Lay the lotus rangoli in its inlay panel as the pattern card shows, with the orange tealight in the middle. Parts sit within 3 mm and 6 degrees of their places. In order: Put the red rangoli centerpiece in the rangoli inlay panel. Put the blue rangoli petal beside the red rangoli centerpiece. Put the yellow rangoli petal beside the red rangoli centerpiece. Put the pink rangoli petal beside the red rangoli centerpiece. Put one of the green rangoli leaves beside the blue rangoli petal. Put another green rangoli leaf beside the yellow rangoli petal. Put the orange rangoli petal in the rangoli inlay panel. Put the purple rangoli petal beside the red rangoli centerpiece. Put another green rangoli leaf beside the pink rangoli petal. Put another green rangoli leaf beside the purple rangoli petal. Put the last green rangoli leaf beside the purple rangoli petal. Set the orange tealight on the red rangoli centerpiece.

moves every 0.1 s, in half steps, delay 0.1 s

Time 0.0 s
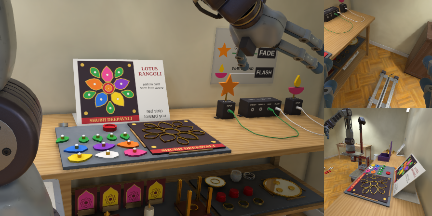C515 R560510413564551557571487431126t518426647i518574647m482574647r482426647e443428354

hold
B502500506
B507500520
B514500538
B519499555
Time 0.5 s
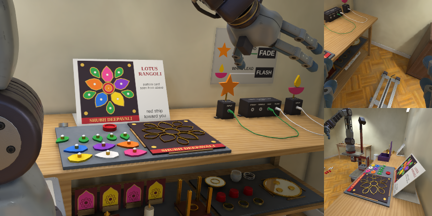C515 R558510420562551559574487433126t518426647i518574647m482574647r482426647e444428355

B523499565
B523498567
B522497562
B517496549
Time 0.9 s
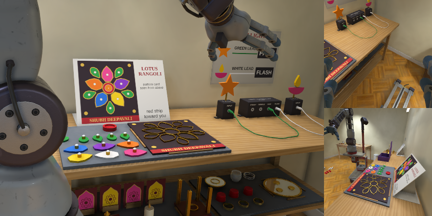C515 R548510452551551569584487447126t518426647i518574647m482574647r482426647e446428368

B510498531
hold
hold
hold
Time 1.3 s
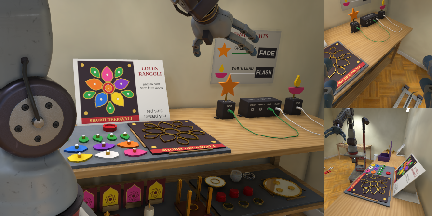C515 R542510465546551573588487454126t518426647i518574647m482574647r482426647e447428375

hold
hold
hold
R500502508500498502500t500503500i500497500m500497500r500502500
R495506520500496502500t500506500i500494500m500494500r500506500
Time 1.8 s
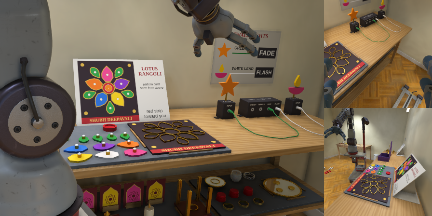C515 R542510465546551573588487454126t518426647i518574647m482574647r482426647e447428375

R487516549500490506500t500509500i500491500m500491500r500509500
R478524575499482510500t500510500i500490500m500490500r500510500
R469530598499478514500t500509500i500490500m500490500r500511500
R460532604497476516500t500507500i500489500m500489500r500511500
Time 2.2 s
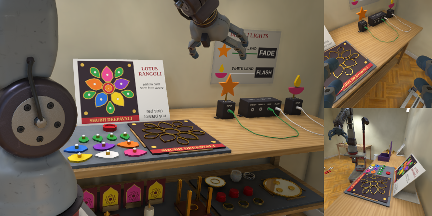C515 R538514476537553576592492461110t518437647i518563647m482563647r482437647e452428379

R454534606495476518500t500505500i500489500m500489500r500511500
R451534602495476516500t500505500i500489500m500489500r500511500
R445532599493478516500t500506500i500489500m500489500r500511500
R443534595489478515500t500507500i500496500m500496500r500504500
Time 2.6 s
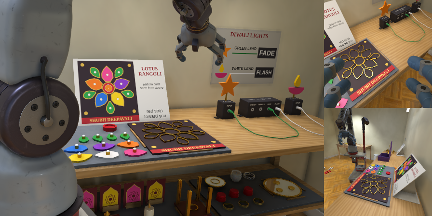C515 R528521497518559579597501477089t518445647i518550647m482550647r482450647e463429390

R439534591487480515500t500508500i500496500m500496500r500504500
R435534587487480513500t500503500i500499500m500499500r500501500
R431532584485482511500t500506500i500485499m500485499r500515499
R432532580483484511500t500499500i500499500m500499500r500501500
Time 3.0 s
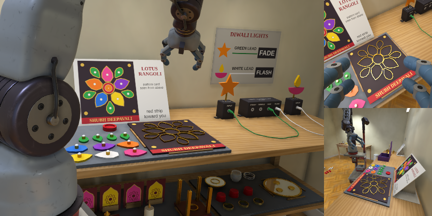C515 R515527515501567574599509490077t518452647i518545647m482545647r482455647e469433403

R430532576483486509500t500502500i500501500m500501500
R430534574484486507500t500502500r500494500
R428534570482488505500
R426534568482490503500
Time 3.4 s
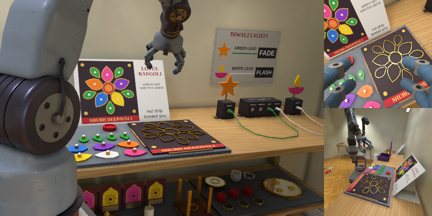C515 R501534530491575565599514498073t518455647i518543647m482543647r482457647e471437416

R424532564482490501500
R425534562482492501500
R425532558482494497500
R425532556482496495500
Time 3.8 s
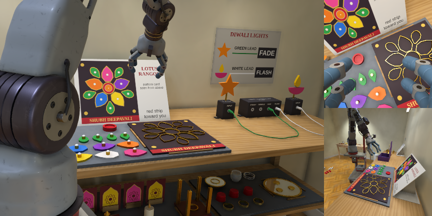C515 R486541542487583554599515502072t518456647i518544647m482544647r482456647e469443429

R423532556482496493500
R423534554484498491500
R421534552487500489500
R423534550489500489500
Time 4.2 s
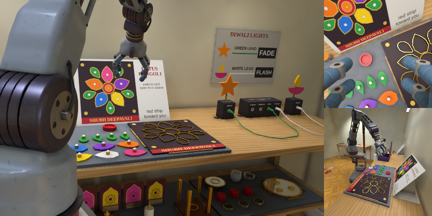C515 R470548553490590543600509503072t518456647i518544647m482544647r482456647e463450441

R427532546491500487500
R434528541495502488500
R452520528496502492500
R473512515498502496500
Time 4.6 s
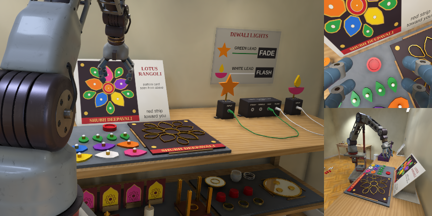C515 R457554562498593538600501502072t518456647i518544647m482544647r482456647e455458451

R492502506500500498500
hold
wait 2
R500502500
R500508500e502506502
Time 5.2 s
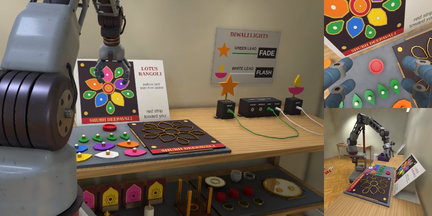C515 R455555563499593537600500501072t518456647i518544647m482544647r482456647e453460453

R502520500e504518502
R502536502e508532504
R502550502e508540506
R500558502e508542508
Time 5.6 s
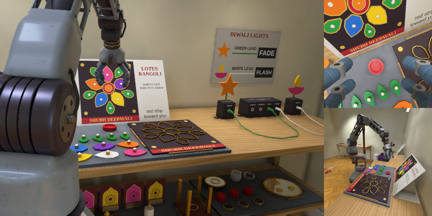C515 R455559563499593537600500501072t518456647i518544647m482544647r482456647e453463453

R500552500e506540506
R500546500e506538504
R500538500e504536500
R498542500e504538502
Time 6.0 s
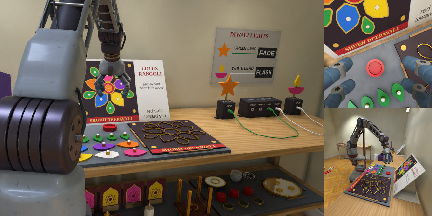C515 R455570563499593537600500502072t518456647i518544647m482544647r482456647e455471455

R498544498e504540502
R500546498e504540502
R500544498e504540502
R498544500e504540502
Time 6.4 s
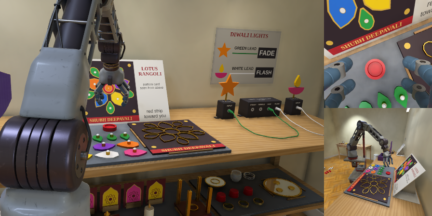C515 R455578563499593537600500501072t518456647i518544647m482544647r482456647e456479455

R498542500e502540500
R498534500e502538498
R498522498e502528496
hold
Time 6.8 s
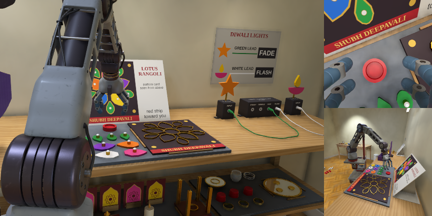C515 R455587563499593537600500502072t518456647i518544647m482544647r482456647e456487455

hold
hold
hold
hold
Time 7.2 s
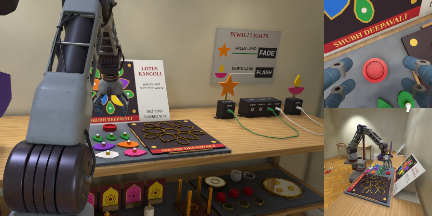C515 R454588563499593537600500502072t518456647i518544647m482544647r482456647e456488455

R498506506
R495514514
R491526518502498500500
R491532518
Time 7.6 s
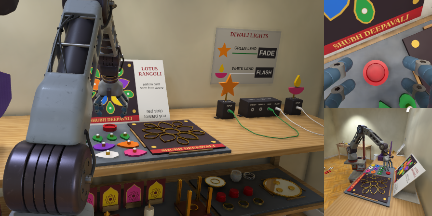C515 R454589564499593537600500502072t518456647i518544647m482544647r482456647e456489456

R493540512
R498544508502500498500t500501500i500499500m500499500r500502500
R500544502t500504500i500496500m500496500r500504500
R500538502i500495500m500495500r500505500
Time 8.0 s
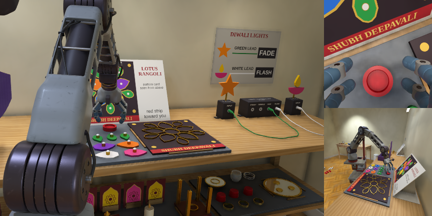C515 R453598567500592539600499502072t518456647i518544647m482544647r482457647e455493460

R500526500t500500499i500499500m500499500r500501500
R500518500t500502500i500498500m500498500r500503500
Rt500505500i500495500m500495500r500505500
Rt500505500
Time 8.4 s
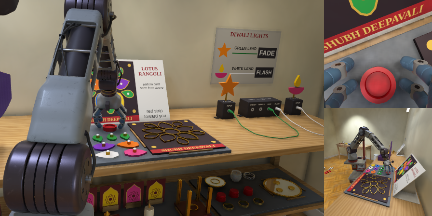C515 R453602567500592539600499502065t518459647i518540647m482540647r482460647e455496462

Rt500505500i500495500m500495500r500505500
Rt500501500i500499500m500499500r500501500
Rt500504499i500494499m500494499r500506499
Rt500504499i500494499m500494499r500506499
Rm500494499r500506499
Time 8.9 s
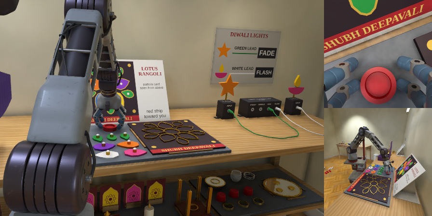C515 R453602567500592539600499502054t518465647i518535647m482535647r482465647e455496462

Rt500503500
Rt500500501i500502501m500499500r500502500
R500494500m500498500
R500484500
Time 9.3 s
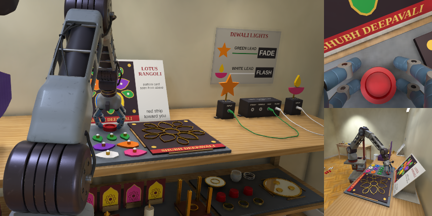C515 R453602567500592539600499502047t518468646i518531647m482535647r482466647e455496462

R502464500i500501500
R504444500m500497500r500503500
R522438499
R550450499m500496500r500504500
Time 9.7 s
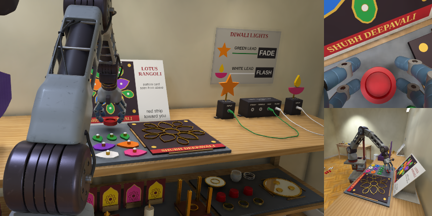C515 R453594567500592539600499502049t518467647i518532647m482535647r482465647e455493460

R588472499
R620488498
R640496495m500496499r500505499
R646500496m500495499
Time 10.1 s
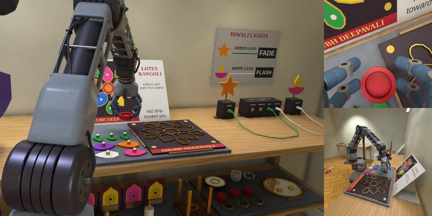C515 R472589566500592539600499502049t518467647i518532647m482534647r482466647e463491457

R646504496
R646510496r500505499
R636522495
R616532498500500500500m500494499r500506499
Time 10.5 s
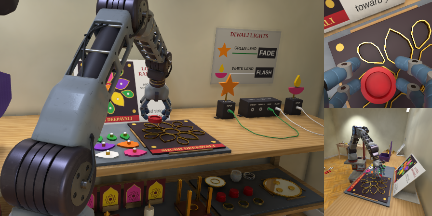C515 R501590566499592539600500502049t518467647i518532647m482534647r482466647e477494458

R582538498
R544528498
R516516499
hold
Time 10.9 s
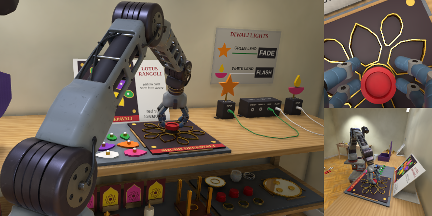C515 R516596565499592539600500503049t518468647i518532647m482534647r482466647e486500460

Rm500493499r500507499
hold
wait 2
R498504502
R496508502m500492498
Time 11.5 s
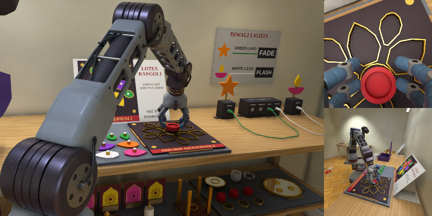C515 R516597565500592539600499503049t518468647i518532647m482534647r482466647e487501460

R496510502r500508499
R498510502
R500510502
R500510500
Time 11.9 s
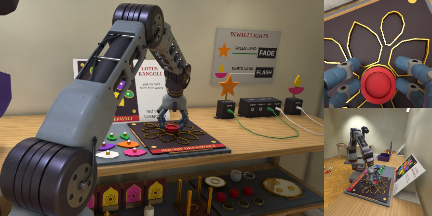C515 R515599566499592539600499503049t518468647i518532647m482533646r482466647e486501461

Rm500492499r500509499
hold
R502500500498500500500
Rr500509498
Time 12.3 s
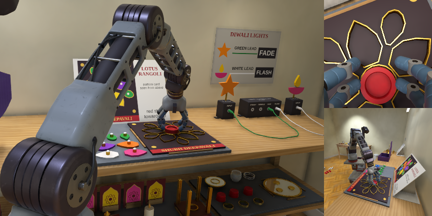C515 R515599566499592539600500503049t518468647i518532647m482533646r482466647e486502461

hold
hold
Rt500496500i500504500m500495500r500506499
Rt500493500i500507500m500499500r500501499
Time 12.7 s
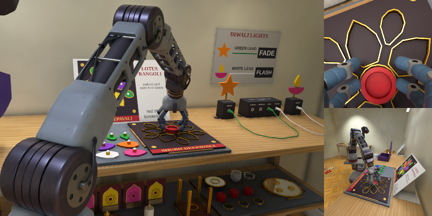C515 R516600566500593538600499503049t518467647i518532647m482534646r482467647e487502462

Rt500490500i500510500m500504500r500496500
Rt500492500i500509500m500506500r500494500
Rm500507500r500493500
Rm500507500r500493500
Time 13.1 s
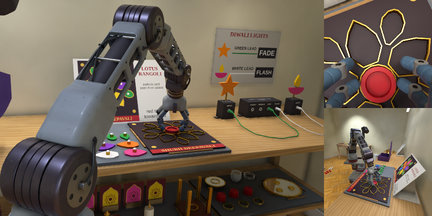C515 R516600566500593538600499503069t518457647i518542647m482538647r482463646e487502462

hold
Rr500497500
Rr500498500
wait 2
R500486500
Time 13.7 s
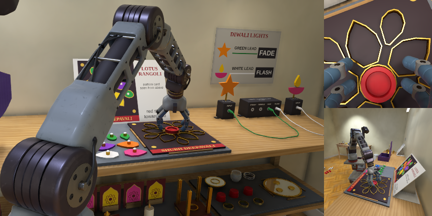C515 R516600566500593538600499503071t518457647i518544647m482544647r482456646e487502462

R500472500
R500460500
R500464500
R500476500
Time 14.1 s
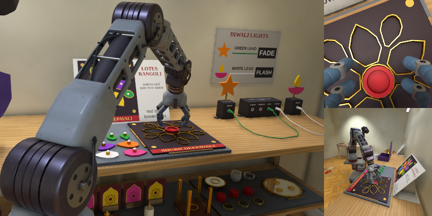C515 R516594566500592538600499503071t518457647i518544647m482544647r482456646e486500460

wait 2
Rt500499500
Rt500495501i500505501m500505501r500495501
Rt500485502i500514502m500515502r500486502
Rt500477501i500524501m500524501r500476501
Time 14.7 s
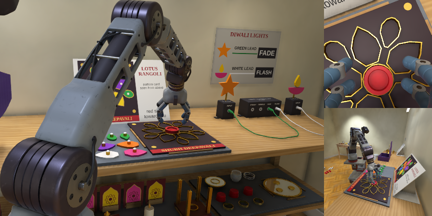C515 R516592566500593538600499503074t518455647i518545647m482544647r482455647e486499460

Rt500479500i500525499m500525499r500475499
Rt500484498
Ri500508498
hold
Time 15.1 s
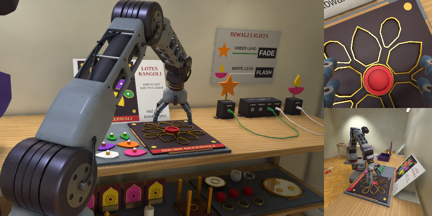C515 R516592566500593538600499503126t518430648i518571648m482571648r482429647e486499460

hold
R496500498t500505500i500499500m500499500r500501500
R488500493500502500500t500510500i500495500m500495500r500505500
R473500483500504500500t500512500i500492500m500492500r500508500
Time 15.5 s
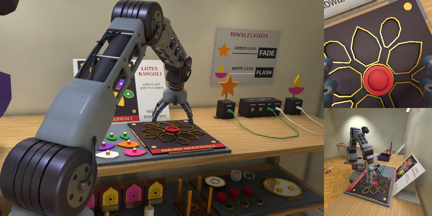C515 R515592566500593538600499503126t518427647i518573647m482573647r482427647e486499459

R459498474500506500500t500510500i500490500m500490500r500510500
R450498467500508500500t500507499i500490499m500490499r500511499
R444500465500508500500t500505499i500489499m500490499r500511499
R442500461500508500500t500504500i500489500m500490500r500511500
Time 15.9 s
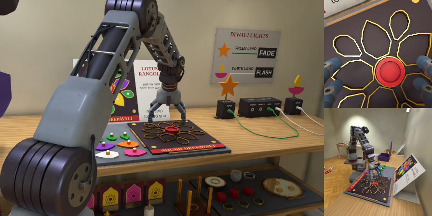C515 R508592561501592538600499499105t518441647i518562647m482562647r482438647e481494456

R440500461498508500500t500504500i500489500m500490500r500510500
R442500461498508500500t500506500i500489500m500489500r500511500
R442500463498508500500t500507500i500489496m500489497r500512496
R442498461500508502500t500508500i500489491m500489492r500512491
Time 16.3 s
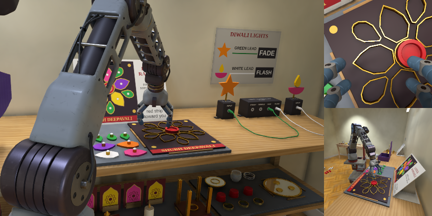C515 R497592553503593538600499493086t518447647i518549647m482550647r482451646e475487451

R440500463500510502500t500508499i500489487m500489488r500511487
R442500461500510500500t500508496i500489488m500490487r500510488
R440500463498508500500t500508492i500490492m500490491r500510492
R442498461498508500500t500508489i500490496m500490495r500510496
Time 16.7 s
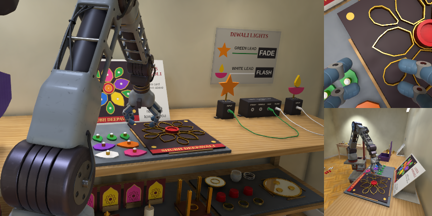C515 R485592545505593537599500486061t518457645i518534634m482535635r482467634e468481445

R442500463498508502500t500509488i500490499m500489498r500510499
R442500461500508500500t500510492i500495500m500494500r500505500
R442500463500508500500t500509496i500495500m500495500r500504500
R442500461498510500500t500507499m500497500
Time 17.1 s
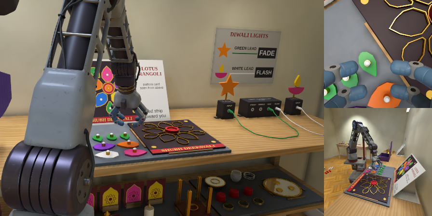C515 R474592538507593537598500481039t518469632i518523631m482523631r482477631e462477440

R442500461498510502500t500506500
R440500461498508502500t500506500r500501500
R440500463500508500500t500503499i500497499m500498499r500503499
R442500463500508500500i500499500m500499500r500501500
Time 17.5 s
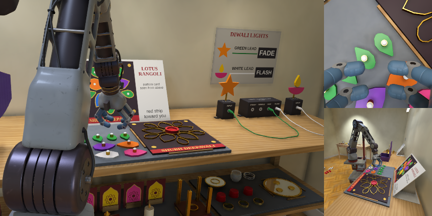C515 R462592530509593536597500475027t518477631i518520631m482521631r482479631e457474435

R442500461500508500500m500499500r500501500
R442500461498508500500t500501500i500501500m500501500r500499500
R440502461498510500500
R442506461498510502500i500501500r500499500
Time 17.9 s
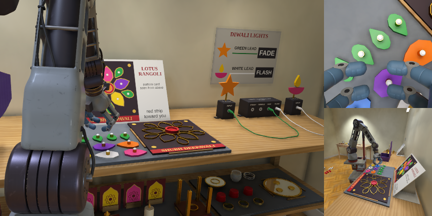C515 R450592522512593535595500469025t518478630i518519630m482520630r482480630e451471430

R444514463500508502500
R450526467500506500500
R459536474500506500500
R475534483
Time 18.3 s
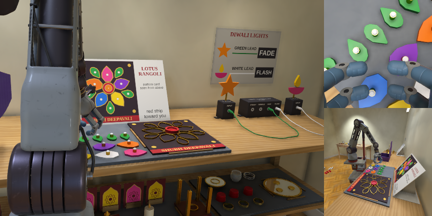C515 R439595514513593534593500464025t518479630i518520630m482521630r482480630e446470427

R488522491
R496510498
hold
R500500500
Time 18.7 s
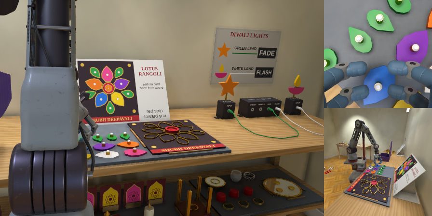C515 R436600512514593534592500462025t518479630i518520630m482521630r482480630e444472429

hold
hold
R500510500498500500500
R500518500t500502500i500499500m500499500r500501500
R500526500t500501500
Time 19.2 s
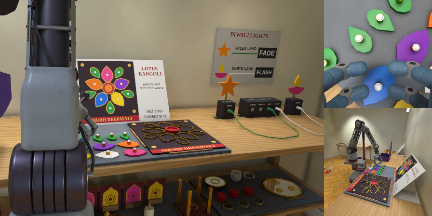C515 R436600512514593533592500462025t518479630i518520630m482521630r482480630e444472430

R500524498t500502499i500497499m500497499r500503499
R500520500t500501500i500499500m500499500r500501500
R500512500t500504500i500496500m500496500r500504500
Ri500496501m500496501r500504501
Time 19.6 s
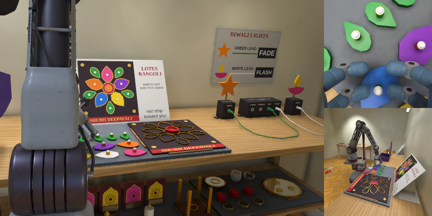C515 R436605512514593533592500462021t518481630i518518630m482519630r482481630e443474433

Rt500504501i500496501m500496501r500504501
Rt500503500i500495500m500495500r500505500
Rt500503500m500496500
Rt500499499i500498499m500498499r500502499
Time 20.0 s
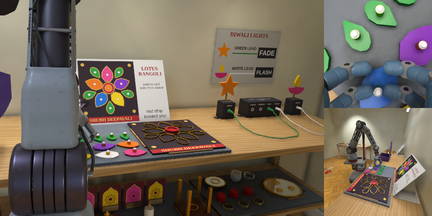C515 R436605512514593533592500462013t518486631i518514631m482515631r482486631e443474434

Rt500500499i500497498m500497498r500503498
hold
R500494500t500502500i500497499m500496499r500504499
R500484500
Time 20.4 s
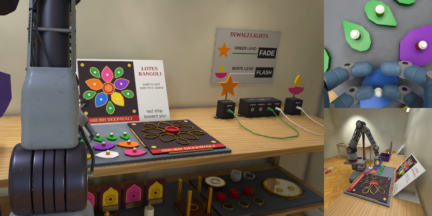C515 R436605512514593533592500462009t518486630i518511629m482513630r482487630e443474434

R502466500t500501500i500499500m500497499
R504446502
R518440509500496500500
R541452520498488498500t500501501i500503502m500499500r500501500
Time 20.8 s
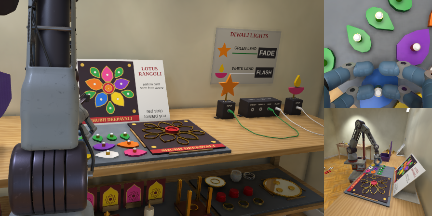C515 R436599512514593533592500462005t518488630i518509629m482513631r482487631e444472429

R570474536498478498500
R596488549500470500500m500498500
R613498556500466500500r500502499
R619500560500464500500m500497499
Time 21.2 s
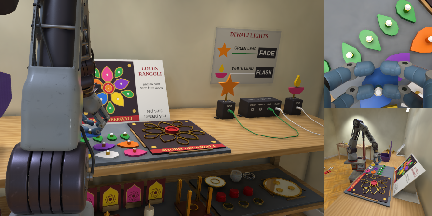C515 R448593518510594534597499475007t518488631i518511631m482513631r482487631e451470428

R617502558500462500500
R617500558502462500500r500503498
R617500558502462498500m500497498
R619500558500462498500
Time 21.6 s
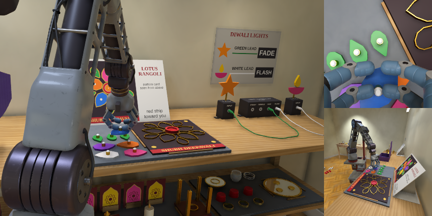C515 R472592530501594535600500499007t518489631i518512631m482513631r482487631e463475436

R617502556500464498500m500496498r500503498
R617508556500464500500r500504498
R607520552502466500500
R594532545502470500500
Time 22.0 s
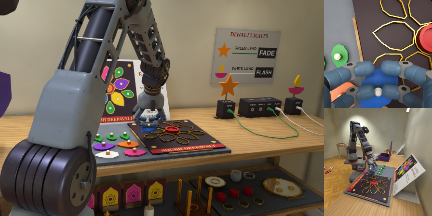C515 R495593542492594534597499524007t518489631i518512631m482513631r482487631e477483445

R564534531502478498500m500496498
R535526518
R514512507500496500500m500495498r500505498
hold
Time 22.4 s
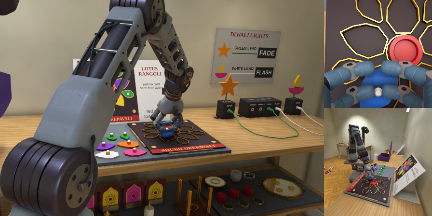C515 R509599549487593533592499539007t518489631i518512631m482513631r482487631e486493453

R500502500
hold
Rr500505498
hold
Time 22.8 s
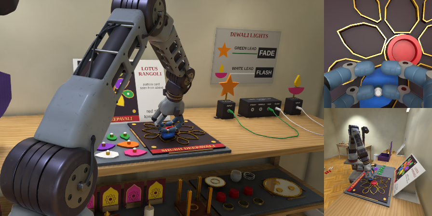C515 R509600549486594533592499540007t518489631i518512631m482512631r482487631e487493453

Rr500506498
R500504498500498500500
R500508498500496498500m500495497r500506497
R500512498500496500500m500494497
R500512500
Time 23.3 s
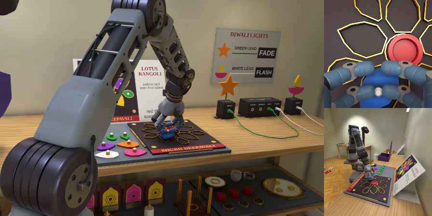C515 R509600549486594533591499541007t518489631i518512631m482513631r482488631e487493454

R500514500500498500500
R500512500
R500510500
hold
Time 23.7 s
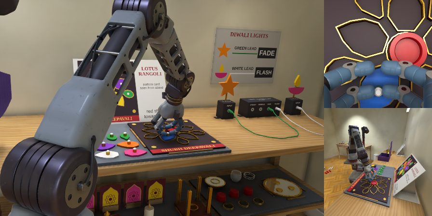C515 R509603549486594532591499542007t518489631i518512631m482512631r482488631e487495454

Rm500494497
Rr500506497
hold
Rt500497500i500502500m500496497r500503497
Rt500494500i500506500m500500497r500499497
Rt500492500i500508500m500504498r500495497
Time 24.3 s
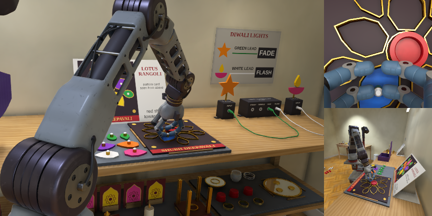C515 R509603549486594532591499542010t518487631i518513631m482512630r482487630e487495455

Rt500494500i500507500m500506498r500494498
Rm500506500r500494500
Rm500505502r500496502
hold
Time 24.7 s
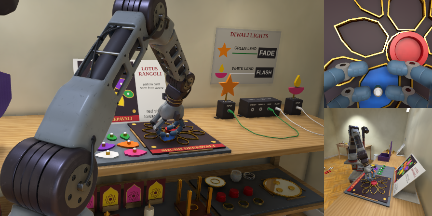C515 R509603549486594532591499542024t518480631i518520631m482518628r482481628e488495455

Rr500499502
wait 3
R500492500
R500482500
R498466500
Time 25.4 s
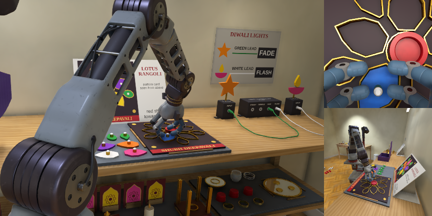C515 R509602549486594532591499542025t518480631i518520631m482520630r482480631e487495454

R492456496
R471458478500494500500
R446472459500488500500
R417486440500482500500
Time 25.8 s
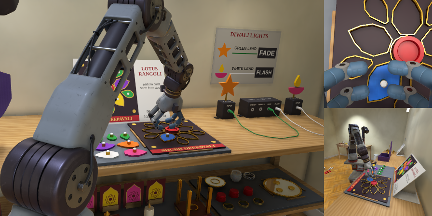C515 R505595546485594532590499544025t518480631i518520631m482520630r482480631e485490451

R398496424500478500500
R384500416500476500500
R385500412500476500500
R385498412498476502500
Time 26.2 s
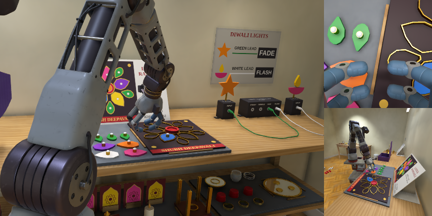C515 R485594531481593530582498557025t518480631i518520631m482520630r482480631e476480441

R384500414498476502500
R384500416498476502500
R384500414498474500500
R387504412498474500500
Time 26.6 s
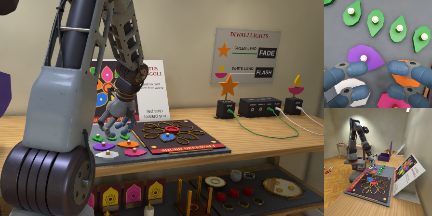C515 R462594513476594526572498570025t518480631i518520631m482520630r482480631e466472430

R388510414500476502500
R402518427500480502500
R421524442500484502500
R452524463498488500500
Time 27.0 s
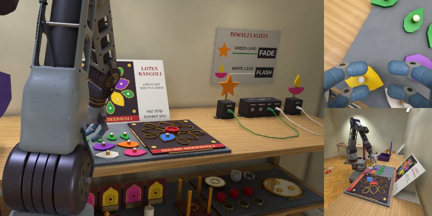C515 R441596497473594523560498580025t518480631i518520631m482520630r482480631e458467421

R477516481
hold
R498502500500500502500
hold
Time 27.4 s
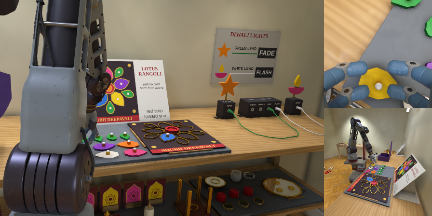C515 R436599493472594521557499582025t518480631i518520631m482520630r482480631e456467421

hold
hold
R502508500
R502518500t500502500i500498500m500499500r500502500
R500528500t500502499i500498499m500498499r500502499
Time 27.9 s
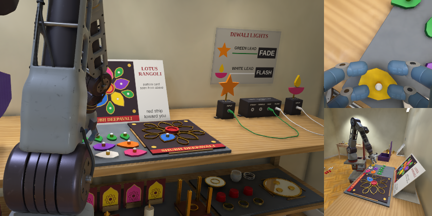C515 R436600493472594521557499582025t518480631i518520631m482520630r482480631e456467422

R500528500t500503499i500496499m500497499r500503499
R500522500t500502500i500497500m500498500r500502500
R500512500t500504501i500495501m500496501r500504501
Rm500496501r500504501
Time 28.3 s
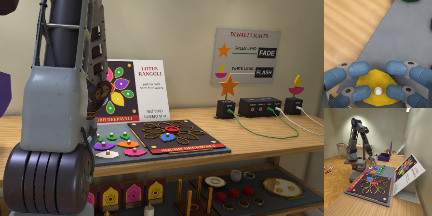C515 R436605494472594521557499582019t518483630i518517630m482518630r482482630e456469426

R500502500t500503500i500495500m500496500r500505500
Rt500503500m500496500r500504500
Rt500501499i500496498m500497499r500503499
Rr500503498
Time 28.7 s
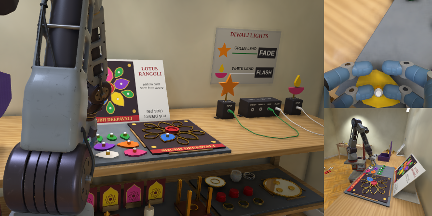C515 R436606494472594521557499582009t518487631i518512631m482514631r482487631e456470426

Rt500501499i500497498m500496498r500504498
Ri500498499
Rr500503499
R500494500m500497499
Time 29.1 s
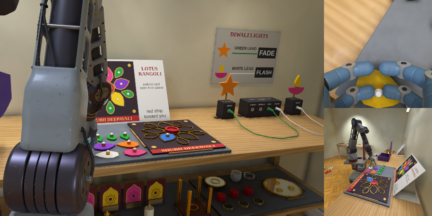C515 R436606494472594521557499582005t518488630i518509629m482513630r482488630e456470426

R500484500
R502466500t500500501i500503502m500499500r500501500
R504446502m500498500
R519440513500506500500
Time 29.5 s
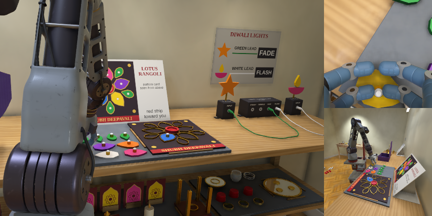C515 R436601494471594521557499582006t518488630i518510630m482513631r482487631e456468424

R544452532500516500500r500502500
R575472554500526500500
R604488574500536500500m500497499r500503499
R622498583500542500500
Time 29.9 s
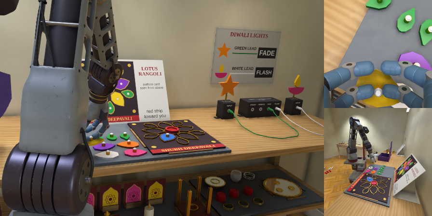C515 R447592501474593524567499575008t518488631i518512631m482513631r482487632e458466419

R630502587500546500500
R630500587500546498500m500496499
R630502587500546498500r500504498
R630500587500546498500
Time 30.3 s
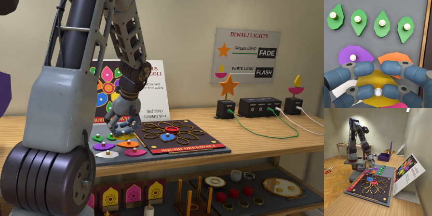C515 R473592519482594530586500551008t518488631i518512631m482513631r482487632e467471429

R632502587502546498500m500496498
R632500587502546498500
R630502585502546498500
R630504587500546498500r500505497
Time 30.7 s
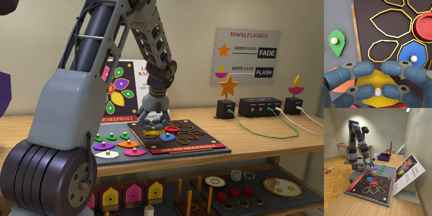C515 R499592536493594534598500521008t518488631i518512631m482512631r482487631e477479440

R630508585500546498500
R620518578502544498500m500496497
R603532566502538498500r500505497
R572536548502526500500
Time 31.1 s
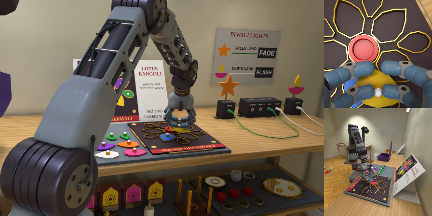C515 R524595552504594535600499491008t518488631i518512631m482512631r482487631e487492452

R539526528502514500500
R513512511m500495498
R502506504500502498500r500505498
hold
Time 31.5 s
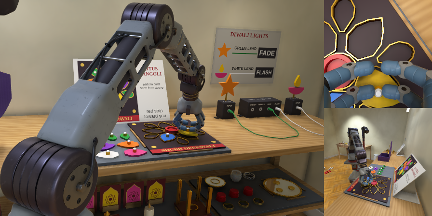C515 R532599557507594535598500482008t518488631i518512631m482512631r482488630e492501458

hold
hold
Rr500506498
R500504500
R500510500502500500500m500494497
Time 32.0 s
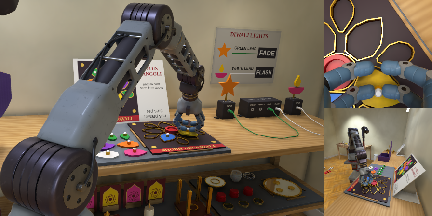C515 R532600557507594535598499481008t518488631i518512631m482512631r482488631e492501458

R500514500r500506497
R500512500
R500512500
R500512500
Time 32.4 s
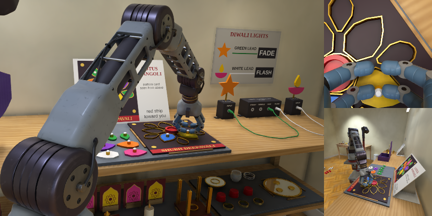C515 R532602558507593535598499481008t518488631i518512631m482513631r482488631e492501458

R500510500
Rm500493497
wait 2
Rt500497500i500503500m500497497r500503497
Rt500494500i500507500m500501498r500498497
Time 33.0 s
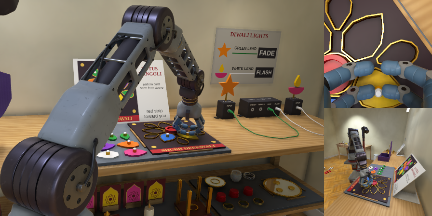C515 R532603558507593535598499481008t518488631i518512631m482512631r482488631e493502459

Rt500492500i500508500m500504498r500495497
Rm500506498r500494498
Rm500506499r500494500
Rm500505501r500495502
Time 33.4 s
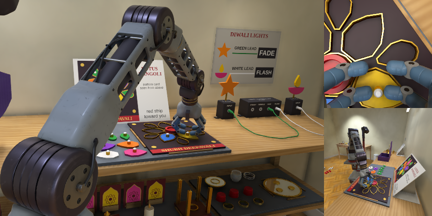C515 R532603558507593535598499481023t518480631i518519631m482516628r482483628e493502459

Rm500503503
Rr500499502
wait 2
R500492500
R498482500
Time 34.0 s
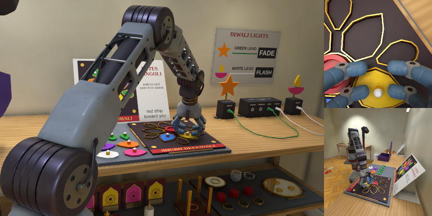C515 R532603558507593535598499481025t518479631i518520631m482521631r482480630e493502459

R498466498500502500500
R492456494500504500500
R473458475500512500500
R451472451500520500500
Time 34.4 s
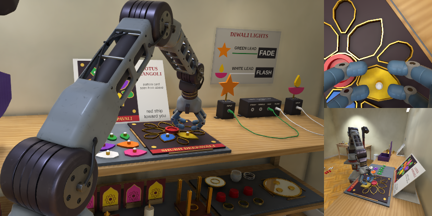C515 R531596557508593535598499479025t518479631i518520631m482521631r482480630e491499457

R426486424500532498500
R409494407500540498500
R395498396500544500500
R393500394500544500500
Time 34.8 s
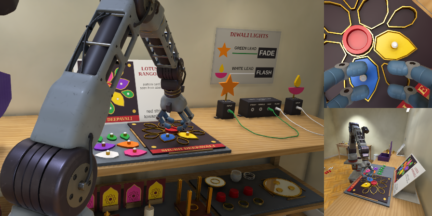C515 R516594541517593533591499458025t518479631i518520631m482521631r482480630e481486447

R393504394498546500500
R397510396498546500500
R411520409500540502500
R426526426500532502500
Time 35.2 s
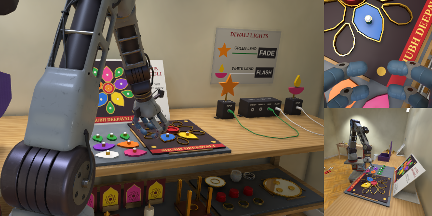C515 R495595519526593527574499433025t518479631i518520631m482521631r482480630e468475435

R454524456498520502500
R477516479498510500500
hold
R498502498
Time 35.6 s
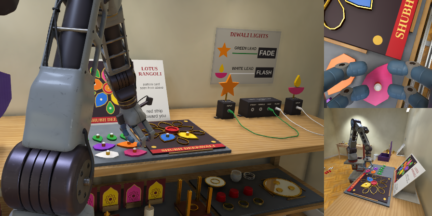C515 R487599511529593523565499424025t518479631i518520631m482521631r482480630e463472432

hold
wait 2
R500510500
R500520500t500502500i500498500m500498500r500502500
R500528500t500502499i500498499m500498499
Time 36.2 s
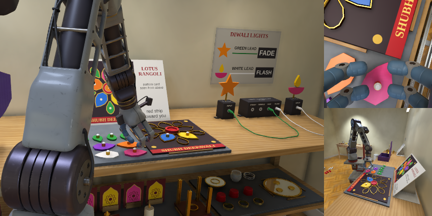C515 R487600511529593523565499424025t518479631i518520631m482521631r482480630e462473432

R500526500t500503499i500496498m500496498r500503499
R500520500t500503500i500497500m500497500r500502500
R500512500t500504500i500496500m500495500r500505500
R500506500t500503501i500496501m500496501
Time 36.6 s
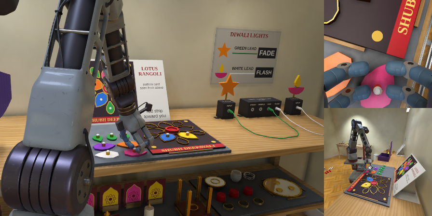C515 R487605511529593523565499424019t518482630i518517630m482517630r482482630e463475436

Rt500503500i500496500m500495500r500505500
Rt500503500
Rt500500499m500498499r500501499
Ri500498499m500498498r500502498
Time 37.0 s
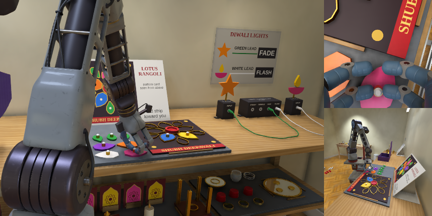C515 R487606511529593523565499424010t518487630i518513630m482513631r482487631e463475436

Rt500499499
hold
Rm500498499
R500494500
R500482500
R500464502
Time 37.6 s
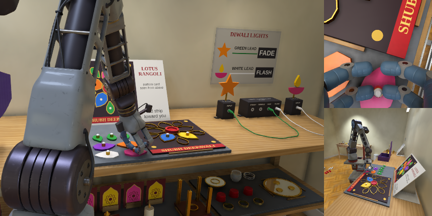C515 R487605511529593523565499424009t518486629i518511629m482513630r482487629e463475436

R500446504r500502500
R505442522500488500500
R513452551500468500500
R522474575500450500500r500502499
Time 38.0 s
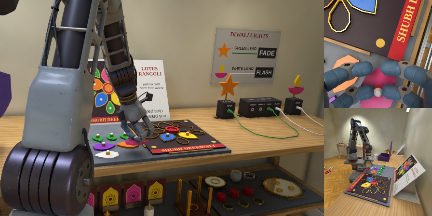C515 R488595514527593525569499428009t518486629i518511629m482513630r482487630e462472431

R525488587500440500500
R525498593500438500500
R527500598500436500500
R527500598502434500500
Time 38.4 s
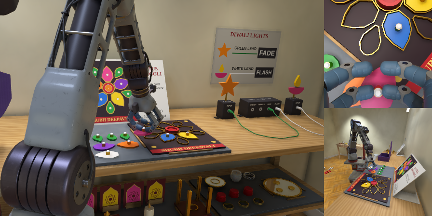C515 R492592532516593533592499460009t518486629i518511629m482513630r482487630e467475436

R527500598502432500500
R527500604502426500500
R528502612500420500500
R532504612500420500500
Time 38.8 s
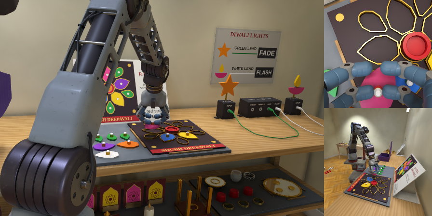C515 R497592552498593537600499507009t518486629i518511629m482513630r482487630e475485449

R529508604502424500500
R527510596502430502500
R524516581502440502500
R522526567502450500500
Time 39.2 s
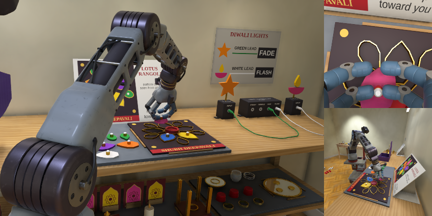C515 R502594573480593530583500555009t518486629i518511629m482513630r482487630e485506465

R517528553502458500500
R510524537502472500500
R505516518502486500500
R502504506
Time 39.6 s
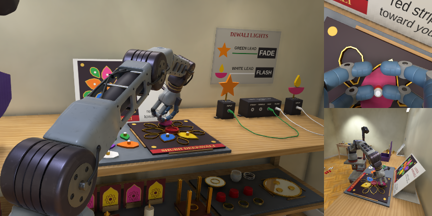C515 R504599581473593525567500574009t518486629i518511629m482513630r482487630e491531477

hold
hold
hold
hold
R500502500
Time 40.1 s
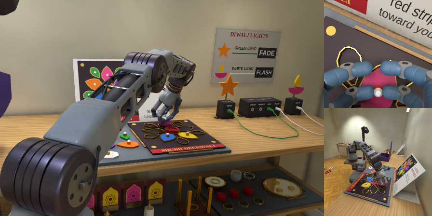C515 R505600582473593525566499575009t518486629i518511629m482513630r482487630e491533477

R500508500
R500512500500498500500
R500512500
R500512500
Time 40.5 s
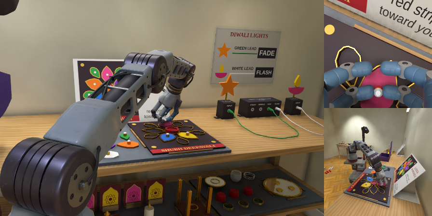C515 R505601582473593525566499575009t518486629i518511629m482513630r482487630e491533477

R500512500
R500510500
hold
hold
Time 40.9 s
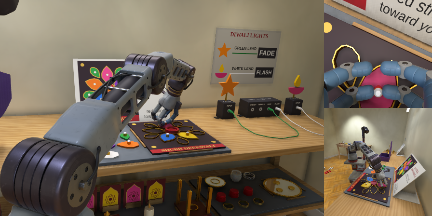C515 R505603582473593525566499575009t518486629i518511629m482513630r482487630e491534478

hold
Rt500498501i500502501m500501500r500500499
Rt500496501i500506501m500504500r500496500
Rt500494501i500509501m500507501r500493501
Rm500507501
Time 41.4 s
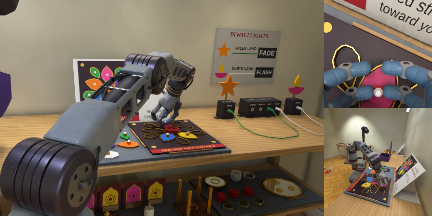C515 R505603582473593525566499575015t518483630i518514630m482515630r482485630e491534478

Rm500504501
Rm500502500r500498500
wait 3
R500492500
R500482500
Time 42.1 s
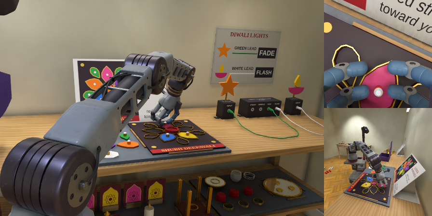C515 R505603582473593525566499575025t518480630i518520630m482520631r482480631e491534478

R498466500
R492458496
R471460482
R446472465
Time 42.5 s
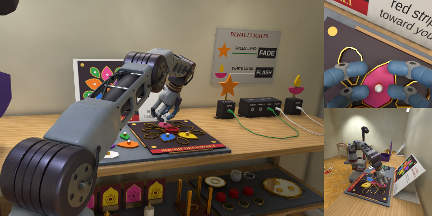C515 R504598582473593525566499575025t518480630i518520630m482520631r482480631e491532477

R417484448500502500500
R399494433
R386500424498502500500
R384502422498502500500
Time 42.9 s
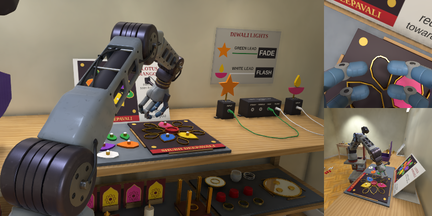C515 R489594572473593526567499575025t518480630i518520630m482520631r482480631e482510469

R382500424
R382498424498502500500
R382500422
R382502422498502500500
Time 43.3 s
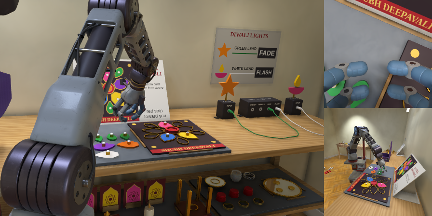C515 R466594557473593526568499574025t518480630i518520630m482520631r482480631e470493458

R382504422
R384508426
R397516432500502500500
R417526446
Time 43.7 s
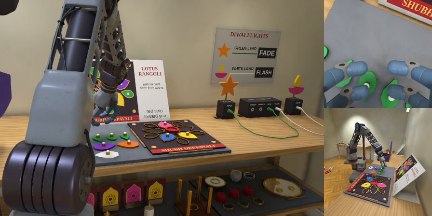C515 R443595541474593526568499573025t518480630i518520630m482520631r482480631e458482448

R448524465
R475516483
R492506496
hold
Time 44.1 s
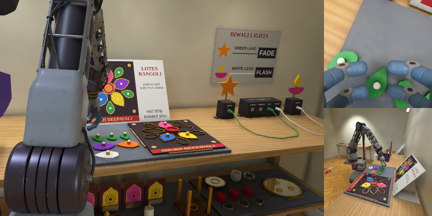C515 R431599533475593526569499572025t518480630i518520630m482520631r482480631e452480444

hold
hold
R500510500498500500500
R500520500t500503500i500498500m500498500r500502500
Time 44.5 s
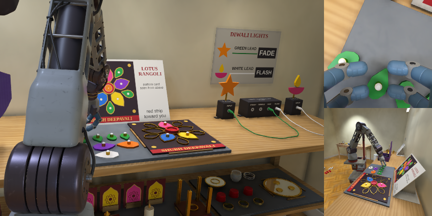C515 R430599533474593526569499572025t518480630i518520630m482520631r482480631e452480445

R500528500t500502500
R500526500t500503499i500497499m500497499r500503499
R500522500t500502500i500498500m500498500r500502500
R500512500t500504500i500495500m500495500r500505500
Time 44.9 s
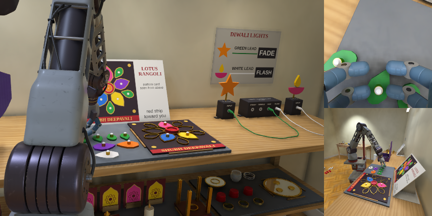C515 R430604533474593525569500572020t518482630i518518630m482518630r482482630e452482447

R500506500
Rt500503500i500495500m500495500r500505500
Rt500503500
Rt500499499i500499499
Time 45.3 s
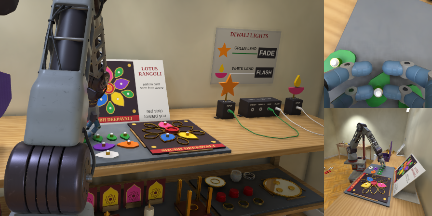C515 R430606533474593525569499572011t518486630i518513630m482514630r482486630e452483448

Rt500499500i500498499m500498499r500502499
Rt500501499i500497499m500496498r500504498
hold
R500494500
R500484500m500497499
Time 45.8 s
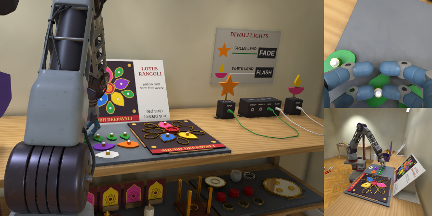C515 R430606533474593525569499572006t518487629i518510629m482513630r482487630e452483448

R502466500
R504446500
R522440507500512500500
R551452515500528500500
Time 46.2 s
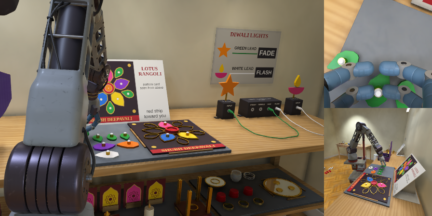C515 R431598533474593525569499572006t518488629i518509629m482513630r482487630e452480445

R591474525500546500500
R624488533500562500500
R644498540500574500500
R652500540500578500500
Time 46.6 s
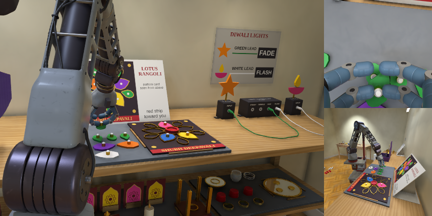C515 R451593539484593533590500544006t518488629i518509629m482513630r482487630e458478442

R654504538500578498500
R656508536500578498500
R643520532500572498500
R623532527500562498500
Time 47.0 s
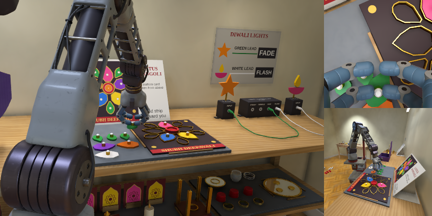C515 R482594546503593536600500492006t518488629i518509629m482513630r482487630e467482446

R587534519502546498500
R550526511502526498500
R518514503500510498500
R504508502
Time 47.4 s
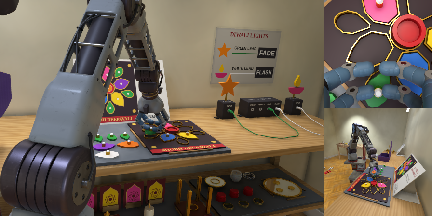C515 R497599550512593534594500466006t518488629i518509629m482513630r482487630e473487452

hold
hold
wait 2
R500504500500502500500
R500510500502504500500
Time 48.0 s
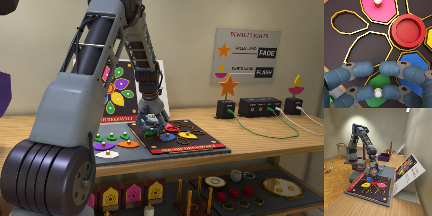C515 R497600550513593534594499465006t518488629i518509629m482513630r482487630e473488453

R500514500
R500512500500502498500
R500512500
R500512500
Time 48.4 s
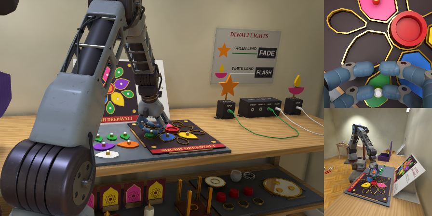C515 R498602550514593534593499463006t518488629i518509629m482513630r482487630e473489453

hold
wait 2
Rt500499501i500501500r500502499
Rt500496501i500505501m500501500r500499500
Rt500493501i500509501m500506500r500494500
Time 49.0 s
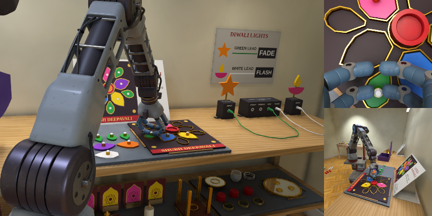C515 R498603550514593534593499463006t518487630i518510629m482513630r482487630e473490454

Rt500493501i500510501m500507500r500493500
Rm500507500r500493500
Rm500504500r500496500
hold
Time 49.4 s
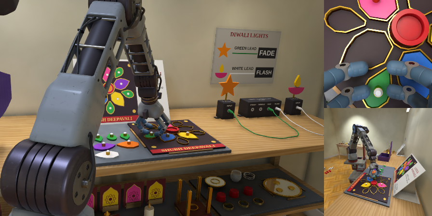C515 R498603550514593534593499463023t518480631i518519630m482520631r482480630e473490454

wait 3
R500492500
R500482500
R498466500
R492456500
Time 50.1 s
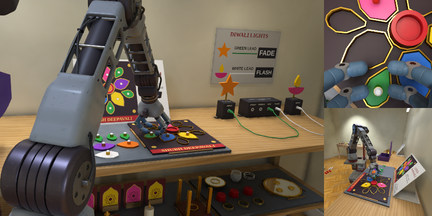C515 R498602550514593534593499463025t518480631i518520630m482521631r482479630e473489453

R470458496500496500500
R446472493500492500500
R419488488500488500500
R399498485500486502500
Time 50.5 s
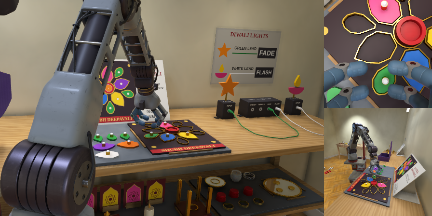C515 R492594549514593534594499466025t518480631i518520630m482521631r482479630e470485450

R387504484500484502500
R389508484500484500500
R403518485500486500500
R421526488500488500500
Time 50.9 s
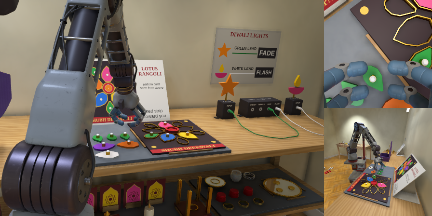C515 R471595546510593536597499476025t518480631i518520630m482521631r482479630e461482447

R450524493500492502500
R476516497
R494506500
hold
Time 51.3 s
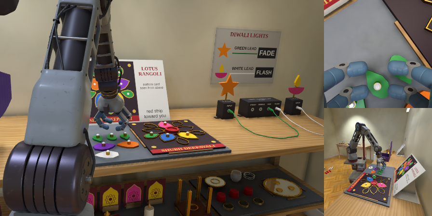C515 R460599544507593536598499481025t518480631i518520630m482521631r482479630e456482447

hold
hold
R500510500500498500500
R500520500t500503500i500499500m500498500r500501500
R500528500m500499500
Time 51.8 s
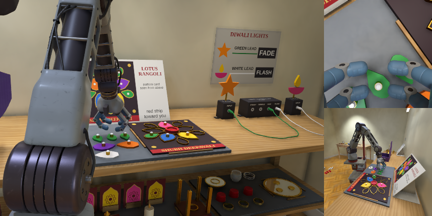C515 R459600544507593536598500482025t518480631i518520630m482521631r482479630e456483448

R500526500t500504499i500497499m500497499r500503499
R500520500t500501500i500499500m500499500r500501500
R500512500t500503500i500496500m500496500r500504500
R500506500i500496501m500496501r500504501
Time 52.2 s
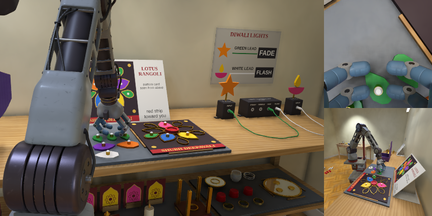C515 R459605544507593536598500482019t518483630i518519630m482519630r482481630e456485450

Rt500503500i500496500m500495500r500504500
Rt500503500i500495500m500495500r500505500
Rt500499500i500499500m500499500r500501500
Rt500500499i500497499m500497499r500503499
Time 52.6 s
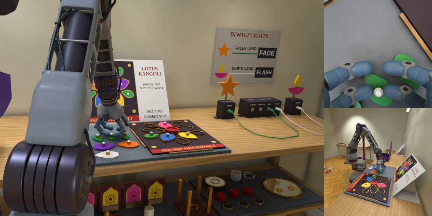C515 R459606544507593536598500482012t518486631i518514630m482514631r482485630e456485451

Rt500500499
Rt500502499i500497498m500497498r500503498
R500494500i500498499r500503499
R500484500m500497499
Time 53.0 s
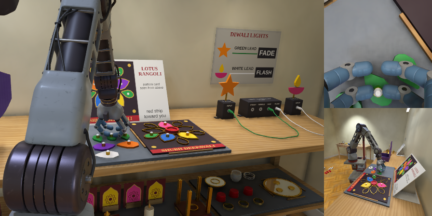C515 R459606544507593536598500482009t518487630i518512629m482513630r482486630e456485451

R502464500
R504446500
R518440499
R544454500
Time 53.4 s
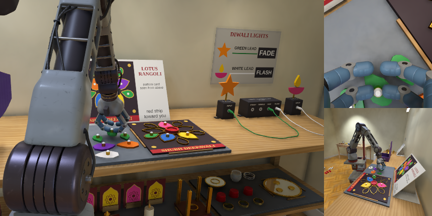C515 R460599544507593536598500482007t518488630i518511629m482513630r482487630e456482448

R576472498500502500500
R604488498498504500500
R620496496500506500500
R626502497500506500500
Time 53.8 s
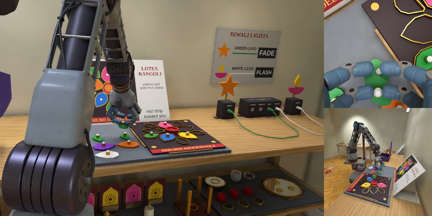C515 R473592544507593536598500481007t518488629i518510629m482513630r482487630e462480444

R626500495500506498500
R628500497
R628504497500504500500
R626510497500506500500
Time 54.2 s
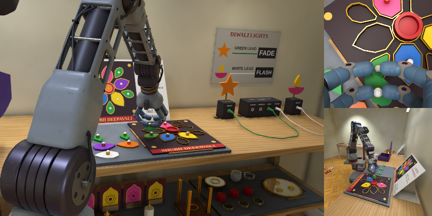C515 R498593543509593536597499478007t518488629i518510629m482513630r482487630e473482445

R616518496
R600530495500504498500
R572534496
R538526498
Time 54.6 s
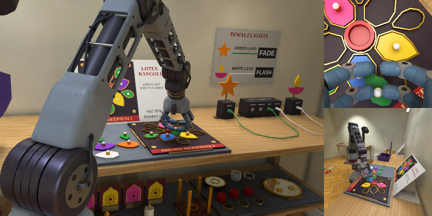C515 R522596543510593535597499475007t518488629i518510629m482513630r482487630e485487447

R514514501500502500500
hold
hold
hold
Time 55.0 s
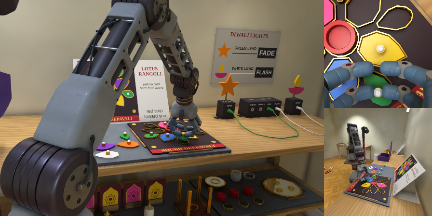C515 R527600543510593535596500473007t518488629i518510629m482513630r482487630e488490449

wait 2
R500504500
R500510500
R500514500
R500512500
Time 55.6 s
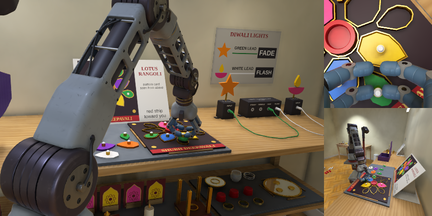C515 R527600543510593535596499473007t518488629i518510629m482513630r482487630e488490449

R500512500
R500512500
hold
hold
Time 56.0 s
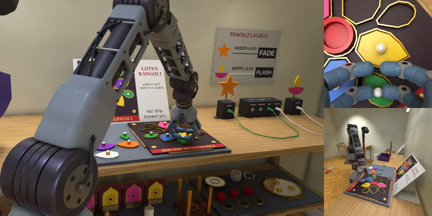C515 R527603543510593535596499473007t518488629i518510629m482513630r482487630e489491450

hold
Rt500499500m500498499r500502499
Rt500497501i500504501m500502500r500499500
Rt500494501i500508502m500506500r500495500
Rt500493501i500509502m500507500r500493500
Ri500507501m500506500
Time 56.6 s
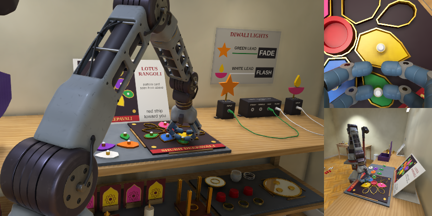C515 R527603543510593535596499473013t518485630i518513630m482514630r482485630e489491450

hold
hold
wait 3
R500492500
R498482500
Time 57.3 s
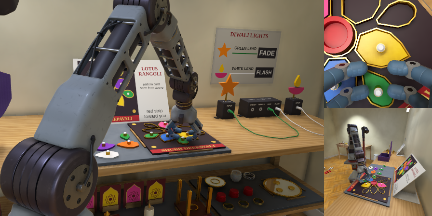C515 R527603543510593535596499473025t518479631i518520631m482520631r482480630e489491450

R496466500
R490458497500502498500
R464460490500508498500
R433472482500514500500
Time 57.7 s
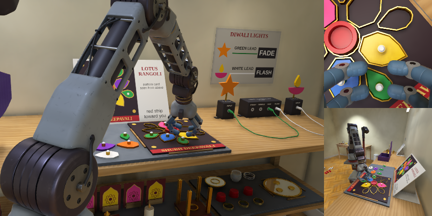C515 R526598542511593535596499473025t518480631i518520631m482520631r482480630e487488448

R395488472500520500500
R372496465500526500500
R358504460500528500500
R360510461500528502500
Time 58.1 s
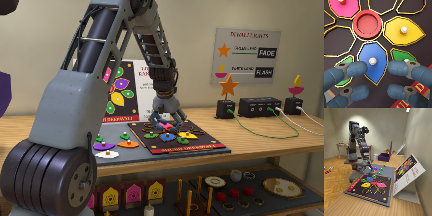C515 R508594537516593534592499461025t518480631i518520631m482520631r482480630e476481443

R376520465500526502500
R399524471500522500500
R439524483498514500500
R470516492
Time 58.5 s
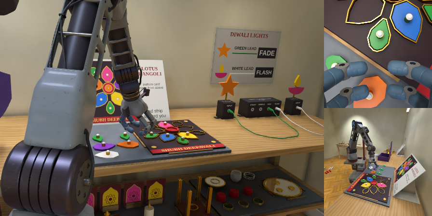C515 R483597530521593531584499445025t518480631i518520631m482520631r482480630e463477440

R492510498
hold
hold
hold
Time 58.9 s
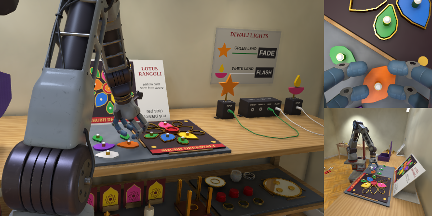C515 R479599529522593530582499443025t518480631i518520631m482520631r482480630e461478441

R500508500
R500518500t500503500i500498500m500498500r500501500
R500526500m500499500
R500526500t500504499i500497499m500497499r500503499
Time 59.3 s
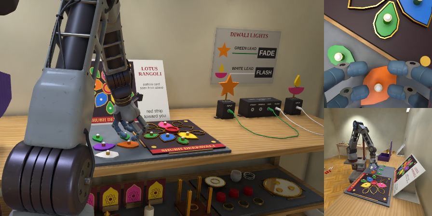C515 R479602529522593530582499443023t518481631i518520631m482520630r482480630e461478442

R500520500t500503500i500498500m500498500r500502500
R500514500t500503500i500495500m500495500r500505500
Rt500503501
Rt500503500i500495500m500495500r500504500
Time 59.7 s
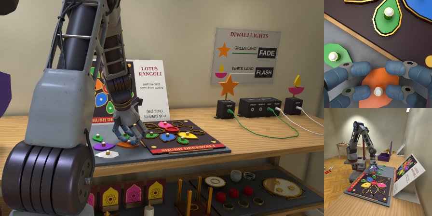C515 R479605529522593530582499443015t518485630i518516631m482516630r482483630e461480444

Rt500503500m500496500r500504500
R500500500t500500499i500497499m500497499r500503499
Rt500500499i500497499m500497499r500503499
Rt500501499i500497499m500497499r500503499
Rm500497499
R500494500t500501500r500503499
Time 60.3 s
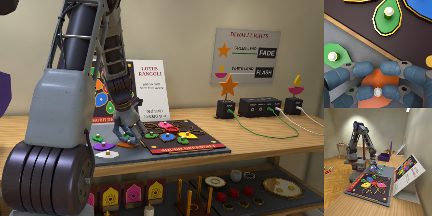C515 R479606529522593530582499443007t518488630i518510630m482513630r482487630e461480444

R500484500
R500466502
R502446502t500500501i500502501m500499500r500502500
R509440517
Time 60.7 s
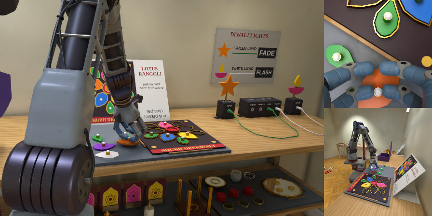C515 R479601529522593530582499443005t518488630i518509629m482513630r482487630e461479442

R524452537500504500500r500502500
R541476564500508500500m500498500r500503500
R553490587500510500500
R563502601500512500500r500503499
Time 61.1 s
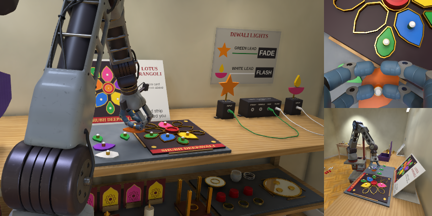C515 R485593538523593529580499441007t518488631i518511630m482513631r482487631e463478442

R566508608500512500500m500497499
R561518599502512500500r500503498
R554530585502510500500m500496498
R537534558
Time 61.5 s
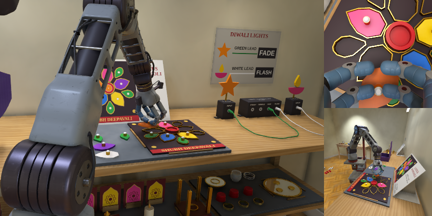C515 R497595558524593527575499434007t518488631i518511630m482513632r482487631e469491457

R520528533502504498500
R507512512r500504498
Rm500496497
R500502498500500500500
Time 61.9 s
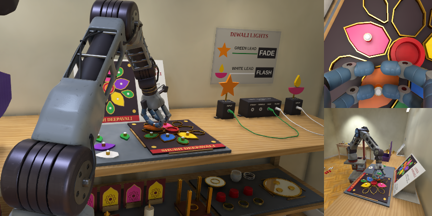C515 R501599565526593527574499432007t518488631i518511630m482513631r482488631e471500464

Rm500495497
hold
hold
Rr500505497
R498504502500496500500
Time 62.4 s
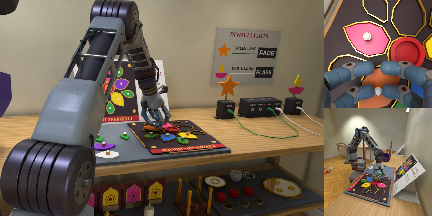C515 R501600564526593527574499432007t518488631i518511630m482512631r482487631e471500464

R498508502500492500500m500495498
R498512500
R500512500500496502500
R498512500
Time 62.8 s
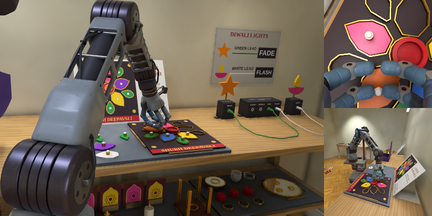C515 R501601564525593528576499435007t518488631i518511630m482513631r482488631e471500464

R500512500m500494498
hold
R500504500
Rr500505498
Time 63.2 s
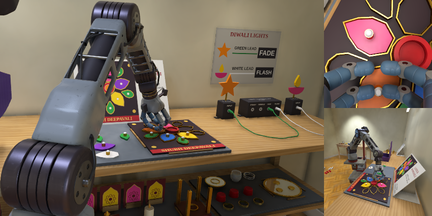C515 R501603564524593528576500435007t518488631i518511630m482512631r482488630e472501465

hold
R500500500
Rt500497500i500503501m500497498r500503498
Rt500494500i500507501m500502498r500498498
Rt500492500i500509500m500505498r500495498
Rm500506498r500494498
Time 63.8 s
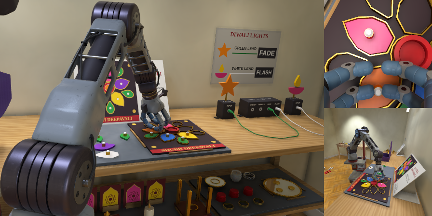C515 R501603564524593528576500436012t518485631i518514631m482513630r482487630e472501465

Rm500506500r500494500
Rm500504501r500496501
Rm500503502r500498502
hold
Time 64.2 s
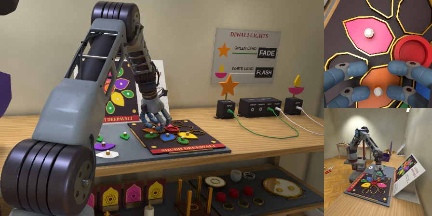C515 R501603564524593528576500436025t518480631i518520630m482519629r482480629e472501465

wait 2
R500492500
R500482500
R498466498
R492458494
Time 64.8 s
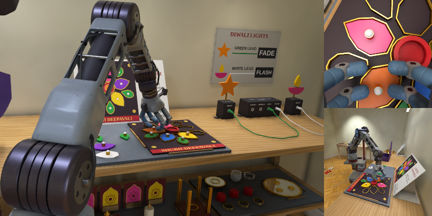C515 R501602564524593528576500436025t518480631i518521630m482520631r482480631e472500464

R475460475
R454472454500498500500
R430486426500494498500
R413496409500494498500
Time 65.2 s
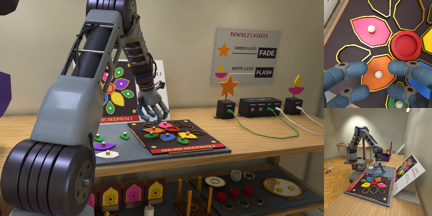C515 R496595560524593528577500436025t518480631i518521630m482520631r482480631e469494459

R401498399500494500500
R399500399500494502500
R399504399500492500500
R403510401498494500500
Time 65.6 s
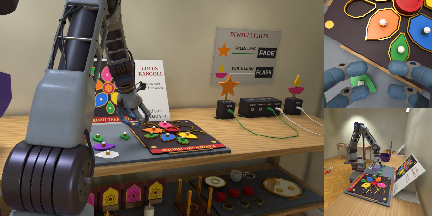C515 R478594541523593530580500439025t518480631i518521630m482520631r482480631e460481445

R415520411498494500500
R432526428
R458524456
R481514481498498502500
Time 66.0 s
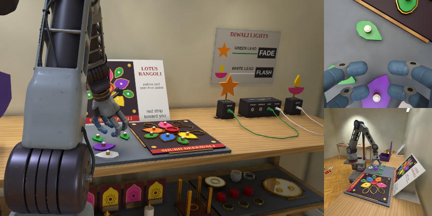C515 R461597523522592531582499443025t518480631i518521630m482520631r482480631e453474435

R494508496
R498504498
R500502500500500500500
hold
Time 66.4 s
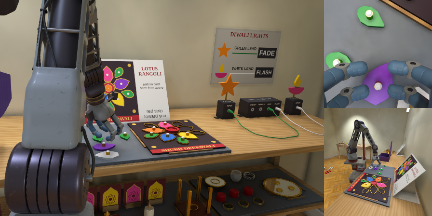C515 R458599520521593530582499443025t518480631i518521630m482520631r482480631e452474435

hold
hold
R500508500
R500518500t500503500i500498500m500498500r500502500
R500528500t500502499i500499499
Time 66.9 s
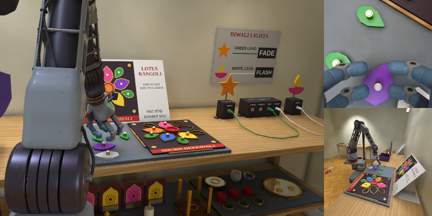C515 R458600520522593530582499443025t518480631i518521630m482520631r482480631e452474435

R500526500t500503499i500497499m500496499r500503499
R500520500t500502500i500498500m500498500r500502500
R500512500t500503501i500496501m500495500r500505500
R500506500t500503501i500496501
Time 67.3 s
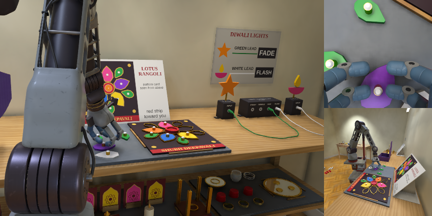C515 R458605520522593530582499443020t518483630i518518630m482518630r482482630e451476439

Rt500503500i500495500m500495500r500505500
Rt500504500i500495500
Rt500500499i500498499m500498499r500502499
Rt500500499i500498499m500498499r500503499
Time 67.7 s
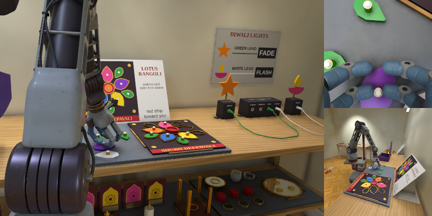C515 R458605520522593530582499443011t518486631i518513630m482513631r482487631e451477439

Rt500501499i500498499m500496498r500504498
Ri500498499
R500494500
R500484500
R502466500
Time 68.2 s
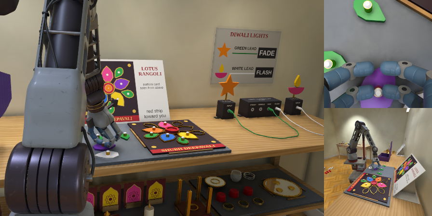C515 R458605520522593530582499443007t518488630i518511629m482513630r482487630e451476439

R504446502
R517440513
R540452532500498500500
R569474556500494500500
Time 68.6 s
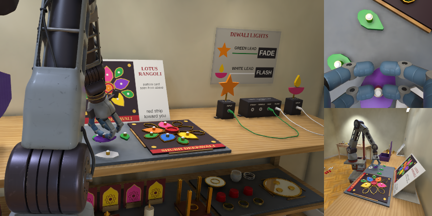C515 R459596521522593531583499444007t518488630i518510629m482513630r482487630e452473434

R594488575500492500500
R612498586500490500500
R617500590500490500500
R617500592502490500500
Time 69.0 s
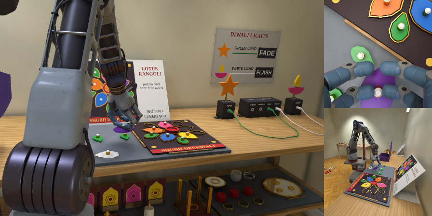C515 R476592535520593531585499448007t518488630i518510629m482513630r482487630e460477440

R617500592502492498500
R617502590502492498500
R617502590500490498500
R617504590500490500500
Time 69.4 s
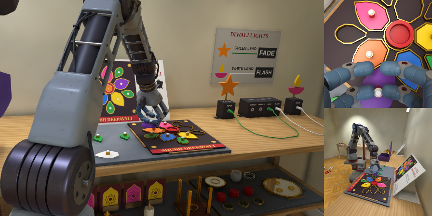C515 R500593553518593532588499453007t518488630i518510629m482513630r482487630e472488452

R617508590502490500500
R608518582502492498500
R592530571502492498500
R563534551
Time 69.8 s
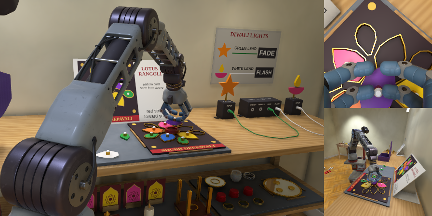C515 R523594571515593533591499459006t518488630i518510629m482513630r482487630e485506465

R537526528
R511512511
R504504504
hold
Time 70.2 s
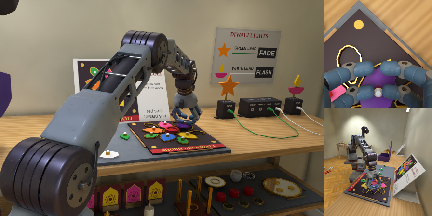C515 R531599578515593534592499461006t518488630i518510629m482513630r482487630e491518471

hold
R498500500500498500500
hold
R500500500500500500500
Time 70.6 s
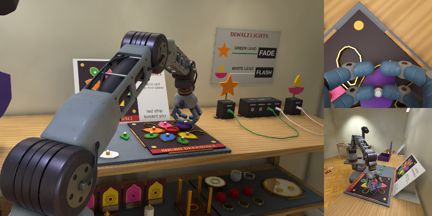C515 R531600578515593534592499462006t518488630i518510629m482513630r482487630e491518471

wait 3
R500504500
R500510500
R500514498
R500512500
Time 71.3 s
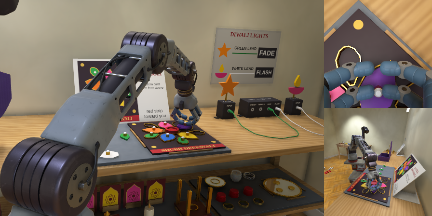C515 R531601578515593534592499461006t518488630i518510629m482513630r482487630e491519471

R500512500
R500512500
hold
hold
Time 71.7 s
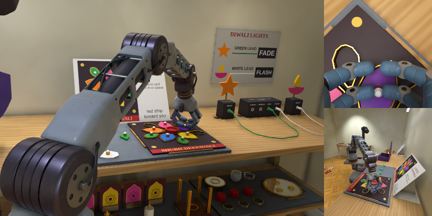C515 R531603578515593534592499461006t518488630i518510629m482513630r482487630e491519471

R500500500
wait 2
Rt500499500m500497499r500503499
Rt500496501i500504501m500501500r500499500
Rt500493501i500508501m500506500r500494500
Rt500493501i500509502m500507500r500493500
Ri500507501m500507500r500493500
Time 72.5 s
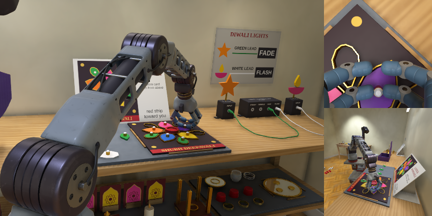C515 R531603578515593534592499461013t518485630i518513630m482514631r482486631e491520471

Rm500504500r500496500
hold
hold
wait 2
R500492500
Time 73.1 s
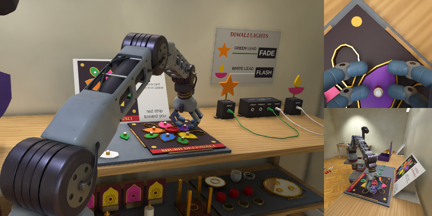C515 R531603578515593534592499461025t518480631i518520631m482521631r482479631e491520471

R500482500
R498466500
R492458496
R467460486
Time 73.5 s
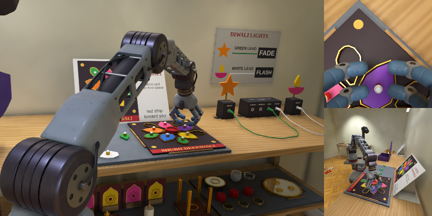C515 R531599578515593534592499461025t518480631i518520631m482521631r482479631e490518471

R437472473500498500500
R404486457500496500500
R383494446500496500500
R369498439500494500500
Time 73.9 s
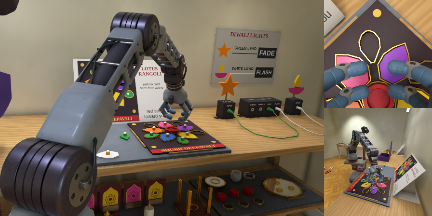C515 R517594572515593535593499463025t518480631i518520631m482521631r482479631e484507466

R367500439
R367500439500494500500
R367500439
R367498439498494502500
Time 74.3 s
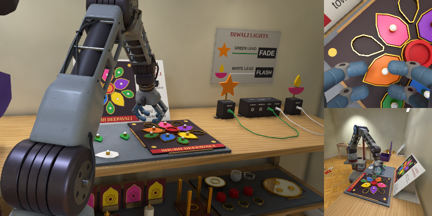C515 R491594559514592536594499466025t518480631i518520631m482521631r482479631e471492457

R367500439498494502500
R367504439
R371510441498496500500
R387520448498496500500
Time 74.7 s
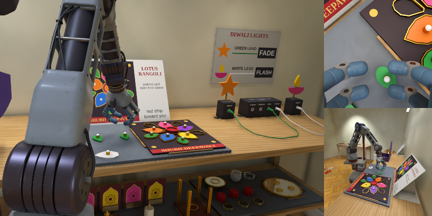C515 R464594547512592536595499469025t518480631i518520631m482521631r482479631e458483448

R408526459500496502500
R443524473
R475516489
R494508496
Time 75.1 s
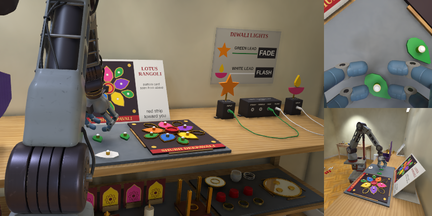C515 R448599539511592537596500471025t518480631i518520631m482521631r482479631e450480445

R498502500498498500500
hold
R500500502500500500500
hold
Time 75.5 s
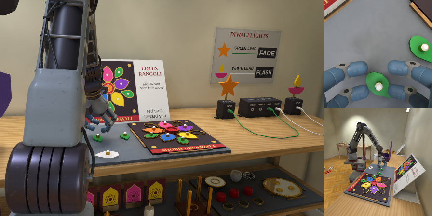C515 R448599539511593536596499472025t518480631i518520631m482521631r482479631e450481445

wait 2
R502510500
R502520500t500503500i500498500m500498500r500502500
R500528500t500503499i500498499m500499499r500501499
R500526500t500504499i500496499m500497499r500503499
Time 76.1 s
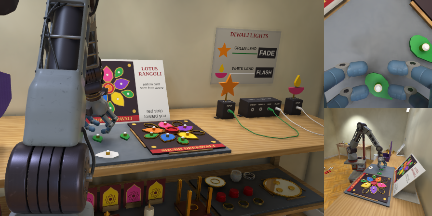C515 R448601539511593536596500471024t518480631i518520631m482521631r482479631e450481446

R500520500t500503500i500497500m500498500r500502500
R500512500t500503501i500495501m500496501r500504501
Rm500496501r500504501
R500502500t500503500i500495500m500495500r500505500
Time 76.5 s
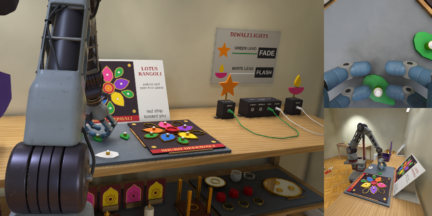C515 R448605539511593536596500471016t518485631i518516631m482518630r482482630e449483448

Rt500499499i500499499m500499499r500501499
Rt500501498i500496498m500497498r500503498
Rt500499500i500499500m500499500r500501500
Rm500500501r500500501
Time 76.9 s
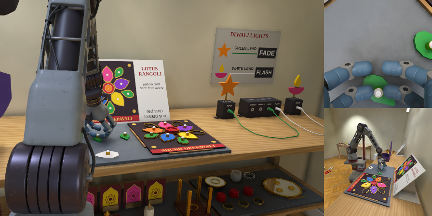C515 R448605539511593536596500471011t518486630i518513630m482514630r482486630e449483448

Rt500501500i500498499m500498499r500502499
Rm500498499r500502499
R500494500t500502499i500497499m500497499r500503499
R500484500
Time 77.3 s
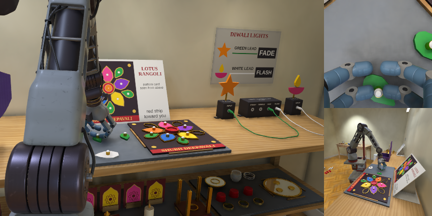C515 R448605539511593536596500471008t518487630i518510629m482513630r482487630e449483448

R500466500500498500500m500497499r500503499
R502446502
R515440515500496500500
R538452534500490500500
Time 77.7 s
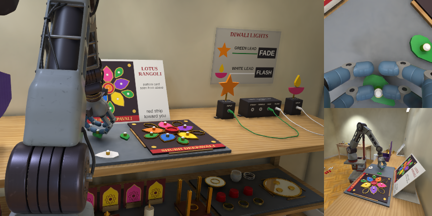C515 R448599539511593536596500472005t518488629i518509629m482513630r482487630e450481445

R563474557500480500500
R586490579500472500500
R599498591500470500500
R605500596500468500500
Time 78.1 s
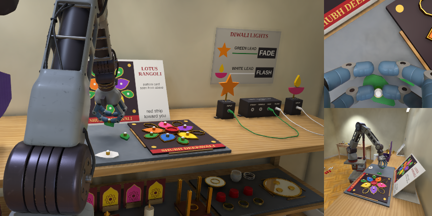C515 R459593550506593537599500484005t518488629i518509629m482513630r482487630e456483448

R605502596500466500500
R605510596500466500500
R598520587502470500500
R582532574502474498500
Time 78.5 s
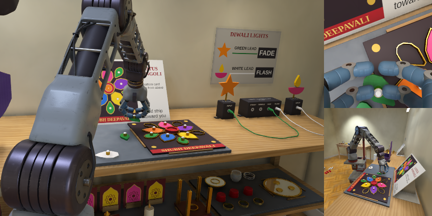C515 R480593569498593537600500506005t518488629i518509629m482513630r482487630e469496461

R559534551502482498500
R533526528502490500500
R511512511502496500500
hold
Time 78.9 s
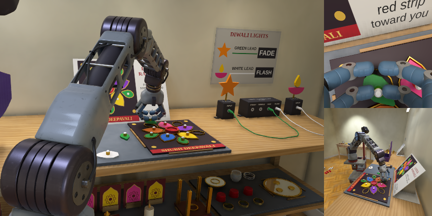C515 R492599580493593537598500520005t518488629i518509629m482513630r482487630e477510470

hold
hold
R500502500
R500506500
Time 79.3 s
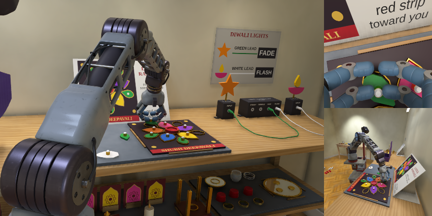C515 R492599581493593537598499520005t518488629i518509629m482513630r482487630e477511470

R498510502
R498512502
R498512502
R500512500
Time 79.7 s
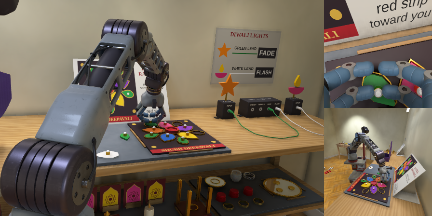C515 R492601581493593537598499520005t518488629i518509629m482513630r482487630e477511471

R500512500
hold
R500504500
hold
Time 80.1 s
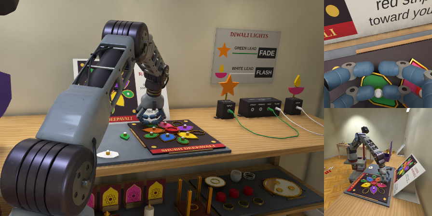C515 R492603581493593537598499520005t518488629i518509629m482513630r482487630e478512471

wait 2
Ri500501500m500498499r500502499
Rt500497501i500504501m500501500r500499500
Rt500494501i500509501m500505500r500494500
Rt500492501i500511501m500507501r500493501
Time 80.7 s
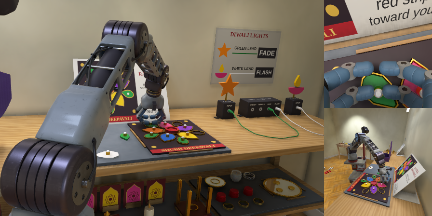C515 R492603581493593537598499520008t518486630i518511630m482514630r482487630e478512471

Rr500493501
Rr500496500
Rm500502500r500498500
hold
hold
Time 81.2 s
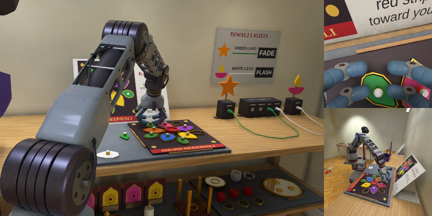C515 R492603581493593537598499520025t518479631i518520631m482520631r482479630e478512471

hold
R500492500
R500482500
R498466498500498500500
R492456496
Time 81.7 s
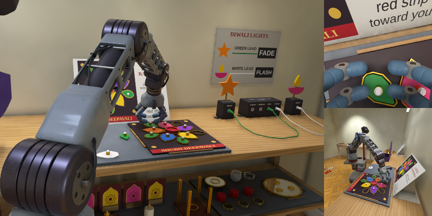C515 R492601581493592537598499520025t518479631i518520631m482520631r482479630e477512471

R469460480500494500500
R442472463500490500500
R409486443500484500500
R388494430500480500500
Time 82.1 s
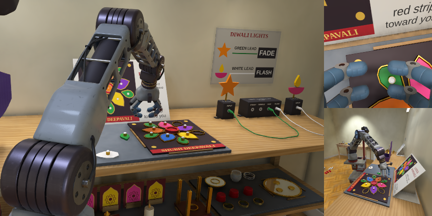C515 R484594576491592537597499525025t518479631i518520631m482521631r482479630e475505467

R376500421500478500500
R374500419498476500500
R374500421498476500500
R374500421498476502500
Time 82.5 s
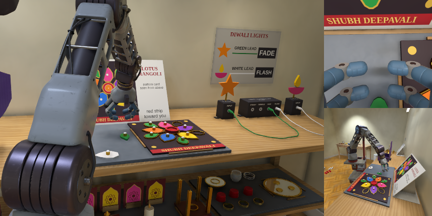C515 R460594560486592535592499540025t518479631i518520631m482521631r482479630e464491457

R374500419498478502500
R376502419498478502500
R374504419500476500500
R378510423500478500500
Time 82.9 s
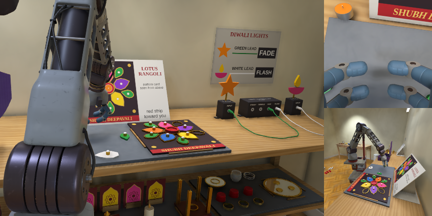C515 R435594544480593533584499554025t518479631i518520631m482521631r482479630e454483448

R392518430498480500500
R415526445498484502500
R448524465498490502500
R475514485
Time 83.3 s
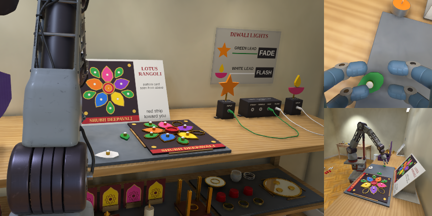C515 R414598531477593530577499564025t518479631i518520631m482521631r482479630e445479442

R494506496500498500500
hold
hold
hold
R500510500
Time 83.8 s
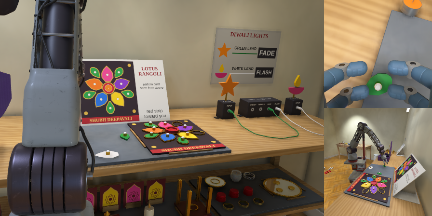C515 R413599530476593529576499565025t518479631i518520631m482521631r482479630e444479442

R500520500t500503500i500498500m500498500r500501500
R500528500t500502500i500499500
R502524500t500503499i500497499m500497499r500503499
R500520500t500502500i500498500m500498500r500502500
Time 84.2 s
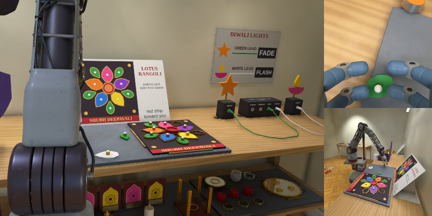C515 R413603530476593529576499565022t518481631i518519631m482519631r482480630e443481444

R500514500t500504500i500495500m500495500r500505500
hold
Rt500503500i500495500m500495500r500504500
Rt500503500i500496500m500496500r500504500
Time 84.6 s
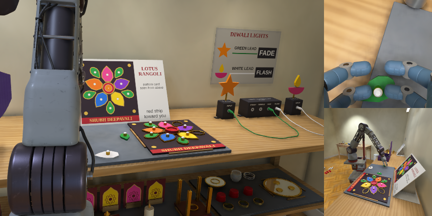C515 R413606530476593529576499565015t518485630i518516630m482515630r482484630e443482446

Rt500498500i500499500m500499500r500501500
Rt500500499i500498499m500497499r500503499
hold
Rt500502499i500497498m500496498r500503498
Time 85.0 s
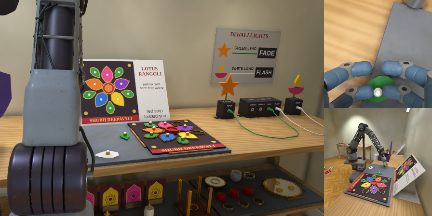C515 R413605530476593529576499565011t518485630i518512630m482513631r482486630e443482445

Ri500498500r500503499
R500494500t500501500i500498500
R500484500m500497499
R502464500
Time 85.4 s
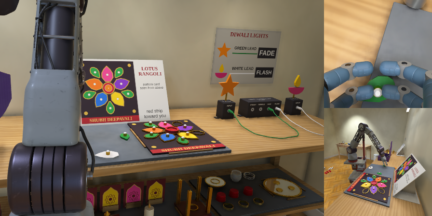C515 R413605530476593529576499565007t518487629i518510629m482512630r482486630e443482445

R504446500
R522440505500506500500
R549454515500512500500
R583474526500520500500
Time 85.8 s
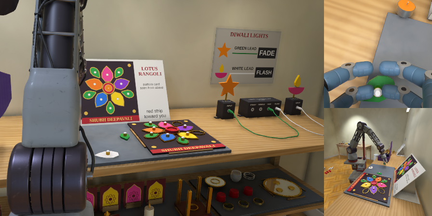C515 R416595530477593530578499563007t518487630i518510629m482512630r482486630e445478440

R610490536500526500500
R632498541500532500500
R640500541500534500500
R640500541500534500500
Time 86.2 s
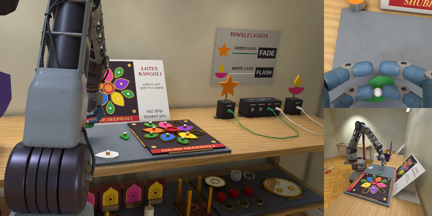C515 R438593538482593534588499548007t518487630i518509629m482512630r482486630e452478441

R638500541500532500500
R640500541500532498500
R640500541500534498500
R640500541500534498500
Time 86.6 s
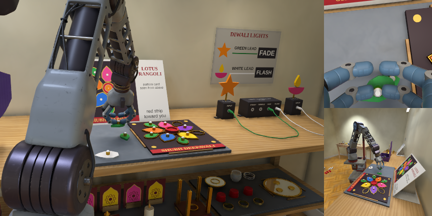C515 R467592546490593537596500527007t518487630i518509629m482512630r482486630e463481445

R638502541500534500500
R638500539500534498500
R640500539500534498500
R640500539502534498500
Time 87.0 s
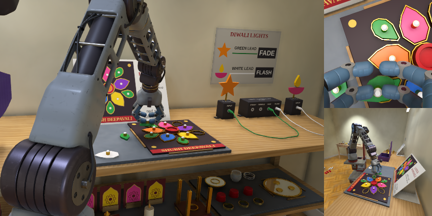C515 R495593555499593537600500504007t518487630i518509629m482512630r482487630e474487451

R640500539502534500500
R638502539500532498500
R640508539500532498500
R628520537500530498500
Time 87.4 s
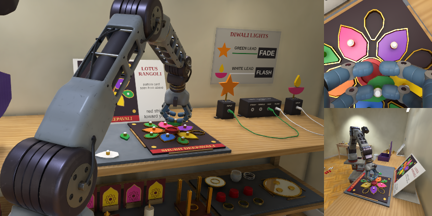C515 R523593563507593537598500481007t518487630i518509629m482512630r482487630e485497457

R611532530502528500500
R577534522500520498500
R541526512
R514512505500504498500
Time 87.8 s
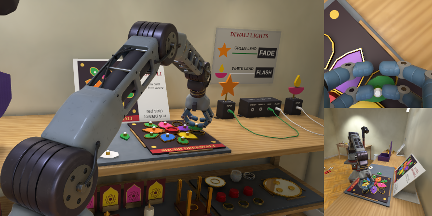C515 R543598568513593535594499465007t518487630i518509629m482512630r482487630e496511464

R504504500
hold
hold
hold
R500504500
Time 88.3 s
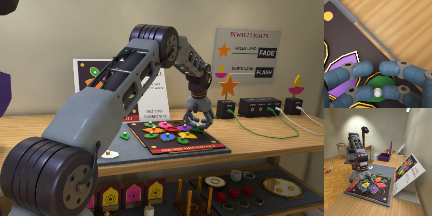C515 R544600569514593535593499464007t518487630i518509629m482512630r482487630e497513465

R500508500502500500500
R500512500
R500512500
R500514500
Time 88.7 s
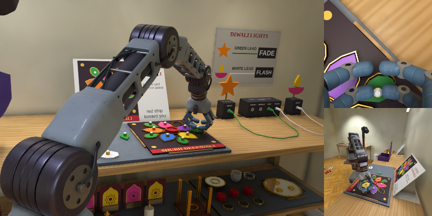C515 R544601569514592536593500464007t518487630i518509629m482512630r482487630e497513465

R500512500
R500510500
hold
hold
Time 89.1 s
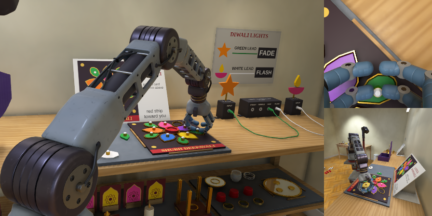C515 R544603569514592535593500464007t518487630i518509629m482512630r482487630e497514466

hold
Ri500501500m500498499r500502499
Rt500497500i500505500m500502499r500499499
Rt500494501i500509501m500506500r500495500
Rt500493501i500510501m500508500r500493500
hold
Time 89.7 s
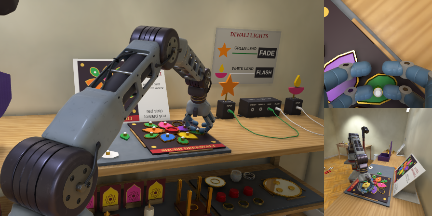C515 R544603569514592536593500464016t518483630i518515630m482515630r482484630e497514466

hold
hold
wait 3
R500492500
R500482500
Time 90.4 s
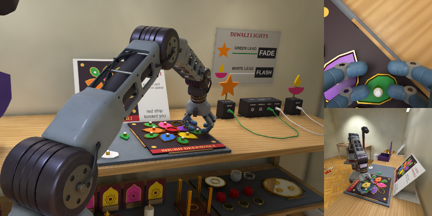C515 R544603569514592536593500464025t518479631i518520630m482520631r482479630e497514466

R498466500
R492458498
R466460490500494500500
R435472485500488500500
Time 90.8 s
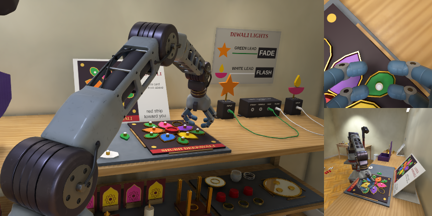C515 R543596568514592536593500464025t518479631i518520630m482520631r482479630e496512465

R399486477500482500500
R377496469500478500500
R364498465500476500500
R362500465500476500500
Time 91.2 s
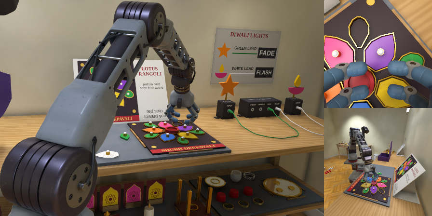C515 R522594563510592538597499476025t518479631i518520630m482521631r482479630e488500459

R362500465500476500500
R362502463500476500500
R362504463498476502500
R366508465498476502500
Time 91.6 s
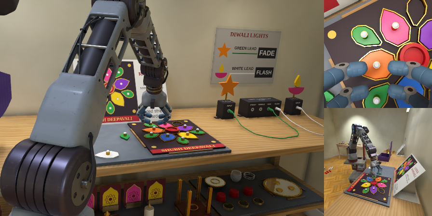C515 R494594556504592539600499493025t518479631i518520630m482521631r482479630e475489453

R383518470500478502500
R405524475500482500500
R441524485500488500500
R470514494
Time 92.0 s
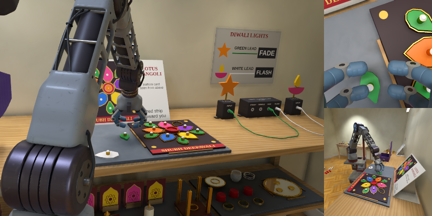C515 R472598550499592539600499507025t518479631i518520630m482521631r482479630e465485450

R492508500
hold
R502500500
hold
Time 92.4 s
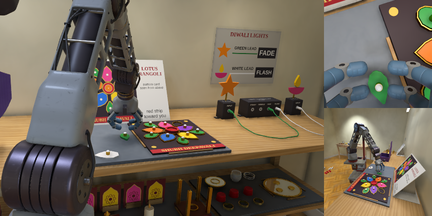C515 R470599549498592539600499508025t518479631i518520630m482521631r482479630e464485450

hold
hold
R500510500
R500520500t500503500i500498500m500498500r500501500
R500528500i500499500m500499500
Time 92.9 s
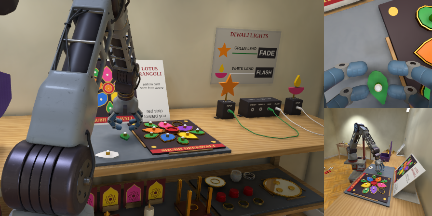C515 R470600549498592539600499508025t518480631i518520630m482520631r482479630e464485450

R500526498500498500500t500504499i500497499m500497499r500503499
R500520498t500503500i500498500m500498500r500502500
R500512500t500503500i500495500m500495500r500505500
Rt500503501
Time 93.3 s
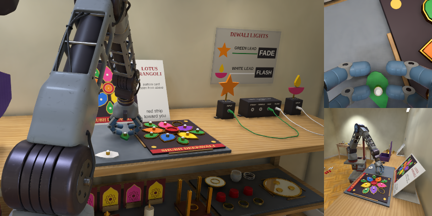C515 R470605549498592539600499509018t518484630i518518630m482518630r482482630e464487452

Rt500503500i500495500m500495500r500504500
R500500500t500503500i500496500m500496500r500505500
Rt500500499i500498499m500498499r500502499
Rt500500499i500498499m500497499r500503499
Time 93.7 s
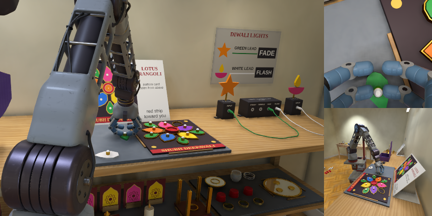C515 R470605549498592539600499509009t518487631i518513630m482513631r482486630e464487453

Rt500501499i500497499m500497499r500503499
Rr500503499
R500494500t500501500m500497499
R500484500
R502466500
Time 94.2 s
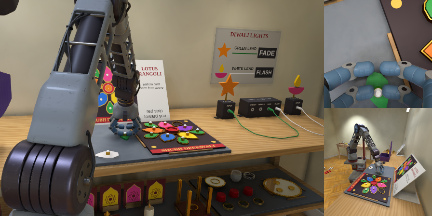C515 R470605549498592539600499509006t518488630i518510629m482513630r482487630e464487453

R502446502
R515440513500506500500
R534452530500512502500
R561474549500520502500
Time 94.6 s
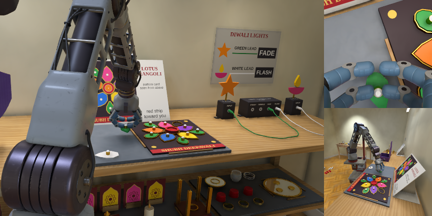C515 R471596550498592539600499508006t518488630i518510629m482513630r482487630e464484449

R583490564500526500500
R598498575500530500500
R602500580500532500500
R602500582500532500500
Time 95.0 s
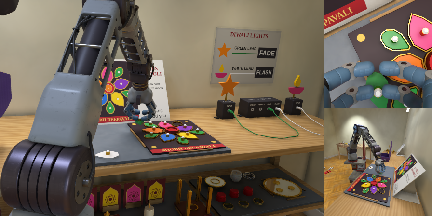C515 R486592562504592539600500491006t518488630i518510629m482513630r482487630e470491456

R602502582500532498500
R602504580500532498500
R602508578502534498500
R592518573502530498500
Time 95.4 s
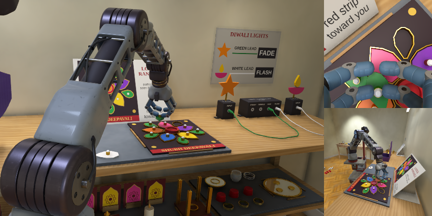C515 R507593578512593536595500469006t518488630i518510629m482513630r482487630e478507468

R581530564502526498500
R558534545502518498500
R531526526502510498500
R509510511
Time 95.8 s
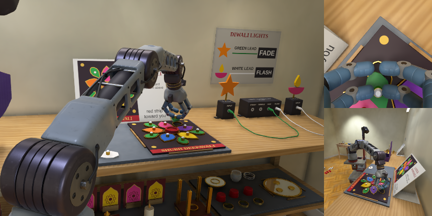C515 R523598591518592533588499453006t518488630i518510629m482513630r482487630e486533479

R502504504
hold
R500500500500500500500
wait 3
R502504500
R502508502
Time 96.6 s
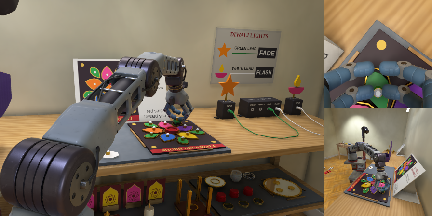C515 R524600592519592534587499451006t518488630i518510629m482513630r482487630e486537480

R502514502500498500500
R500514500
R500512500
R500510500
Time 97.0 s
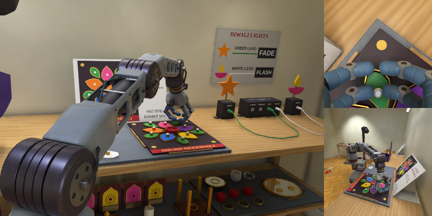C515 R525602592519592534588499452006t518488630i518510629m482513630r482487630e486538480

R500508500
hold
hold
hold
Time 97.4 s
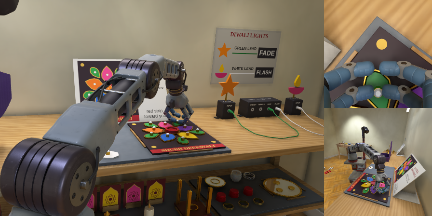C515 R525603592519592534588499452006t518488630i518510629m482513630r482487630e486538480

Rt500498500i500503500m500499499r500501499
Rt500495501i500507501m500504500r500496500
Rt500492501i500510501m500507500r500493500
Rm500508500
Rm500505500
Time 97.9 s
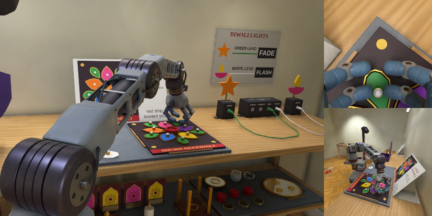C515 R525603592519592534588499452019t518482630i518517630m482517630r482483630e486538480

hold
hold
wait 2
R500492500
R500482500t500499500i500502500m500501500r500499500
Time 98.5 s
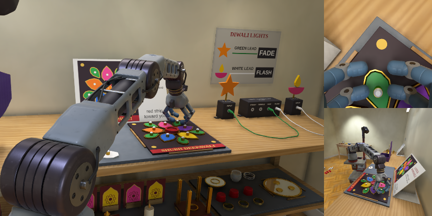C515 R525603592519592534588499452024t518480631i518520630m482520630r482480630e486538480

R498466500t500495500i500505500m500505500r500495500
R494458498t500492500i500508500m500508500r500492500
R477460489500500498500t500490501i500510500m500510500r500490500
R453472479
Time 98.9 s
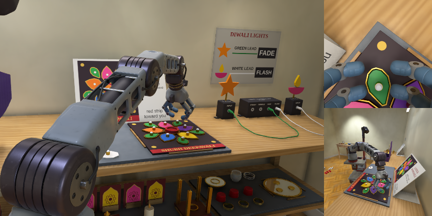C515 R524597592519592534588499452035t518474631i518525630m482526630r482475630e486536480

R418484466496498496500
R392494454494496494500
R375498447494496492500t500500499
R369500445494496492500
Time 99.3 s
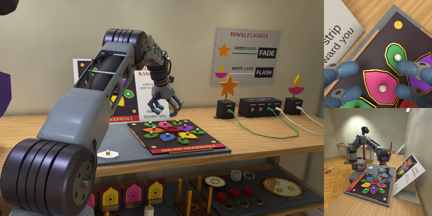C515 R507594584522592532588495454047t518468632i518531630m482531630r482469630e477518475

R365500447494496492500
R363500447494496494500
R362502451494496494500
R362500455494496494500
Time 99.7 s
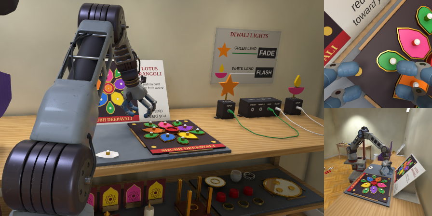C515 R480594573526592530589489456047t518469631i518531630m482531630r482469630e462503467

R360500459492496492500
R360500461492496492500
R358500466492496494500
R357500472494496494500
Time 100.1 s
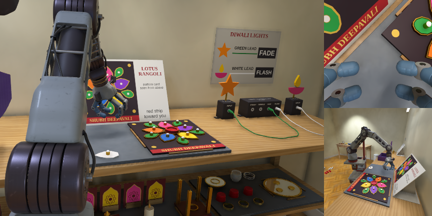C515 R452594565531591528590482460047t518469631i518531630m482531630r482469630e447498463

R355502484494496494500
R356502494494496494500
R361506515494496494500
R372512531494496494500
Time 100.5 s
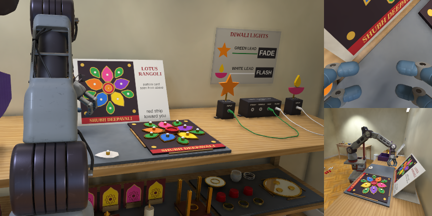C515 R424594562534591525590476463047t518469631i518531630m482531630r482469630e432501463

R402526543494498494500
R436534545496498496500
R468532532
R487518517
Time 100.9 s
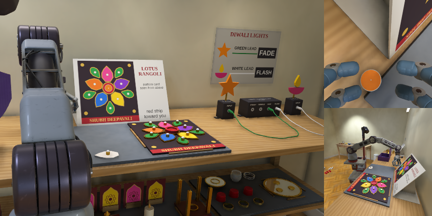C515 R406599569537590522589471465047t518469631i518531630m482531630r482469630e420519470

R498506506
hold
hold
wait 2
R502504500
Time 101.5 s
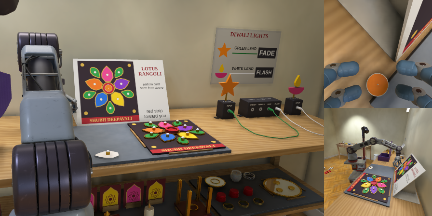C515 R405601571537590523589472465047t518469631i518531630m482531630r482469630e419524472

R502508500
R502512502
R502514502
R504518500
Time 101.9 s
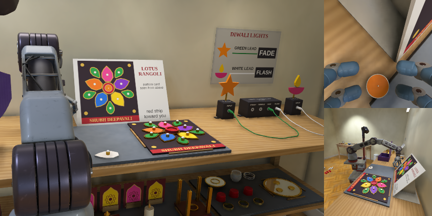C515 R405602571537590523589472465047t518469631i518531630m482531630r482469630e419524472

R506520498i500498500m500498500r500501500
R506520498r500502500
R506516498t500501500i500497499m500496499r500504499
R504512498t500502500i500498500m500498500r500502500
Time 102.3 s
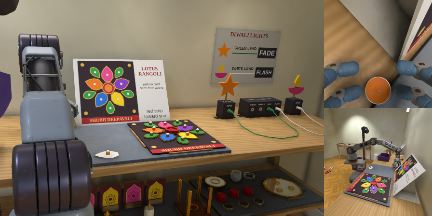C515 R406606571537590523589472465045t518469631i518530630m482530630r482470630e419525473

R502508500t500504500i500495500m500495500r500505500
Rt500506500
Ri500496500m500496500r500504500
Rt500501500i500500501m500500501r500500501
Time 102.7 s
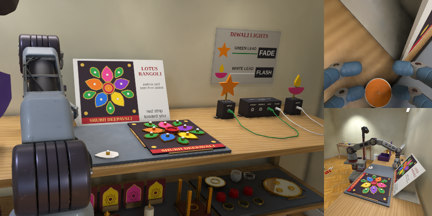C515 R407607571537590523589472465036t518474631i518526630m482526630r482474630e419525473

Rt500499499i500498499m500497499r500503499
hold
Rt500501500i500496499m500495499r500505499
Rm500496499r500504499
Rt500501500i500498500
R500494500
R500482500
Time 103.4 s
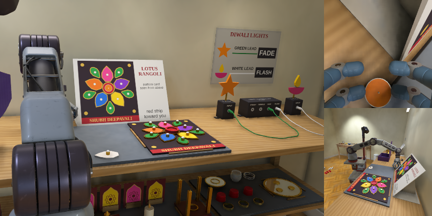C515 R407607571537590523589472465031t518475630i518522629m482525631r482475631e419525473

R500460500
R500438498
R508432492
R521446479502502500500
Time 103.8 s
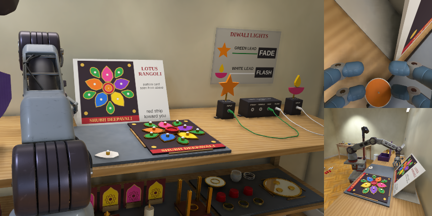C515 R407600571537590523589472465031t518475630i518521629m482525631r482475631e420522472

R544468464506506498500
R571484450510508499500
R599496445510510501500
R619498448512512501500
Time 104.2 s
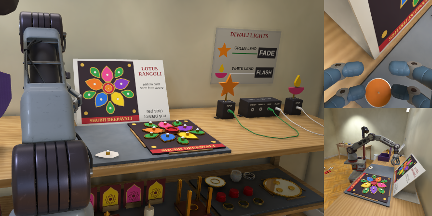C515 R415593564539589525588473461031t518475630i518521629m482525631r482475631e424508465

R628498461512514501500
R632496473512514501500
R633498485512514503500
R635498493514512503500
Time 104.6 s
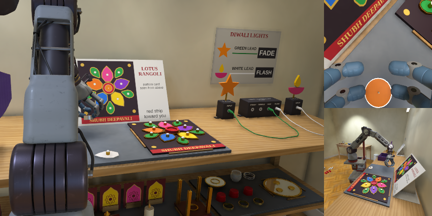C515 R440592556540587529585477452031t518475630i518521629m482525631r482475631e437494458

R634498499514512501500
R634498505512512501500
R634500511512512503500
R635498515514512503500
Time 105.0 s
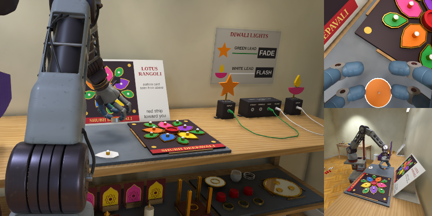C515 R467592556541585534580483443031t518475630i518521629m482525631r482475631e449489455

R633498519514512503500
R633498521514512503500
R631502523514512503500
R627506525514512503500
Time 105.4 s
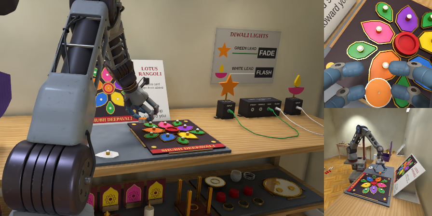C515 R493592560542583538576491435031t518475630i518521629m482525631r482475631e462490456

R611512524512510503500
R587520521510508503500
R555522513
R528518507504502500500
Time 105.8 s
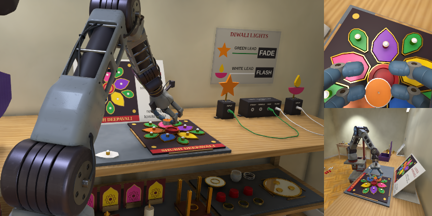C515 R516594565543580541571498429031t518475630i518521629m482525631r482475631e473495460

R510506503502502500500
R502504500
hold
hold
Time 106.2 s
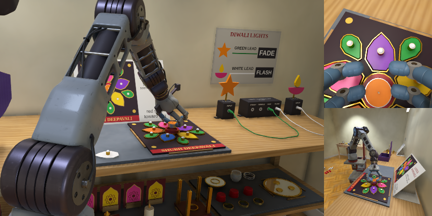C515 R520596566543580542570500428031t518475630i518521629m482525631r482475631e475497461

R500500500
hold
R500504500
R500510500
R500514500
R502512500
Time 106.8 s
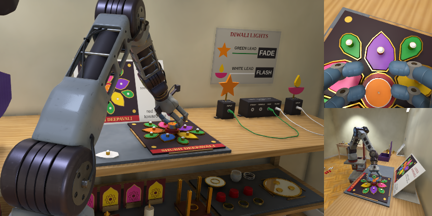C515 R520597566543580542570500428031t518475630i518521629m482525631r482475631e475497461

R502512500
R500510500
hold
R500502500
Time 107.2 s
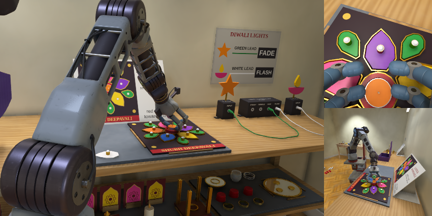C515 R520600566543580542570500428031t518475630i518521629m482525631r482475630e475499462

hold
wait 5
Ri500501500m500497499r500503499
Rt500497501i500505501m500501500r500499500
Rt500495501i500508501m500505500r500495500
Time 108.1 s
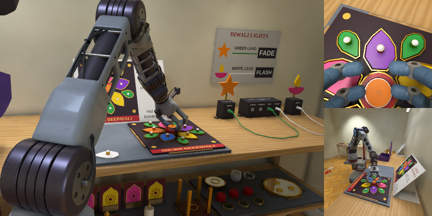C515 R520600566543580542570500428031t518475630i518522629m482525631r482475630e475499462

Rt500494500i500509501m500506500r500494500
Rt500496500m500506500r500494500
Rm500505500r500495500
Rm500504500r500496501
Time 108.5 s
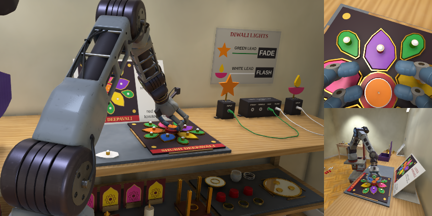C515 R520600566543580542570500428046t518469630i518530630m482530630r482470630e475499462

Rm500502500
Rm500499500
hold
hold
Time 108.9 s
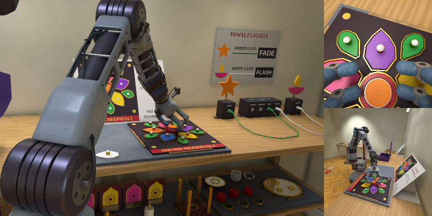C515 R520600566543580542570500428047t518468631i518531630m482532630r482468630e475499462

hold
R500496500
R500488500
R500468500r500500501
R502450496498500502500t500498503i500503503m500502503r500499503
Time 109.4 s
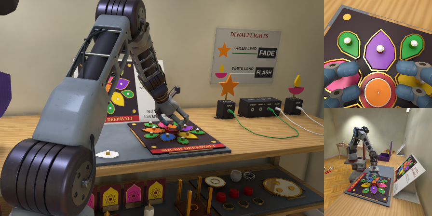C515 R520598566543580542570500428047t518468631i518531630m482531630r482467631e475498462

R505436476496500504500t500494507i500506507m500506507r500496506
R511434452494500508500t500492511i500509512m500509512r500492511
R514430425489500511500t500491513i500509513m500509513r500494512
R517432407485500515500t500492509i500508509m500508509r500492509
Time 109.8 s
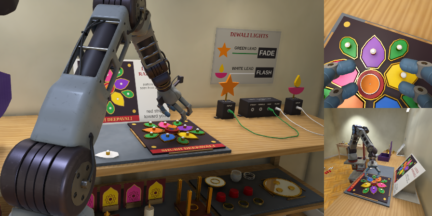C515 R521586559540583539570500428062t518461640i518539640m482539640r482461639e475491455

R520430393483500517500r500495505
R520434391483500517500t500498501
R518446395483500517500
R515460409485500515500
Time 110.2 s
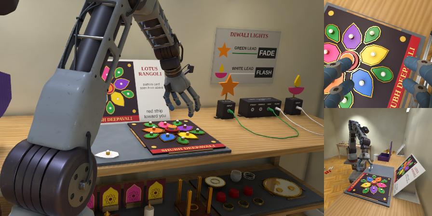C515 R525573538531590530570500429074t518455647i518545646m482545646r482454646e477479440

R511478435489500511500t500499500
R508492464494500508500
R505502486
hold
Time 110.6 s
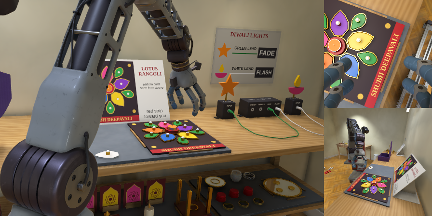C515 R526569526524594525570501429075t518455647i518546646m482546646r482454647e477474431

hold
R500500500
hold
hold
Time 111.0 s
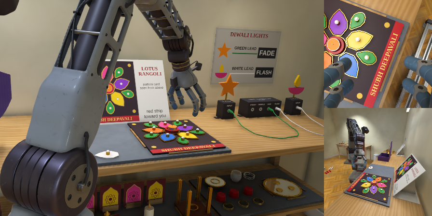C515 R527569526524594524570500429075t518454647i518546646m482545646r482454647e478474431

hold
hold
hold
hold
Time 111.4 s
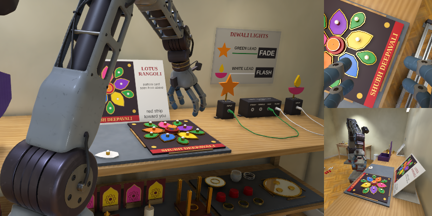C515 R527569526524594524570500429075t518454647i518546646m482545646r482454647e478474431

done
